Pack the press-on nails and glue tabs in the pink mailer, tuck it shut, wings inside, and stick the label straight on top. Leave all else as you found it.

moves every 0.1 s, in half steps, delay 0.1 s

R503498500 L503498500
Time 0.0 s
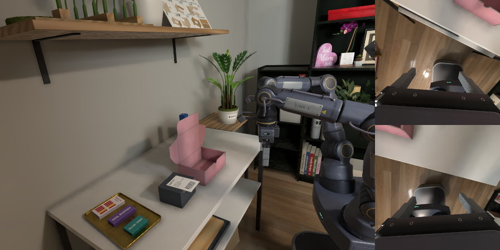C520 R592604513500600500525500597110e669554528 L565599433500600500525500597110e631555392

R501496499 L503496500
R501490499e499490499 L501488499e499490501
R501480499e500478500 L501480499e500478500
R503468500e500468500 L503470500e500468500
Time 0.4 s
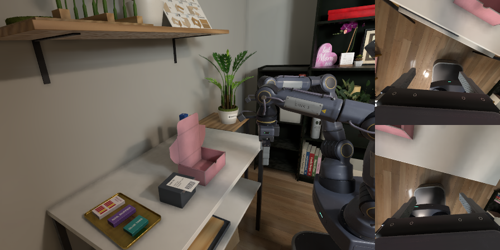C520 R592602513500600500525500597110e669552528 L565597433500600500525500597110e631553392

R503458500e499462501 L503460500e499462501
R503452500e497458500 L503450500e499460501
R500446500e497456500 L500444500e497456503
R500450500e499456499 L500448500e497456503
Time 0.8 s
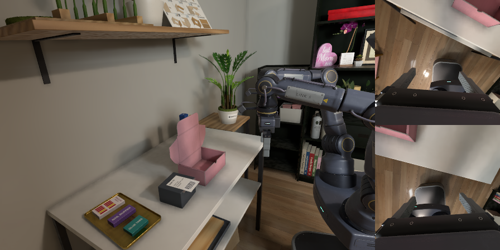C520 R592594513500600500525500597110e669546528 L565589433500600500525500597110e631547392

R503454500e499456499 L500454500e499456501
R503454500e500458500 L503456500e500458500
R503454500e500458500 L503456500e500458500
R501460499e500458500 L503460500e500458500
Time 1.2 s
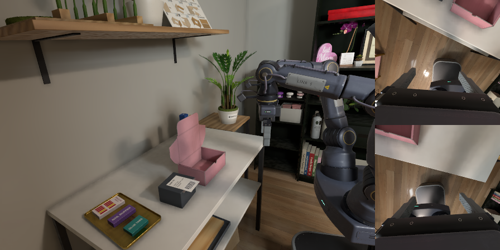C520 R592583513500600500525500597110e669534528 L565578433500600500525500597110e631535393

R501460499e500458500 L503458500e500458500
R503458500e500458500 L503458500e499458499
R503456500e500458500 L503454500e499458499
R503454500e499458499 L501454499e499458501
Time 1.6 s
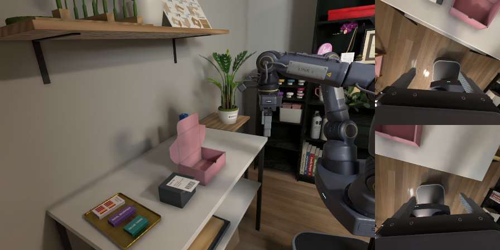C520 R592575513500600500525500597110e669527528 L565571433500600500525500597110e631529393

R501456499e497458500 L501456499e499458501
R501456499e497458500 L503458500e499458501
R501458501e499458501 L503458500e500458500
R501460501e500458500 L501458499e499458501
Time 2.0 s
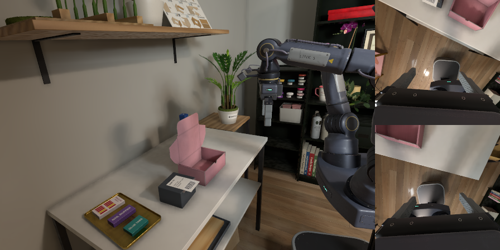C520 R592566513500600500525500597110e669518528 L565561433500600500525500597110e631520393

R503458500e500456500 L501458499e499458501
R501454499e499456499 L503456500e499456501
R501454499e500456500 L503456500e499456501
R503456500e500456500 L503454500e499456501
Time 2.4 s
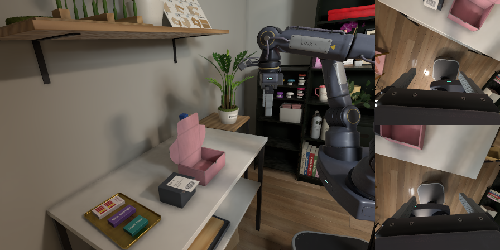C520 R592556513500600500525500597110e669507528 L565551433500600500525500597110e631508393

R503458500e500456500 L503456500e497456500
R503456500e500456500 L503456500e499456499
R501462499e499456501 L501462499e500456500
R503470500e499460501 L501470499e500460500
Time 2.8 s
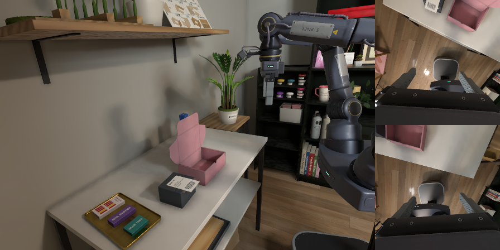C520 R592548513500600500525500597110e669498528 L565543433500600500525500597110e631499392

R503480500e500472500 L503480500e500472500
R503490500 L503490500
hold
hold
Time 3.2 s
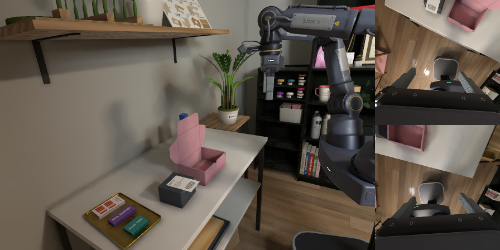C520 R592545513500600500525500597110e669495528 L565541433500600500525500597110e631496392

hold
hold
B502504495
B505512486
B510523474
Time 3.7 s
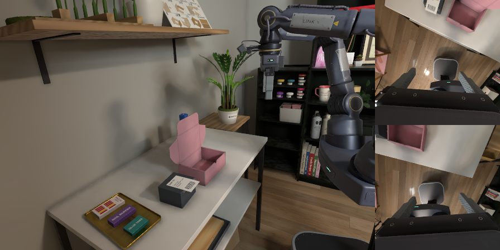C520 R593545514500600500526500597110e669495527 L565540434500600500526500597110e630496392

B515532464
B519540455
B523547446
B527554437
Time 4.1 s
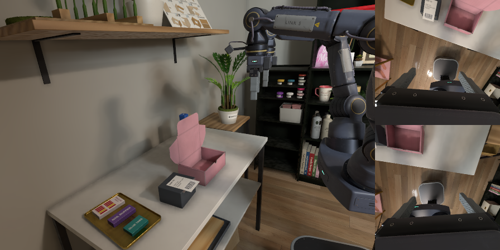C520 R590545512500600500536500593110e668495518 L553540435500600500536500593110e616496388

B529557433
B531561428
B532562427
B531562428
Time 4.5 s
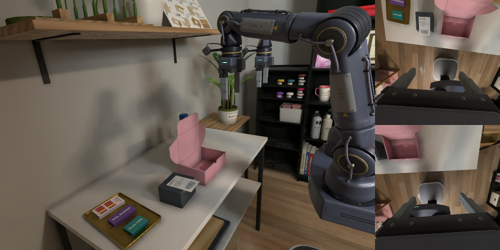C520 R584545509500600500556500583110e661495497 L531540442500600500556500583110e579496383

B532562427
B529558432
B527554437
B524549442
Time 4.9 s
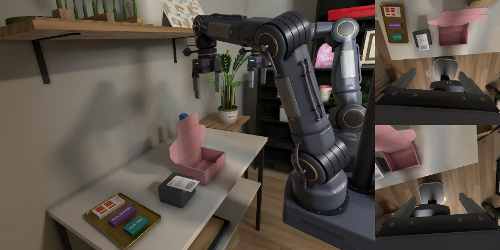C520 R579545508500600500570500571110e654495484 L515541452500600500570500571110e555496384

B520542451
B516533462
B512526471
B507515482
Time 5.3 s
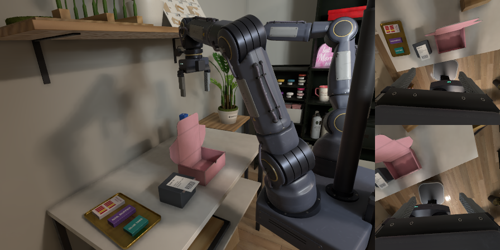C520 R575545508500600500580500561110e644495472 L504540462500600500580500561110e530496389

hold
hold
hold
hold
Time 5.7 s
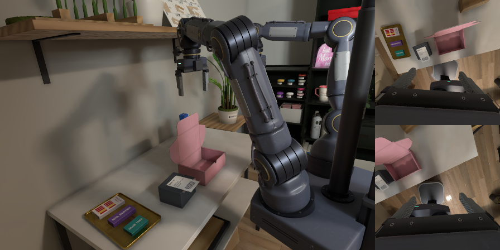C520 R575545508500600500580500559110e644495471 L504540463500600500580500559110e529496390

hold
hold
hold
L500500497
L491510494500504500500
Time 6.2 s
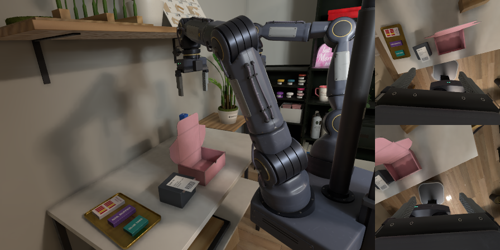C520 R575545508500600500580500560110e644495471 L503540463500600500580500560110e529496390

L477522489497510500496
L459538482497518500500
L442554477497524500492
L430566471496530501500
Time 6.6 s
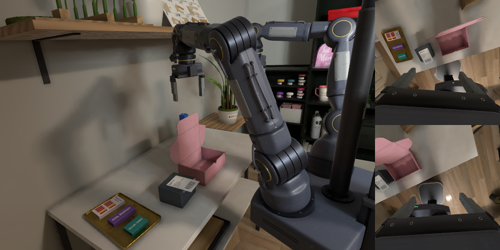C520 R575545508500600500580500560110e644495471 L497547461500600498586501552106e528496390

L426570470494532500496
L425570471494532500500
L423572470496532501497
L425570471496532501500
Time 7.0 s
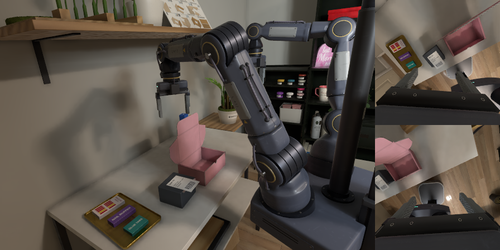C520 R575545508500600500580500559110e644495471 L481561455500600494595502531095e523498391

L425570471496532501496
L425570471496530501500
L423570470494530503497
L423570470493532502500
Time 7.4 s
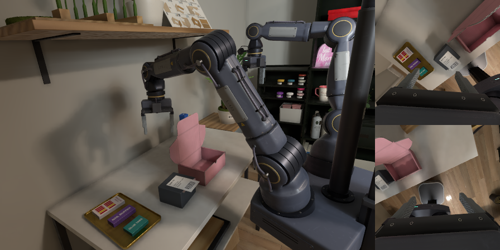C520 R575545508500600500580500560110e644495471 L463579448497600491600503506088e514503395

L425570471494532500496
L425570471496532501500
L426568473496532501496
L425570471496532501500
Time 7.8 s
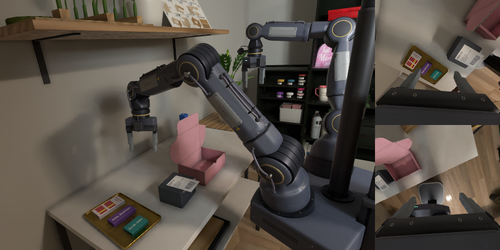C520 R575545508500600500580500560110e644495471 L449592443495599488599503485080e507509398

L425570471496532501497
L425570471496532501500
L426568473496532501496
L425570471494532503500
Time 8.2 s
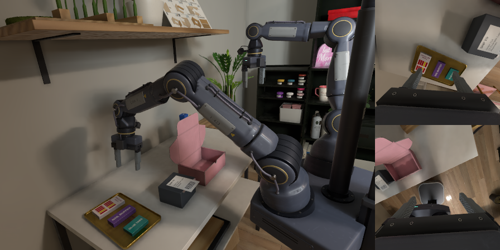C520 R575545508500600500580500560110e644495471 L433607437492599486593502463073e497519401

L425570471494532503497
L427566474496530501500
L436558477496526501500
L449546481496520501500
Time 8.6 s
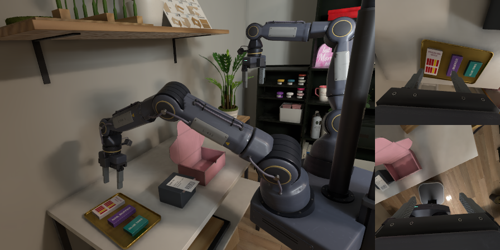C520 R575545508500600500580500560110e644495471 L417621431489598485582501443070e488533403

L467530488499514501500
L486512495499508501500
L497502497
hold
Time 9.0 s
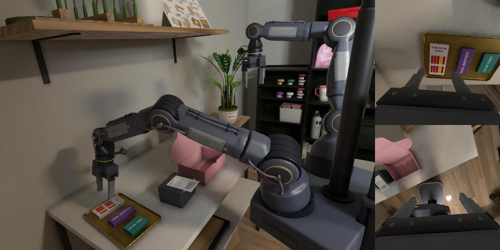C520 R575545508500600500580500560110e644495471 L411628429487598484577500436070e483542403

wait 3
L504494499
hold
hold
L503498500
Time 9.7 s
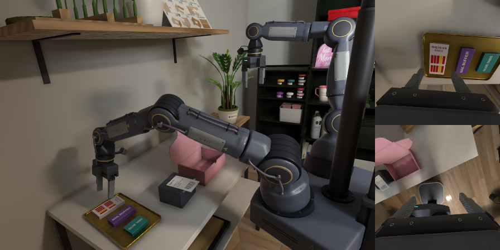C520 R575545508500600500580500560110e644495471 L411627429487598484577500436070e483542403

hold
L503500500
L503508500
L504522501
L504538501
L506548500
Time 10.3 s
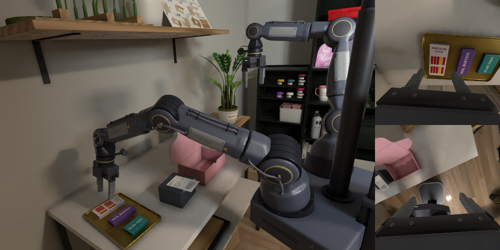C520 R575545508500600500580500560110e644495471 L411630429487598484577500436070e483544404

L504546499
L503536500501500501497
L501528501
L503524500
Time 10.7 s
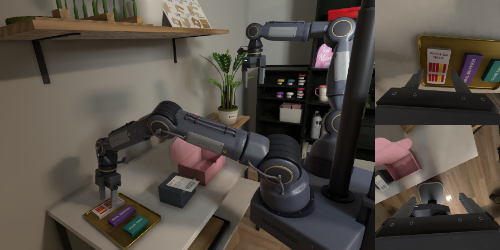C520 R575545508500600500580500560110e644495471 L411639429487598484577500436070e481548405

L503514500
hold
L501496499500500500497
hold
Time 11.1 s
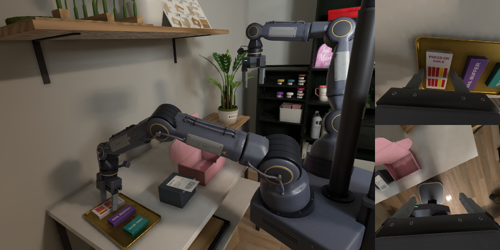C520 R575545508500600500580500560110e644495471 L411642429486598484577500436064e481549405

L503498500500500500497
hold
L503498500500500500497
hold
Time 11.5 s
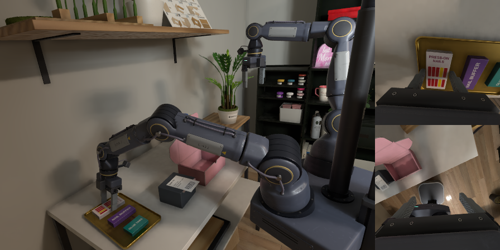C520 R575545508500600500580500560110e644495471 L411642429487598484577500436061e481550405

L501496499500500500497
hold
L503498500500500500497
L503498500
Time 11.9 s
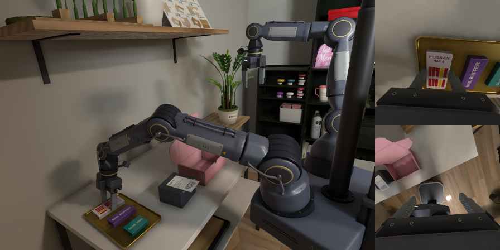C520 R575545508500600500580500560110e644495471 L411642429487598484577500436056e481550405

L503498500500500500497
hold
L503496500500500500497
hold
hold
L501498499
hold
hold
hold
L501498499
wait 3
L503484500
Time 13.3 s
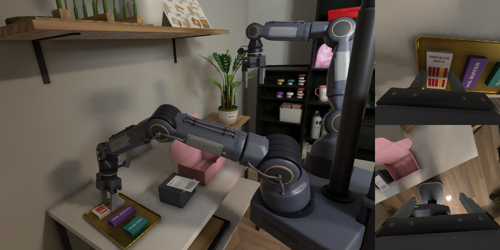C520 R575545508500600500580500560110e644495471 L411642429487598484577500436055e481550405

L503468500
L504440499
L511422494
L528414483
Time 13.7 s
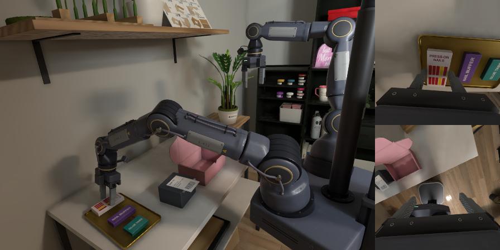C520 R575545508500600500580500560110e644495471 L411634429487598484577500436056e482546404

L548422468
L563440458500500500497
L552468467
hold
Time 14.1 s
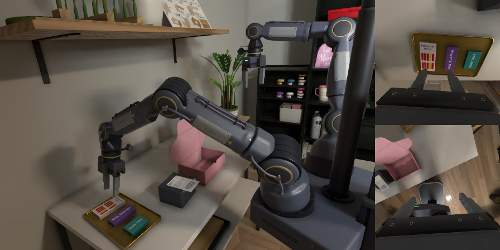C520 R575545508500600500580500560110e644495471 L421620423486598484577500436052e489529397

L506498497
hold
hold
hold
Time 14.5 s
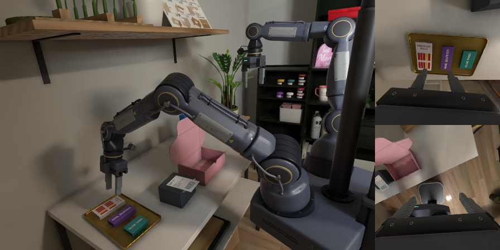C520 R575545508500600500580500559110e644495471 L422620422487598484577500436049e490526396

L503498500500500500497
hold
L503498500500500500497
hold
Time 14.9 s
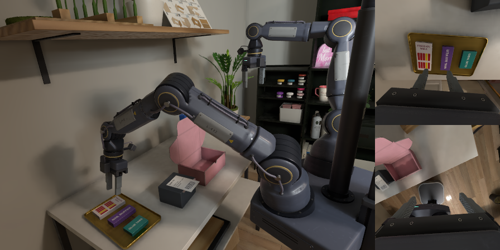C520 R575545508500600500580500560110e644495471 L423620422487598484577500436044e490526396

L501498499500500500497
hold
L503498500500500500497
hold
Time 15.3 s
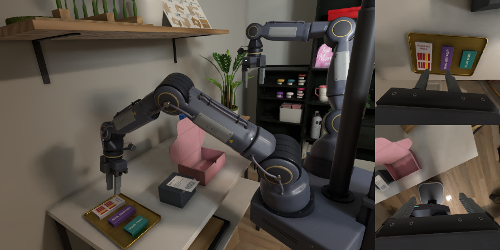C520 R575545508500600500580500560110e644495471 L422620422487598484577500436038e490526396

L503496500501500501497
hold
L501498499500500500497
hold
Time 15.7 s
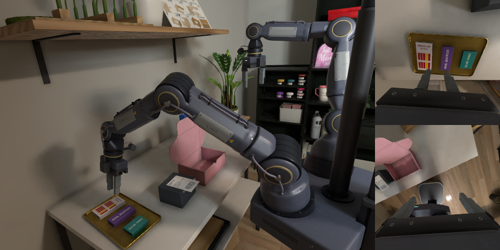C520 R575545508500600500580500560110e644495471 L422620422487598485577500436031e490526396

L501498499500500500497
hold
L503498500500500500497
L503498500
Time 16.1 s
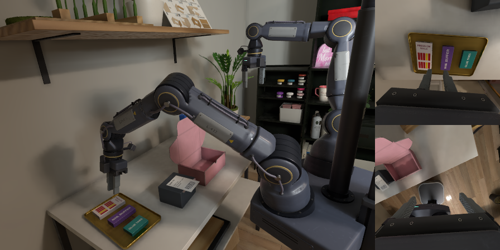C520 R575545508500600500580500560110e644495471 L422620422487598484577500436025e490526396

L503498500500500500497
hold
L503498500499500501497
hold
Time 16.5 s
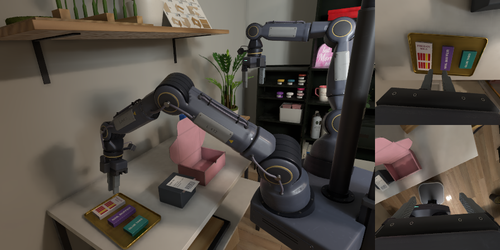C520 R575545508500600500580500560110e644495471 L422620422487598484577500436020e490526396

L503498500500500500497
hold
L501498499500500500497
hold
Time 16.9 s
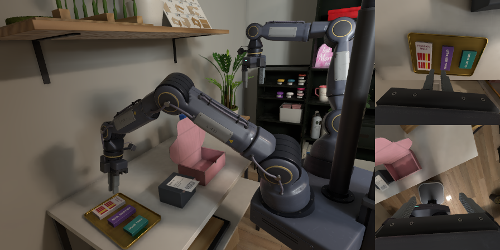C520 R575545508500600500580500560110e644495471 L423620422487598484577500436014e490526396

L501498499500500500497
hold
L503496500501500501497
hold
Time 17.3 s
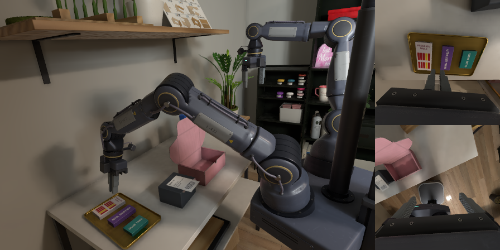C520 R575545508500600500580500560110e644495471 L422620422487598484577500436005e490526396

L503498500500500500512
L496504504
L485510510500500500540
L469520520500500500540
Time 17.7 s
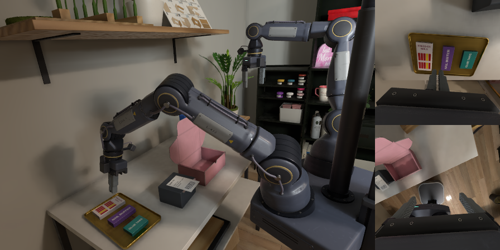C520 R575545508500600500580500560110e644495471 L421621423487598484577500436005e489528397

L458530529500500500540
L459530530500500500540
L469522523500500503537
L483510512
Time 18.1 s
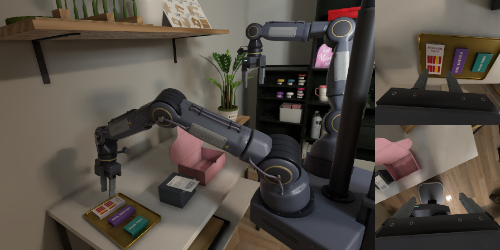C520 R575545508500600500580500560110e644495471 L413627428487598484577500436047e484540403

hold
hold
hold
hold
hold
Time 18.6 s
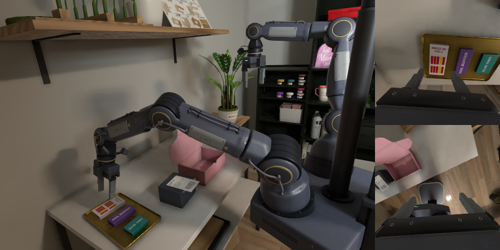C520 R575545508500600500580500560110e644495471 L412627429486598484577500436069e484541403

L503510500
L503524500
L501540499
L501546499
L501544499
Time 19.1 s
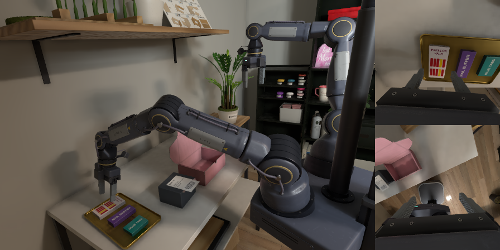C520 R575545508500600500580500560110e644495471 L412634429487598484577500436069e482545404

L503538500500500500496
L503530500
L501522501
L503512500500502500496
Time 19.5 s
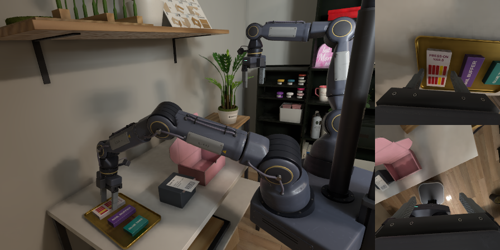C520 R575545508500600500580500560110e644495471 L412641429487598484577500436065e481548405

L503504500
L501498499500500500496
hold
L503496500500500500496
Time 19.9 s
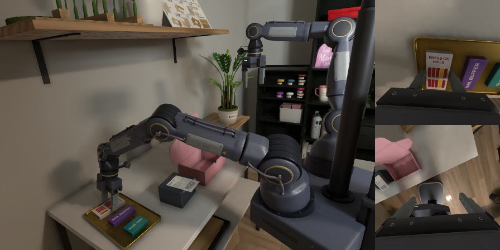C520 R575545508500600500580500560110e644495471 L412643429487598484577500436057e481550405

L503496500
hold
hold
L503498500501500501496
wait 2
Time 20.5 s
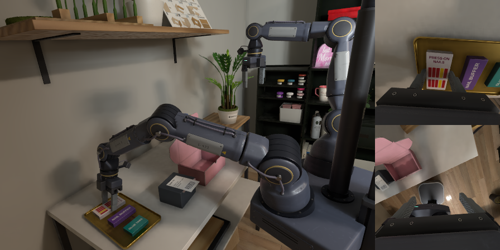C520 R575545508500600500580500560110e644495471 L412643429487598484577500436055e481549405

hold
L501482499
L501466499
L504440499
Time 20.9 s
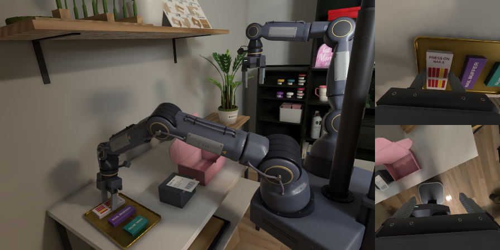C520 R575545508500600500580500560110e644495471 L412641429486598484577500436055e481549405

L511424494
L528414483
L548422468
L562438459
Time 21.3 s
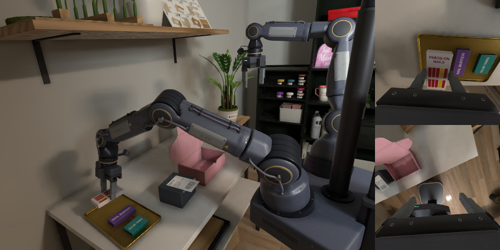C520 R575545508500600500580500560110e644495471 L415626427486598485577501436055e485538402

L567460457
L556478462
L538486475
L521494487
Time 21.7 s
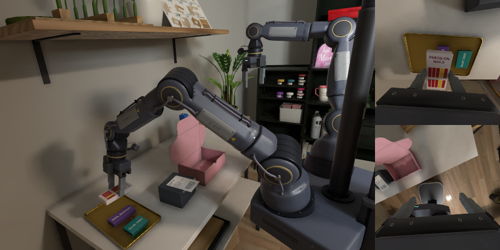C520 R575545508500600500580500560110e644495471 L427619419486598485576501436055e493523394

hold
hold
hold
B499499504
B498496516
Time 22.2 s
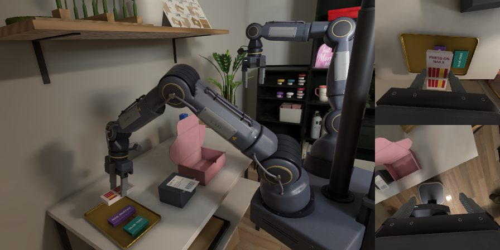C520 R575545508500600500580500559110e644495471 L428619418487598484577500436055e494521392

B496491534
B495486551
B494483562
L503496500 B493481568
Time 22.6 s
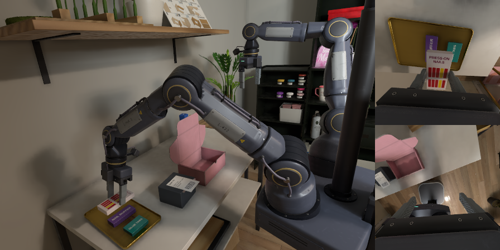C520 R568545505500600500573500568110e640495477 L432619399488598483583500444055e502521379

B493481569
B493483562
B494487551
B496490538
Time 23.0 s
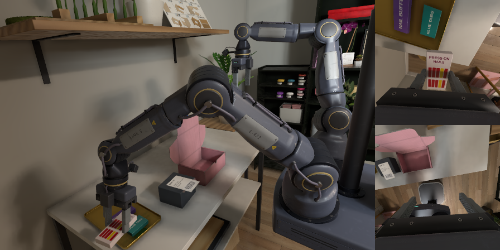C520 R557545498500600500559500580110e633495483 L443618369492598481592500461055e515521362

B498495520
hold
hold
hold
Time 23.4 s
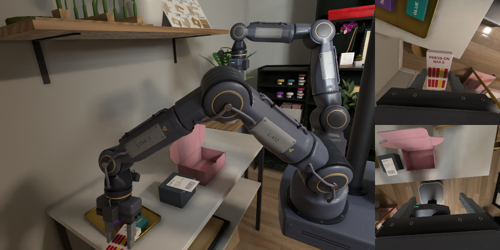C520 R554545496500600500555500583110e631495484 L447619361493598481594500466055e518521360

hold
R502510510500494503496 L510498515
R497522520500488506488 L519498532500502500500
R493538535497480509500 L532498559500504500500
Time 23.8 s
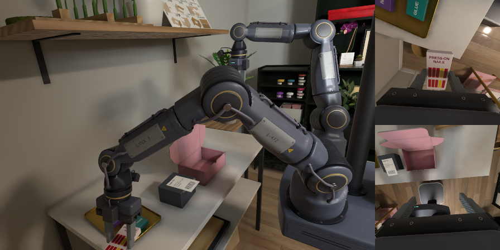C520 R554546496499600500554500584110e631495485 L447619362493598481594500466055e518520360

R492550545496474513479 L544498576500504500500
R491556552497470514500 L551498591500504500500
R491558552499468516486 L554498597500506500500
R489560551497468514500 L554498597500506500500
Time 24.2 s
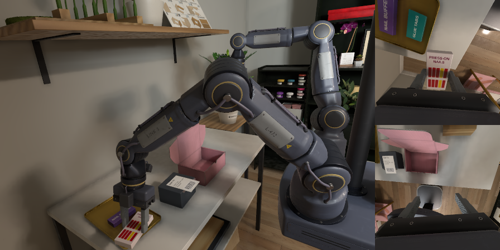C520 R551556505492600497538506592089e632495487 L455619377492598481593500463055e520517365

R488560553497468514491 L555500598500506500500
R489558551497468514500 L554500597500504500500
R489556551499468516491 L554500597501504499500
R489558551499468516500 L554498597501506499500
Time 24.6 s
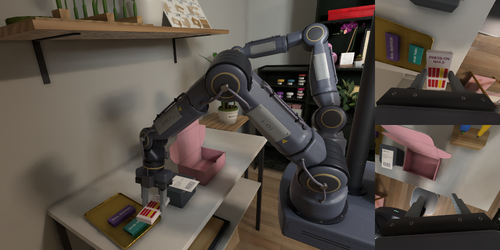C520 R548570517482598491512511599064e630498493 L467619400491598481591500459055e523513376

R489560551497466514491 L555498598500506500500
R488558550497468514500 L554500597500506500500
R489556548499468516492 L552500595500504500500
R491554547499468516500 L552500595500504500500
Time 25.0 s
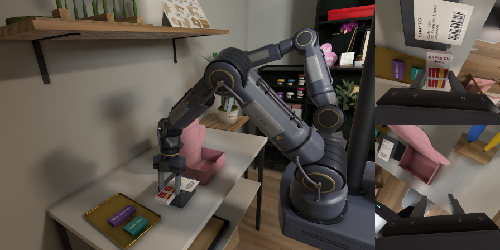C520 R546581527476596485490513599052e626502499 L477619418491598481590500456055e524513383

R492552545497470514496 L552500595500506500500
R492542537497476511500 L552500598500506500500
R493528524499484507500 L552500595501506499500
R499512510501492504500 L552498595
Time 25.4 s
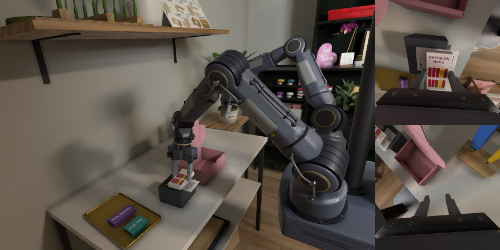C520 R544592536471593477469513594040e622509508 L487619439490598481588500452055e526515395

R500504500 L552500595501504501500
L552500595501506501500
L552500595500506500500
R501498499 L551500594500506500500
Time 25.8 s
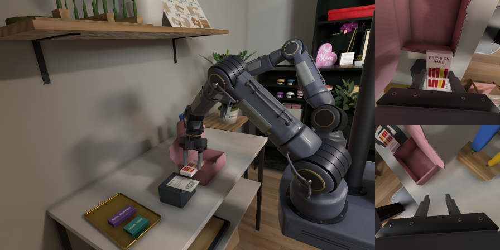C520 R543594538470592477465512593040e621510510 L498620459489598482586500449055e528519409

L552500593
L551500591501504499500
L545498583500506500500
L535498562
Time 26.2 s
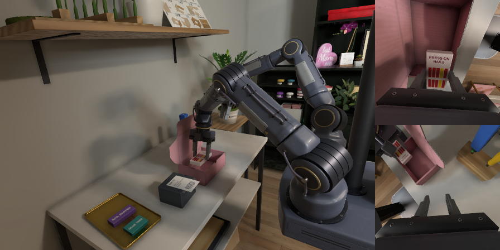C520 R543594538470592477465512593040e621510510 L509620479489598482585500447055e533525423

L525500541
L513500518
hold
L500498497
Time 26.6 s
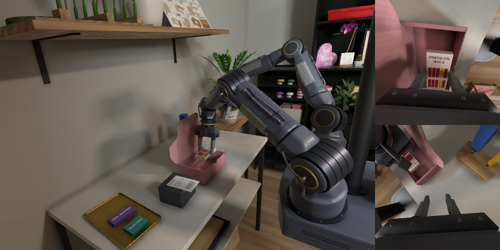C520 R543594538470592477465512593040e621510510 L514620490488598482583500445055e537530430

hold
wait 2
R501496496 L499498496
hold
R500496494 L499498496
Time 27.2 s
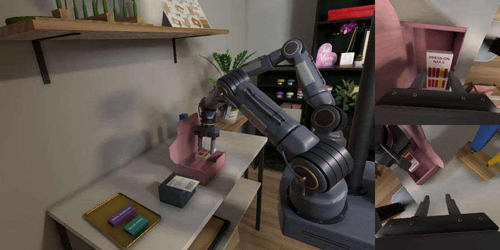C520 R543594538470592477465512593040e621510510 L514620489488598482583500445055e537530430

hold
hold
hold
L500514497
L500534497
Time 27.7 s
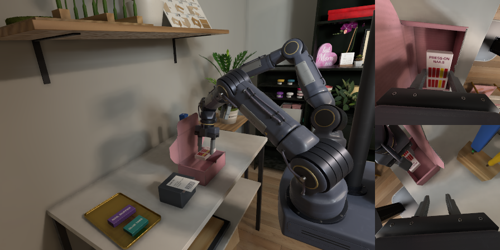C520 R543594538470592477465512593040e621510509 L514620489488598482583500445055e537530430

L500560497
L501574499
L500576497
L500566497503502500500
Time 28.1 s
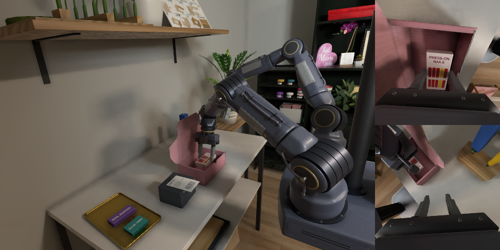C520 R543594538470592477465512593040e621510509 L514631489488598482583500445055e535535433

L501550499
L501532499500500500512
L501514499500500500500
hold
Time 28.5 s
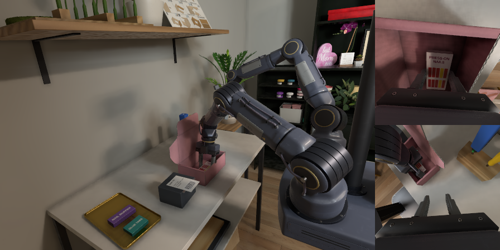C520 R543594538470592477465512593040e621510509 L514642490488598483583500444055e534541436

hold
hold
L500498497
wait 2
L500482497
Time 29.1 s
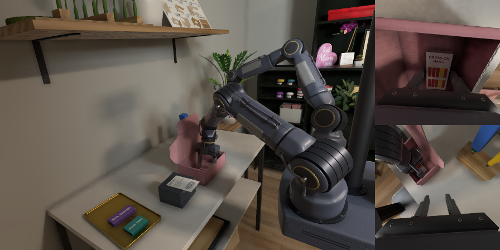C520 R543594538470592477465512593040e621510509 L514643489488598483583500444067e534542436

L500460497
L501432499
L500414497
L491406483
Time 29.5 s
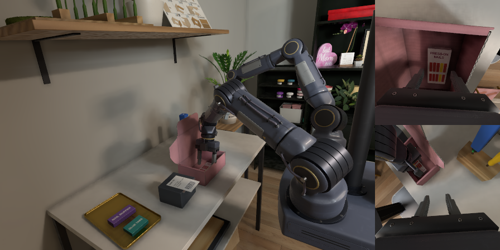C520 R543594538470592477465512593040e621510509 L514636489488598483583500444067e535537434

L480412464501500499500
L462438435
L449466414503500497497
L442484405503500497500
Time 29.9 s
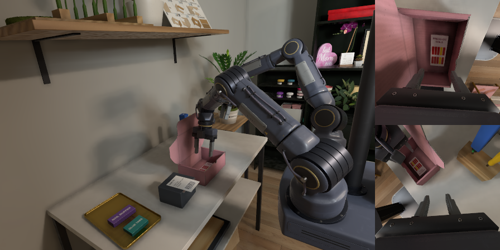C520 R543594537470592477465512593040e621510509 L508618480489598484583500444067e532524420

L439486402504502499500
L441492406504502499500
L438496406503500497500
L434500408504500496500
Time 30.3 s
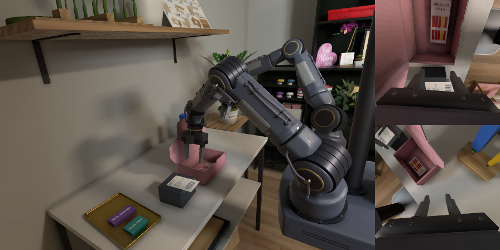C520 R543594537470592477465512593040e621510509 L497616463490599487582501443064e528518408

L432504409504502496500
L432508412506502497500
L429512415506502497500
L425516416506502497500
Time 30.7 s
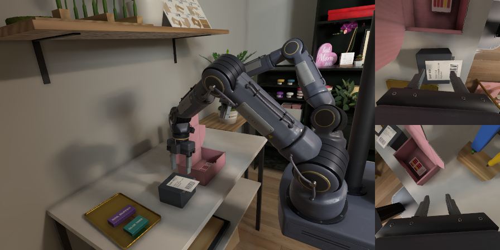C520 R543594537470592477465512593040e621510509 L483617445493599490582500443064e523517394

L424518418504502496500
L424520421504500496500
L424522421506500497500
L425522422506502497500
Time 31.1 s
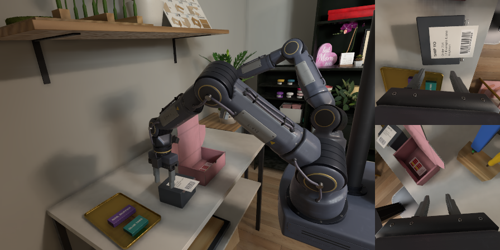C520 R543594537470592477465512593040e621510509 L466622426497600494581499442064e515523381

L428522422506502497500
L430520426506502497500
L434518430506502497500
L450514446
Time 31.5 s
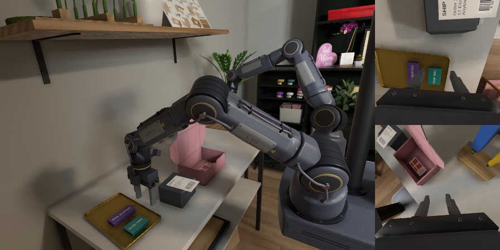C520 R543594537470592477465512593040e621510509 L450627410499600499580500440064e509531373

L467510465503500500500
L483502483
L496500493
L503498500500500500500
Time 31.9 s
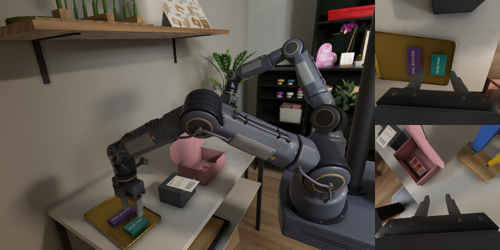C520 R543594537470592477465512593040e621510509 L444629403500600500580500440064e507534371

hold
L503500500
L503510500
L503522500
L501538499
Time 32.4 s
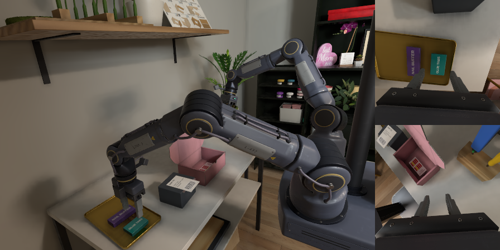C520 R543594537470592477465512593040e621510509 L444629403500600500580500440064e507535371

L501546499
L503546497
L503536497500500500496
L503530497
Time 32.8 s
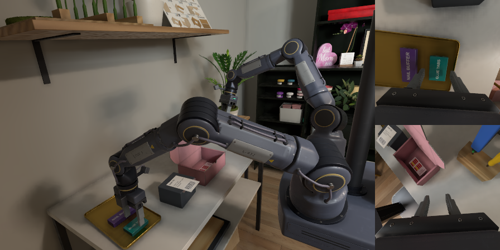C520 R543594537470592477465512593040e621510509 L444638403500600500580500440064e504539372

L501522499
L501512499
L501502499499498501496
hold
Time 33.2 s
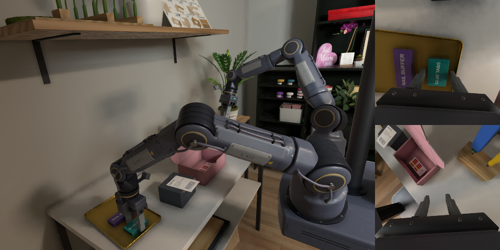C520 R543594537470592477465512593040e621510509 L444644403500600500580500440057e503542373

L501498501500500500496
hold
L503498500500500500496
hold
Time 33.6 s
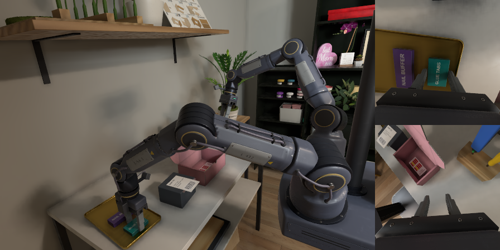C520 R543594537470592477465512593040e621510509 L444644403500600500581500441050e503542373

L501498499500500500496
hold
L501498499500500500496
hold
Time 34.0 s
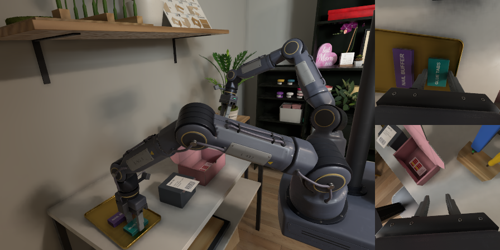C520 R543594537470592477465512593040e621510509 L444644403500600500581500441049e503542373

hold
hold
hold
L504498501
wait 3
L500482500
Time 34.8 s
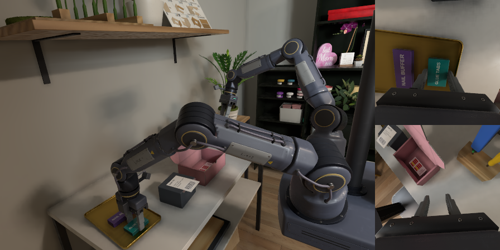C520 R543594537470592477465512593040e621510509 L444643403500600500581500441049e503542373

L500462500
L503436500
L507416504500498500500
L523408517
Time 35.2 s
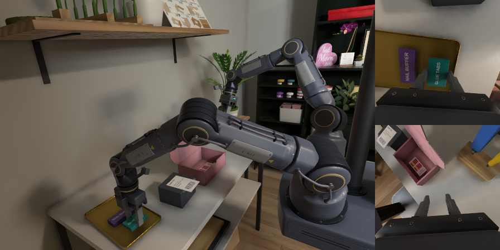C520 R543594537470592477465512593040e621510509 L444637403500600500581500441049e505538372

L540418533
L562446551500498500500e530452504
L577474564e527460512
L583492569
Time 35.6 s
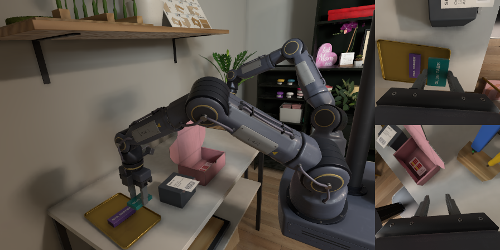C520 R543594537470592477465512593040e621510509 L454620412500600500582500442049e513525373

L583498569
L583500572
L580500572
L579498577501498499500
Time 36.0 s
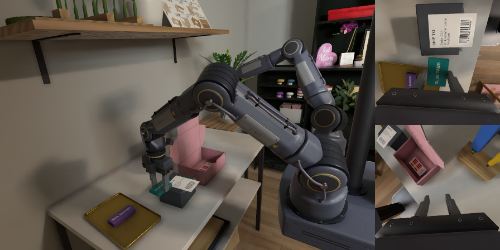C520 R543594537470592477465512593040e621510509 L469620425500600499582500442049e517520378

L576498577
L573500582
L571500582
L568500585
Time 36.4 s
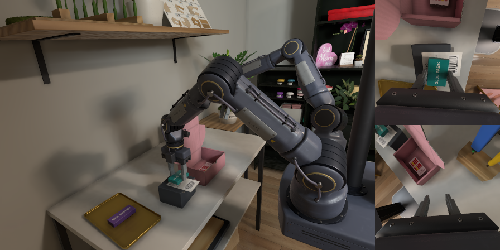C520 R543594537470592477465512593040e621510509 L484620441500600500582500443049e520518387

L565500588
L559500591500498500500
L557498591
L555498593
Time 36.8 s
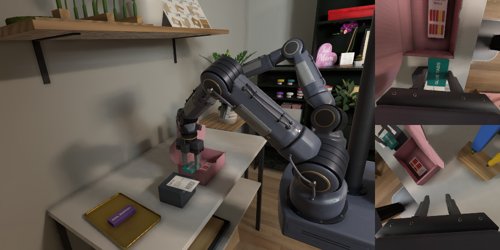C520 R543594537470592477465512593040e621510509 L498620460500600500583500444049e523519399

L555500593
L552500590
L548500583
L535498562
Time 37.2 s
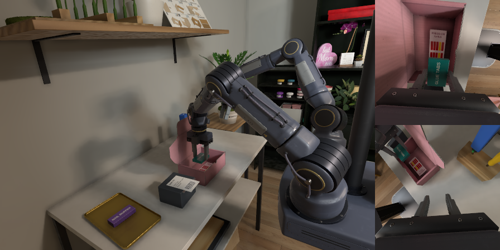C520 R543594537470592477465512593040e621510509 L509620480500600499583499444049e527524414

L525498541
L513498518
hold
L500498497501498501500
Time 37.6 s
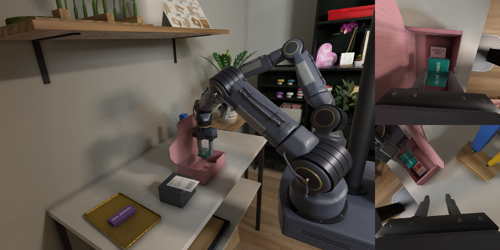C520 R543594538470592477465512593040e621510509 L514620490500600499583499444049e530527421

hold
hold
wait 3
L499498496
hold
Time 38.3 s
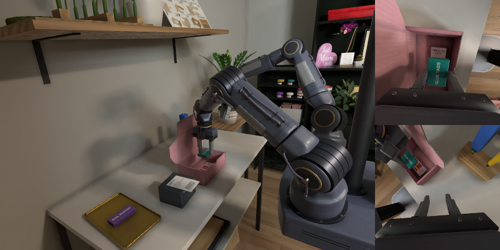C520 R543594538470592477465512593040e621510509 L514620490500600500583500445049e530527421

hold
hold
L501512499
L501528499
L500550497
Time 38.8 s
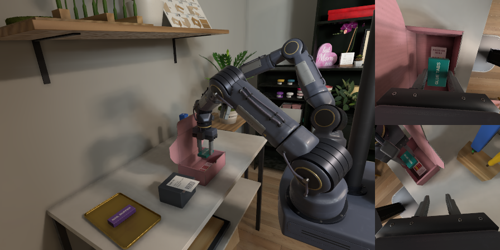C520 R543594537470592477465512593040e621510509 L514622490500600500583500445049e530528422

L500564497
L500566497
L500554497
L500538497
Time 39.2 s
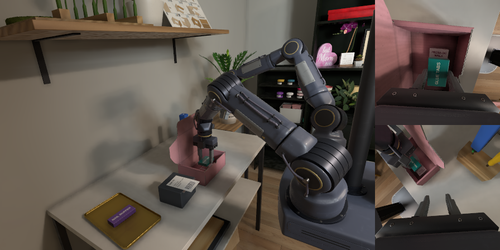C520 R543594538470592477465512593040e621510509 L514635490500600500583500444049e528534425

L501526499500502500512
L501514499
hold
hold
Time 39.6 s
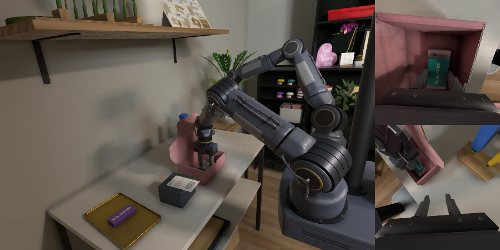C520 R543594538470592477465512593040e621510509 L514640490500600499583500444049e528536427

hold
hold
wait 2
R497498497499496501500 L500480497
R493496496500494503496 L500460497
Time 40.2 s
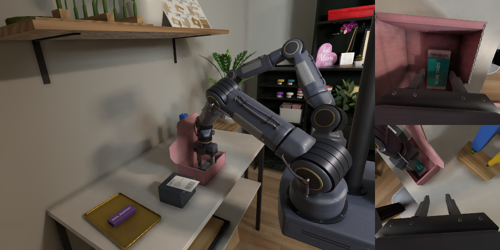C520 R543594538470592477465512593040e621510509 L514640490500600499583500444061e528536427

R486496497499490504500 L500434497
R480496497499486507493 L500416494501500499496
R475496498499480510500 L490402482506500497500
R470494496499478510497 L480406464507500496487
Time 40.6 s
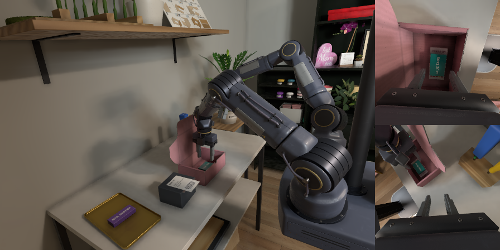C520 R539593538468591472455511588033e619512512 L513623489501600501583500444061e529527420

R469496495499478510500 L468414444510500493500
R470498496499478510500 L462424433513500490485
R470500496499478510500 L458426426514498488500
R470502496499478510496 L455428426517500488491
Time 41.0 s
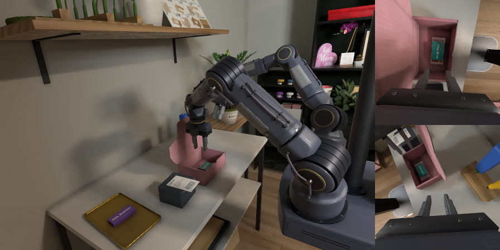C520 R533593537467588467442509581031e616516515 L507608478506599509583500444041e527519407

R470504496499478510500 L448432430517500488500
R470508496497478511500 L440438439518500487494
R470512496497478511500 L422450457520500486500
R472514498499478510497 L411470480520500486500
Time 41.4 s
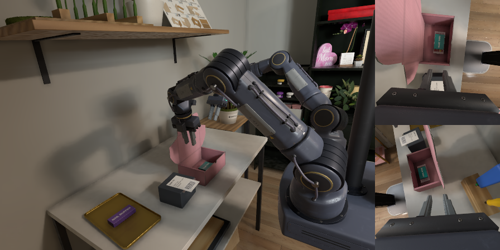C520 R526595537466585459428505569027e610524520 L493593464515596523583500444026e522515385

R473518499499478510500 L410498507518500487500
R475522498499480510500 L417514525517500488500
R480520497499486507500 L444520529511500491500
R487516499499490504500 L466516523
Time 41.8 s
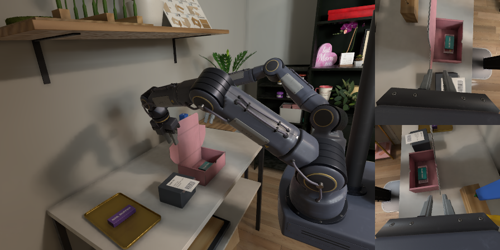C520 R521599537467582454419501559024e605530522 L477594467523591533583499444026e515524387

R496508499500494503500 L486508512503500500500
L497502503
hold
hold
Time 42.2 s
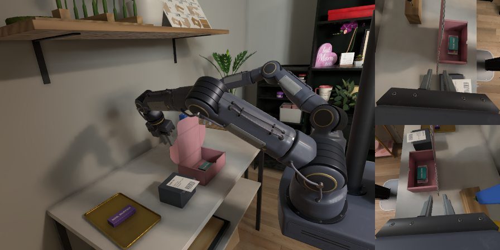C520 R520600537468582452417500556024e603533523 L474596469524591535583500444026e511530390

hold
L501498499
R499504496500500500494 L503504500500498500494
R494512489 L504514504
R490520485 L507524507
R488526480 L507530510500500500497
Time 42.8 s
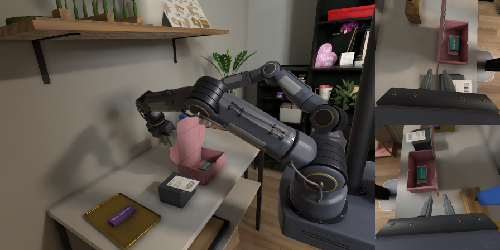C520 R519602536468582452417500556024e602534523 L474598470524591535583500444020e511531391

R488528480 L509530511501500501494
R490526482500498500494 L510528510501500501494
R493518487 L509518506500500500495
R498508493500500500496 L504508501
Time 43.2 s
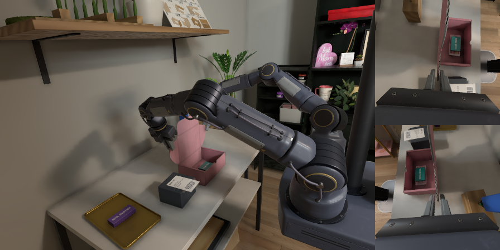C520 R516608532468582452417500555012e600536523 L476604472523591535583500444008e510532392

hold
hold
R501498499500500500497 L501498499500500500497
hold
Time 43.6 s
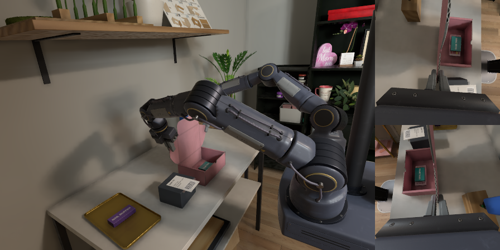C520 R516609532468582452417500556006e600536523 L476605472524591535583500444007e510532392

hold
hold
L501498499501500501497
hold
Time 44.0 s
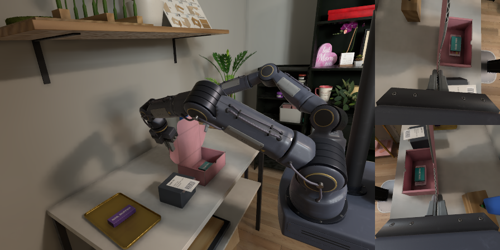C520 R516609532468582452417500556003e600536523 L476605472524591535583500444003e510532392

hold
L501498499500500500504
hold
R504498496500504500500 L503498497500496500500
R506498494500512500500 L506498494500488500500
R508498491500522500500 L510498493500478500500
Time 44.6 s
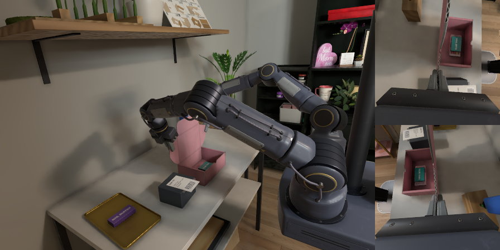C520 R516609532466582453419500559003e601535523 L476605472522591536585500447003e511531391

R511498489501532501500 L513498493501468501500
R514498486501536501500 L515498493501462501500
R514498486500538500500 L518498493501460501500
R511500486500538500500 L518498495500462500500
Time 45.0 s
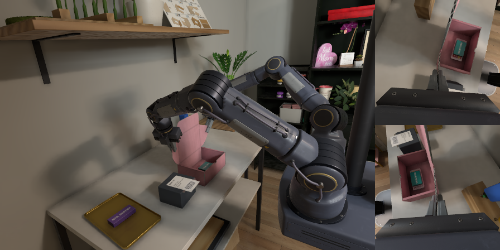C520 R518609530457582462433499574003e607528522 L478605471513590540594501467003e514526388

R510500484501538501500 L518500495500462500500
R511500483501538501500 L517500497501462501500
R510500481501538501500 L518500498501464501500
R508500483501538501500 L518498498501464501500
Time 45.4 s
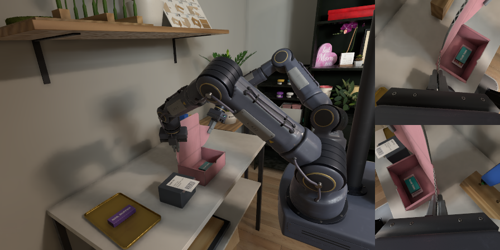C520 R521609526446581477459498591003e614518516 L482605470500590544600502497003e521517386

R507500482501538501500 L520500500501462501500
R507500482500536503500 L520500500503462503500
R505500480500536503500 L518500501503462503500
R505500480500538503500 L520500503503464503500
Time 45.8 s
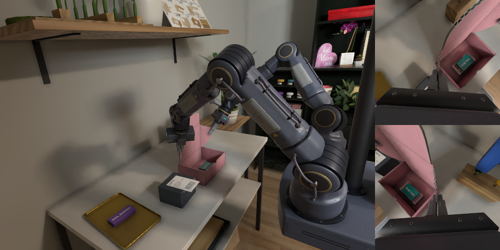C520 R522609523440580494486497599003e615512510 L485605470486589543597503525003e529510389

R504502479501538504500 L520502503503464503500
R504502479502536507500 L520502503506464503500
R501502479502536507500 L520502503506462503500
R500502480502536507500 L518504504506464503500
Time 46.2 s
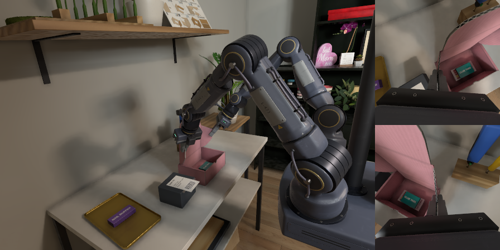C520 R523610520438578509510496599003e612507503 L489605470475587542588503547003e536506394

R501504479502536510500 L520506505509464506500
R501504479502534513500 L521506504510464507500
R501506479503534514500 L521508504510466507500
R501508479506532517500 L523510502513468510500
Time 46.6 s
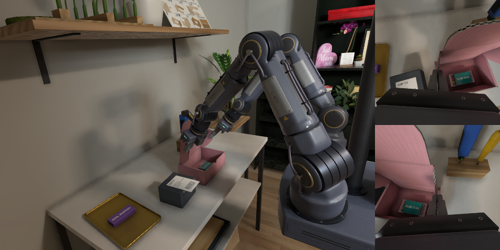C520 R523611516437573527536497593003e605504492 L492606471460583538572503569003e550502405

R503510480507528521500 L523514500517470514500
R505514483509524525500 L524518498519474518500
R507518484510520527500 L523522497520480520500
R508520486513516530500 L523524494522486524500
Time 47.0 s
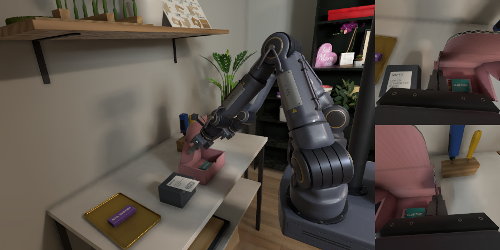C520 R524613512433560544555500584003e597506488 L497609472444573539557500582003e570505420

R510522487517508531500e437560522 L520528491523492528500e597580586
R510524490522502532500 L517530488522496532500e592600586
R510524493522500529500 L515530490520498531500e580610578
R508520491520500528500 L511528489519500529500
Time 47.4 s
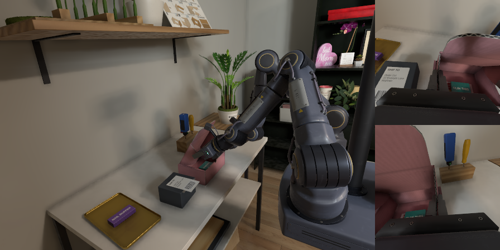C520 R526619510424538553558503581003e584518492 L500614470429553546552497585002e590520437

R507516493517500522500 L508522491516500524500
R503510494510500515500 L506516494510500515500
hold
hold
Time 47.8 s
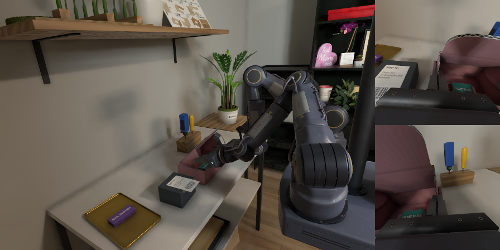C520 R527622509420521556558504581003e572534493 L502618469422537550553496585002e601539448

hold
hold
L501502499499500501514
hold
hold
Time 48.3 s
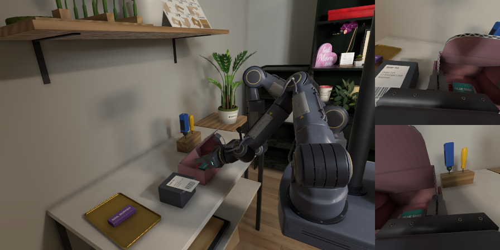C520 R527622509420521556558503581003e572534493 L502618469422537550553497585002e601539448

hold
hold
hold
L508496494
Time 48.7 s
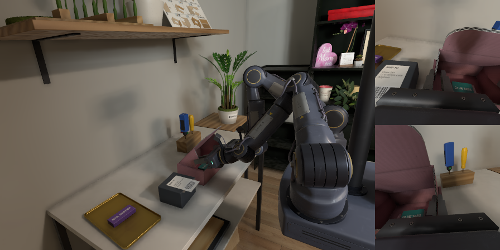C520 R527622509420521556558503581003e572533493 L502618469422537550553497585016e601539448

L520490486
L534480474497502500500
L543472464494508500500
L542464463487514499500
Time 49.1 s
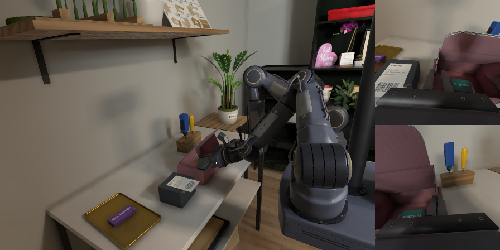C520 R527622509420521556558503582003e572533493 L507616466422538550554498584016e604537446

L532460461479520499500e504434456
L521462464473524502500e489432453
L515466470473524502500e477428449
L512464476473526502503e472422440
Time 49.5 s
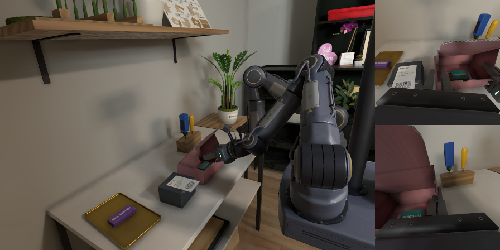C520 R527622509420521556558503582003e572533493 L513608458430546555566511575016e605524437

L512464481473526499500e472424431
L511466486472526500506e473426421
L510464493472526500500e472428411
L510464498473526502510
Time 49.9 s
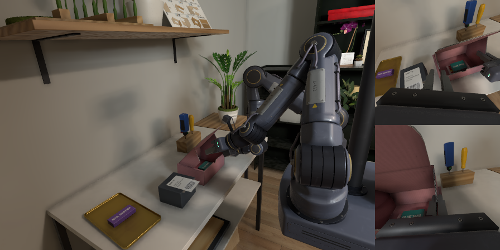C520 R527622509420521556558503581003e572533493 L515601455441557557578524558022e600508423

L510462501472526500500
L510462504472526500504
L510462507473526499500
L509468508475524500505
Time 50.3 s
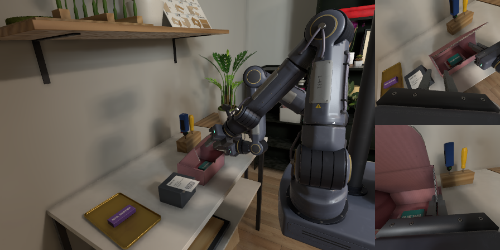C520 R527622509420521556558503582003e572533493 L517593456451568554587534536030e591495400

L504466510473524502500e382484383
L503464511475524503505e395500410
L503466514475524500500
L503472523473526502505
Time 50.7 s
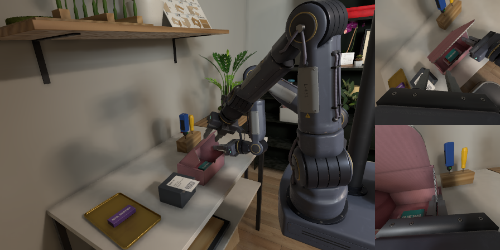C520 R527622509420521556558503581003e572533493 L517586458459578548591540513040e570491377

L503480531472526500500
L502486538473526499507
L495492545473526499500
L489496551472528500506
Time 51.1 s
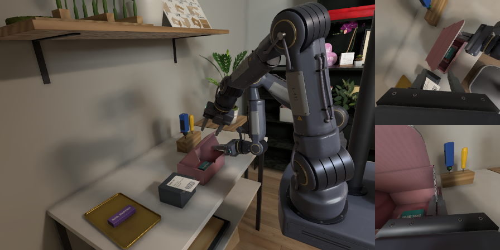C520 R527622509420521556558503582003e572533493 L517582465468586539591539489052e561492377

L488500555473526502500
L487500557473526502506
L488500555475526500500
L487502557475524500504
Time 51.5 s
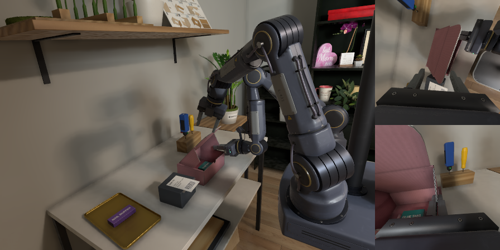C520 R527622509420521556558503581003e572533493 L514582477474593526587535464064e555496392

L485512561477522500500
L490522560484516502500
L495526545493508502500
L500522525
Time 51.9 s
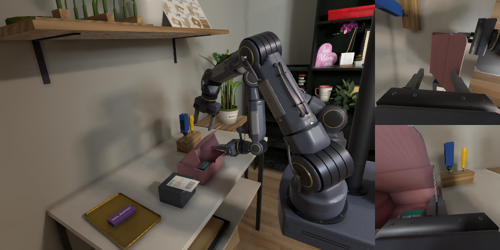C520 R527622509420522556558503581003e572533493 L511586490477596515580528447068e550505411

L509516506
L515516493
L522522486
L522528483
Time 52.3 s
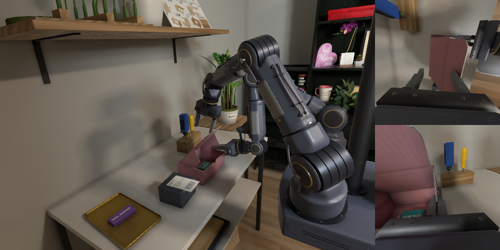C520 R527622509420521556558503581003e572533493 L513590491476596516580528447068e550506412

L521536484
L518542487
L511546491
L503546497500500500496
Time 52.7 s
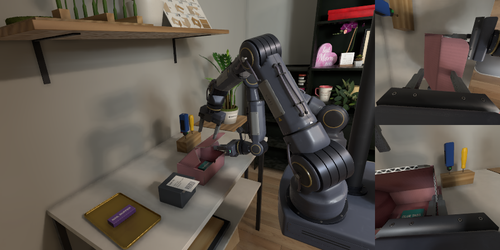C520 R527622509420521556558503582003e572534493 L517597488476596516580529447068e551505412

L496546501
L489544506500500500474
L483542509
L480538512
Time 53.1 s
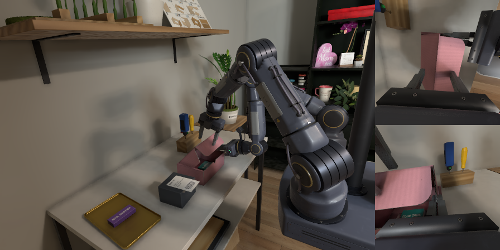C520 R527622509420521556558503581003e572534493 L515606489477596516580528447057e550508415

L482528510
R501496493500498503504 L489524506
L493516502
hold
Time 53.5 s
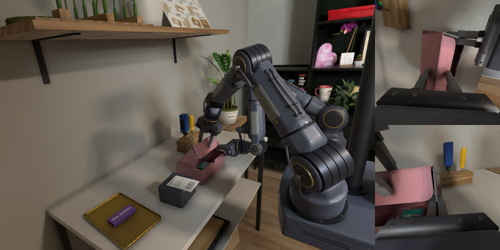C520 R527622509421522557559502581003e572533493 L513610491476596516580529447043e548511419

hold
R501496496
hold
L500506497
hold
hold
R501496496500498503510
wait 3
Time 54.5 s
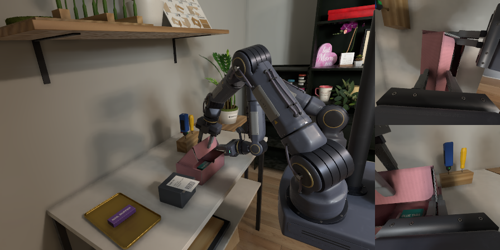C520 R527622509421521557559502581003e572533493 L512610491476596516580529447043e548512419

hold
hold
R506498497
R518496490
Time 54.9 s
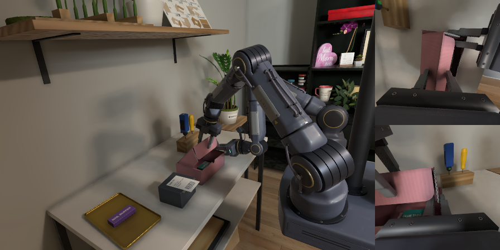C520 R527622509420521556558503581013e572533493 L512611491476596516580529447043e548512419

R535492484501498499500
R552490484508496494500
R561488495517494491500
R557492510524492487500
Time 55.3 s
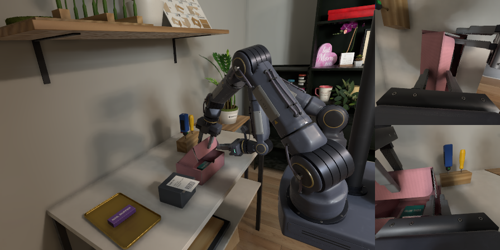C520 R535620506419521555556499583014e572533492 L513611491476596516580529447043e547512419

R550496526529490484500 L499504496500500503500
R540498531531488483500 L503510494504500510500
R534498528531488483503 L507518493512500517500
R527498521532488481500 L511522491514498522500
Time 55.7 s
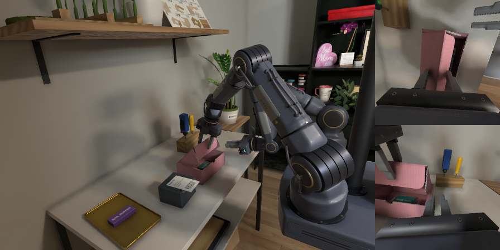C520 R544620512417519553548475584013e571535492 L513612491472594518579533448043e551510420

R519498515532488481506 L513524490516498524500
R511498511529488481500 L511526491516500524500
R506498506529488481506 L511526491514500522500
R501498504531488483500 L510526493516500524500
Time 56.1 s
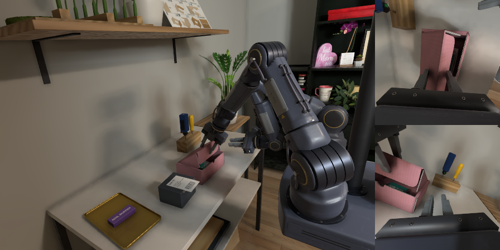C520 R548619515416519550538454580019e569536490 L515616490459587527573549452043e562509424

R499498501531488483504 L510524493514500522500
R499498501531488483500 L507522493513500521500
R499498501532488481504 L504516496509500514504
R499498501531488483500 L504508496499500499500
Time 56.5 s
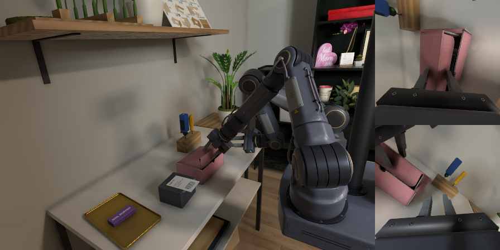C520 R548619516413519546521431569031e565538483 L516622488445575537562566458043e593521438

R496496501531488483503 L504502496490498482508
R496498501531488483500 L503498494484498473500
R497498500529488481504 L506496494481500471505
R500498500532488481500 L506494494481502471500
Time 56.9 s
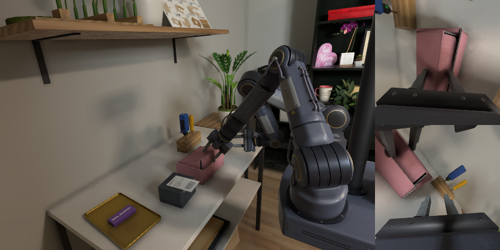C520 R547619517412520543508417555034e563539479 L517623488452582531569557455052e576513432

R501496501527490484500 L506492494484500476500
L504496496490500485500e436504477
Le460506486
R501500499506498497504 L504500499497500494503
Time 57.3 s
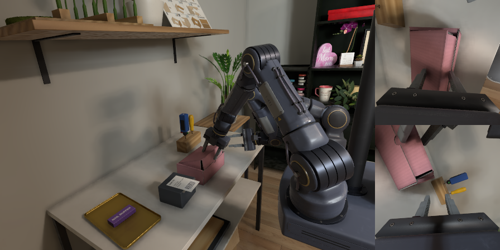C520 R547619517411522541495408539038e562540474 L518622487466592522577540450056e555511423

R500500500517494491500 L506502497491500486500e449516487
R499498501525490485503 L508504494484500476500
R497498503528488483500e487516462 L510508493481500471500
R499498501525490485500 L511514491480500469500
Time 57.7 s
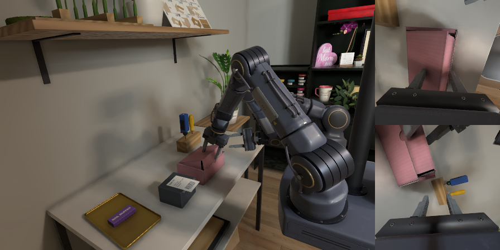C520 R547619517411523539488405529045e560541471 L519622487475596516580530447059e545514420

R500500500518492490500 L510518493480500469500
R500498500511496494500 L508522494481500471500
L504526496484500473500
R501498499 L503522497487500479500
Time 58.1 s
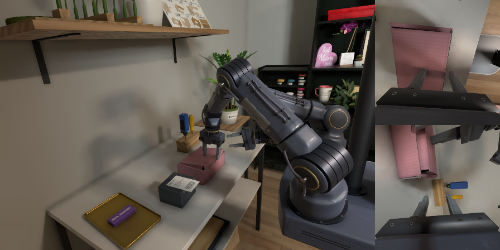C520 R546619518411525537479403515045e559544466 L520625486496600502583504445059e535522421

L503514497
L503506497497500497500
hold
hold
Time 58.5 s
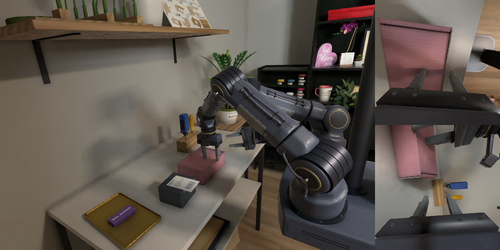C520 R546619518411525538479403515045e559544466 L520627486506600497583493445059e531527422

R500500483 L501488499
R497500463 L497470500500500500487
R491502438 L482450507506500503500
R485504418500498500500 L463440515510500507466
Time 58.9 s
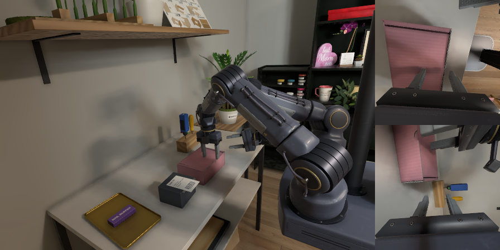C520 R546619513411525538479403515045e559543463 L520623486506600497583494445059e532526422

R476504401500496500500 L441436524516502510500
R472504397 L428442528517502511468
R466506394500498500500 L428448528517502511500
R462506399500498500500 L437454525517502511488
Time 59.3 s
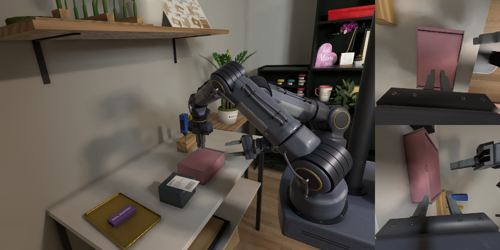C520 R539621491410525536478403514045e562538444 L505610492498600509583506444008e530523417

R456506399500496500500 L451462522514502508500
R452506400 L468476513509500506500
R449506406500496500500 L487490507504500504500
R443506406
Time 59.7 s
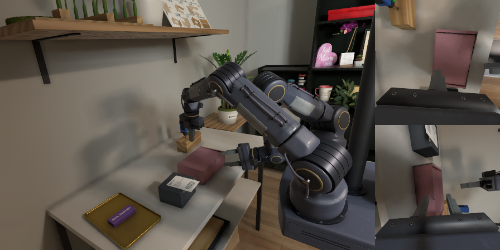C520 R529622470410525534478403514045e569533430 L498604495494599516582514444000e529523416

R441506409500496500500 L503498500
R439504410
R439504413
R439506410500498500500
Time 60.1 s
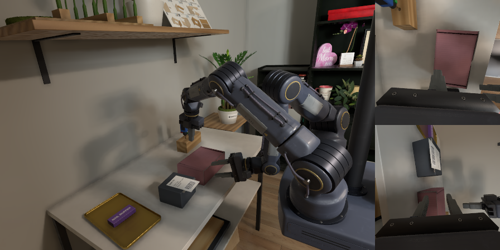C520 R516623451409525533478403513045e574531421 L498604495493598516582515444000e529523416

R444506415500496500500
R447504423e503510483
R460504441
R475502462500498500500
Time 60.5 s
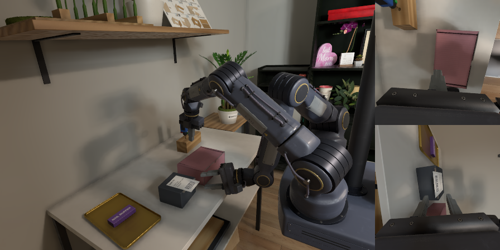C520 R506625436409525532478403513045e576533416 L498604495493598516582515444000e529523416

R488500480
hold
hold
hold
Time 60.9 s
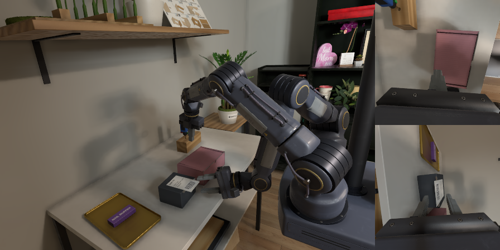C520 R503625433408525531477403512045e576534415 L498604495493598516582515444000e529523416

hold
hold
R504498504 L503498503
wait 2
L503498500
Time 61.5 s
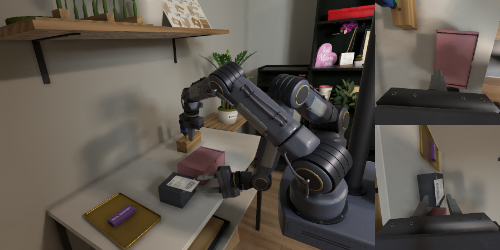C520 R504625433408525531478403512045e576534415 L498604495493598516582515444000e529523416

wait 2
R493502502
R485504504
R478506509
R475504509
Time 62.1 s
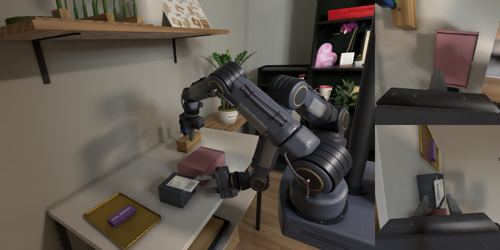C520 R501626434408525531478403512045e574535416 L498604495493598516582515444000e529523416

R475502509
R479498507
R489496506
hold
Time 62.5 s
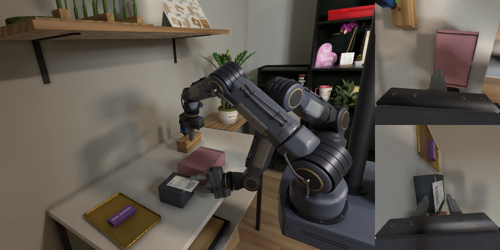C520 R496626436408525531478403512045e573536418 L498604495493598516582515444000e529523416

hold
R503500500500500500460
R501500499500500500460
R501498499500500500460
R503498500
hold
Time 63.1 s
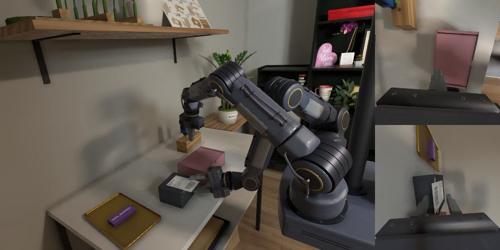C520 R496626436408525531477403512031e573536418 L498604495493598516582515444000e529523416

R503498500500500500469
hold
hold
hold
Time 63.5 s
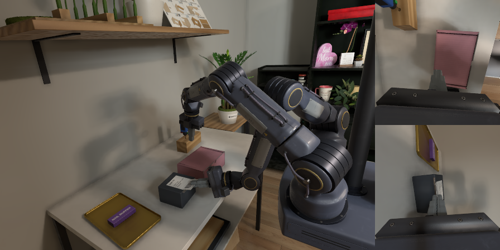C520 R496626436408525531478403512000e573536418 L498604495493598516582515444000e529523416

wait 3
R500486500
R499468501
R496446504
R496438507500502500500
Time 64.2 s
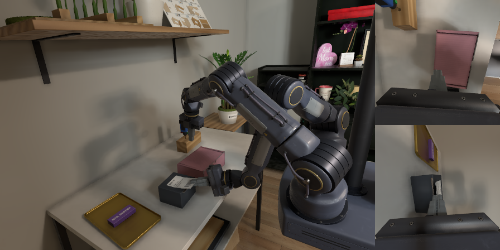C520 R496623436408525531477403512000e574534419 L498604495493598516582515444000e529523416

R502432518
R509438534501504501500
R522458563500504503500
R537484586500506503500
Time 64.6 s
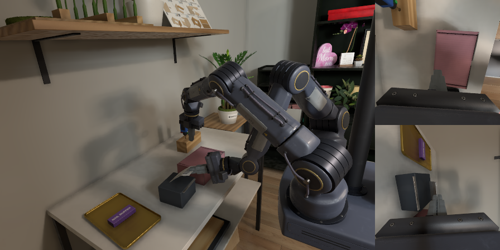C520 R495610440409525532478403512000e579523423 L498604495493598516582515444000e529523416

R544500598501506501500
R545504603501506501500e482494553
R545504603501504501500e480498558
R547506601501504501500e478502557
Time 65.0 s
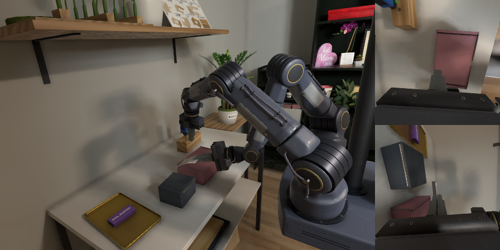C520 R504609462410524536479403513000e577520435 L498604495493598516582515444000e529523416

R547504601501506501500e480504558
R544506596500506503500 L503500500
R538518579500504503500 L504512504
R532532559501504501500 L506528508
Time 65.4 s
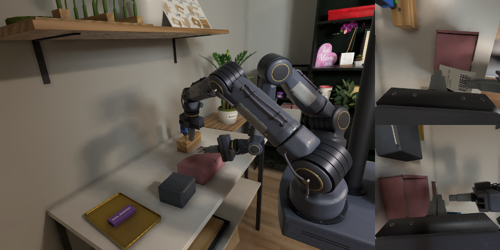C520 R512610480411523539481403513000e573520444 L498604495493598516582515444000e529523416

R520542531 L507550515
R511542508 L509560520
R507536496 L509554517
R506528494 L506538511
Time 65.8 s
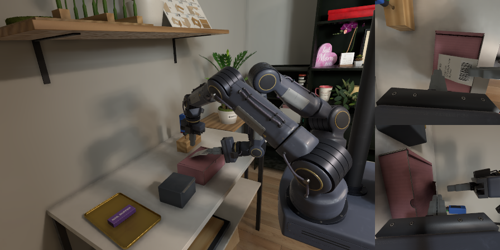C520 R517618488411522541481403513000e566529448 L499614499494598516582514444000e528528420

R504516496 L504520504
hold
hold
hold
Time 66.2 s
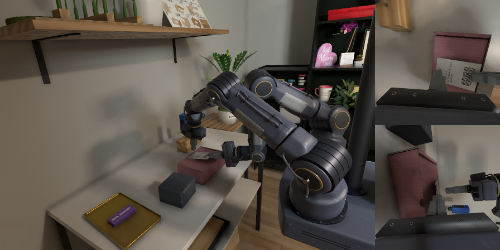C520 R517622488411522541482403513000e564533448 L500619500493598516582515444000e528531423

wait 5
R501500499 L501510499
L501520499
L501530499
R501498499 L500530500
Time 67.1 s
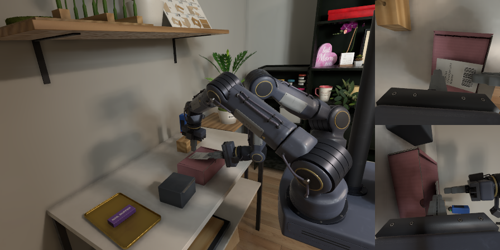C520 R517623487411522541482403513000e564533448 L500622500493598516582515444000e528532423

L500526500
R501498499500500500516 L501518499
L501510499
R501496499
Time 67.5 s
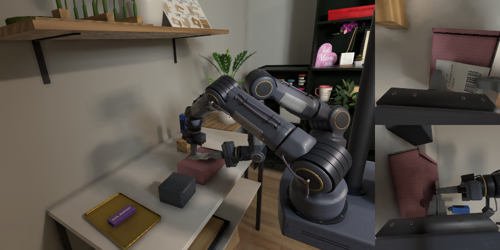C520 R517623487412522541481403513000e564533448 L499627500493598516582515444000e527534424

hold
hold
hold
L501504499
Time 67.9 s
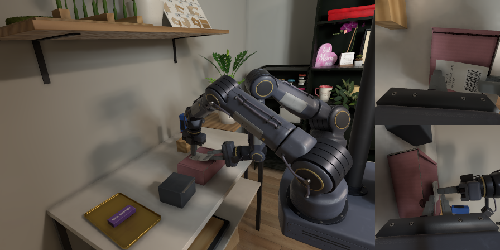C520 R517622487411522541481403513016e564533448 L499627500493598516582515444000e527534424

R503496500
R503492500
R501488499
R501488499
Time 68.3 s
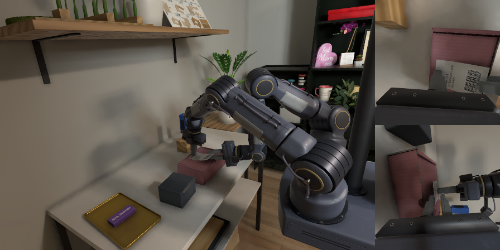C520 R517621487411522541481403513016e565532448 L499627500493598516582515444000e527534424

R507492496
R515496490
R531496480
R548494477500500500514 L501502499
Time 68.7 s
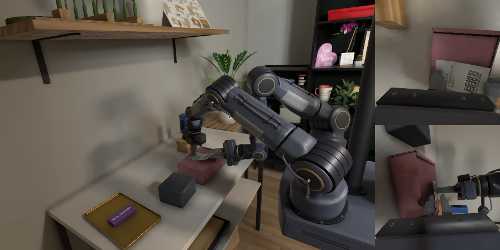C520 R519620486412522541481403513016e565531447 L499627500493598516582515444000e527534424

R561490501 L503490497
R566484536500500500530 L508478494
R566478564 L522478486
R562476577500500500540 L536492477
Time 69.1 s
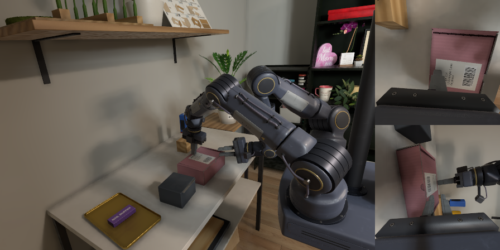C520 R532618489412523541481403513020e566530447 L500624499493598516582515444000e527533424

R561476584500500500534 L531512480
R561476584500500503533 L517526488
R558478581 L506522497
R552480573500500500510 L501506499
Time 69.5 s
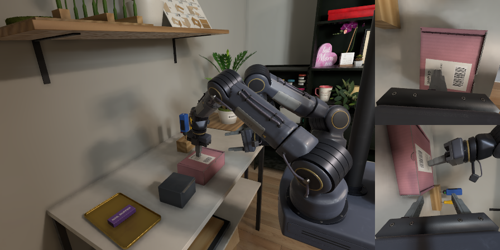C520 R544613506411522541482403513075e565531461 L505627496493598516582515444000e529529422

R540484556 L503490497
R527490535 L507478493
R513494515 L522478483
R504496504 L536492474
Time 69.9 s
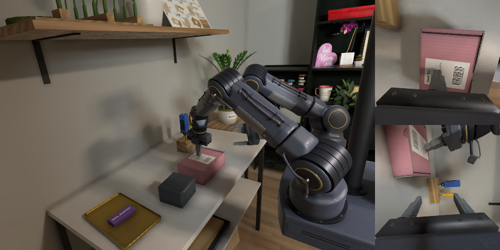C520 R551611517411523540481403513081e566531473 L506625495493598516582515444000e529528421

L531512480
L515526490
L504522496499500499500
L500506497
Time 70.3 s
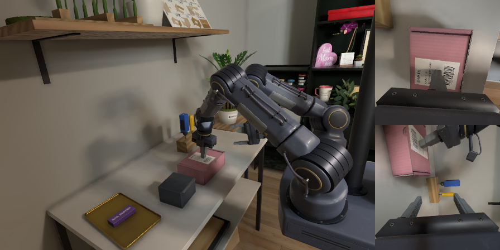C520 R551610517411522541481403513081e566531473 L511627492493598516582515444000e531525420

L501490496
L507478493
L524478484
L538492473
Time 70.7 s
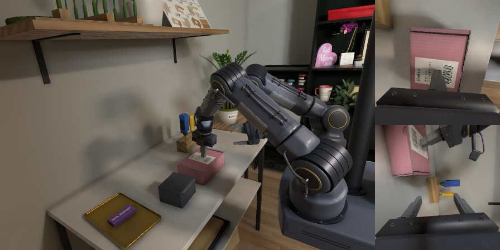C520 R551610517411523541481403513081e566531473 L512625491494599516582514444000e531524419

L531514477
L515526490
L506520497
hold
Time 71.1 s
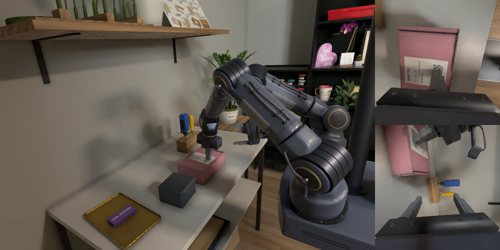C520 R551610517411522541481403513081e566531473 L517628488494599516582514444000e533521418

hold
L503494497
L503478497500500500510
L501454493500500500508
L498434484500500500531
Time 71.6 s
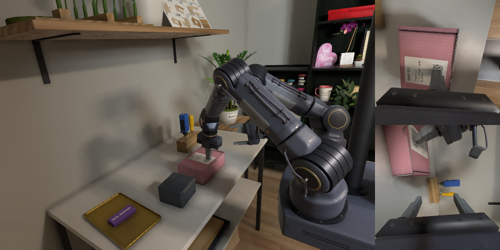C520 R551610517411523541481403513081e566531473 L517626488494599516582514444000e533520417

L495426468
L495424451500500500540
L495424439500500500540
L493426438500500500540
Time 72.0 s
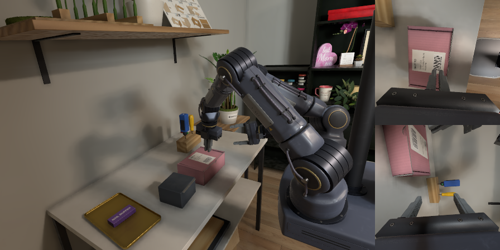C520 R551610517411522541481403513081e566531473 L516612482493599516582514444008e535512407

L493430441500500500540
L494438446500500500540
L498454459499500499540
L498470473
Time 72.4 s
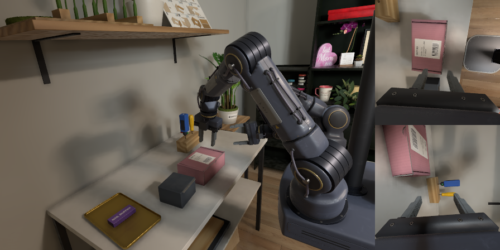C520 R551610517411522541481403513081e566531473 L515596469493598516582515444063e539503391

L500484486
hold
hold
hold
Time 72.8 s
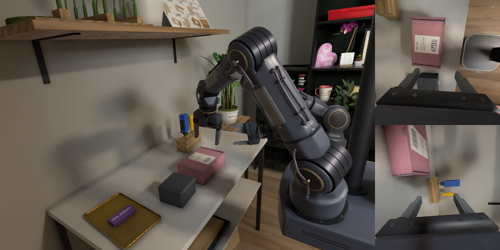C520 R551610517411522541481403513081e566531473 L514593466494599516582514444090e539503389

hold
hold
hold
hold
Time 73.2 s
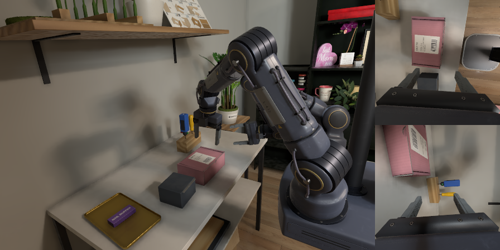C520 R551610517411522541481403513081e566531473 L514593466494599516582514444090e539503389

hold
hold
hold
hold
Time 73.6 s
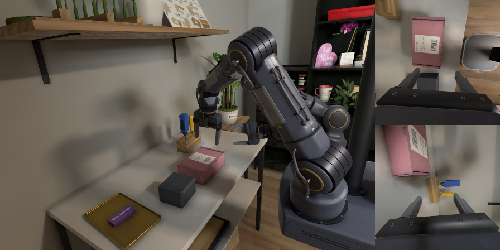C520 R551610517411522541481403513081e566531473 L514593466494599516582514444090e539503389

done
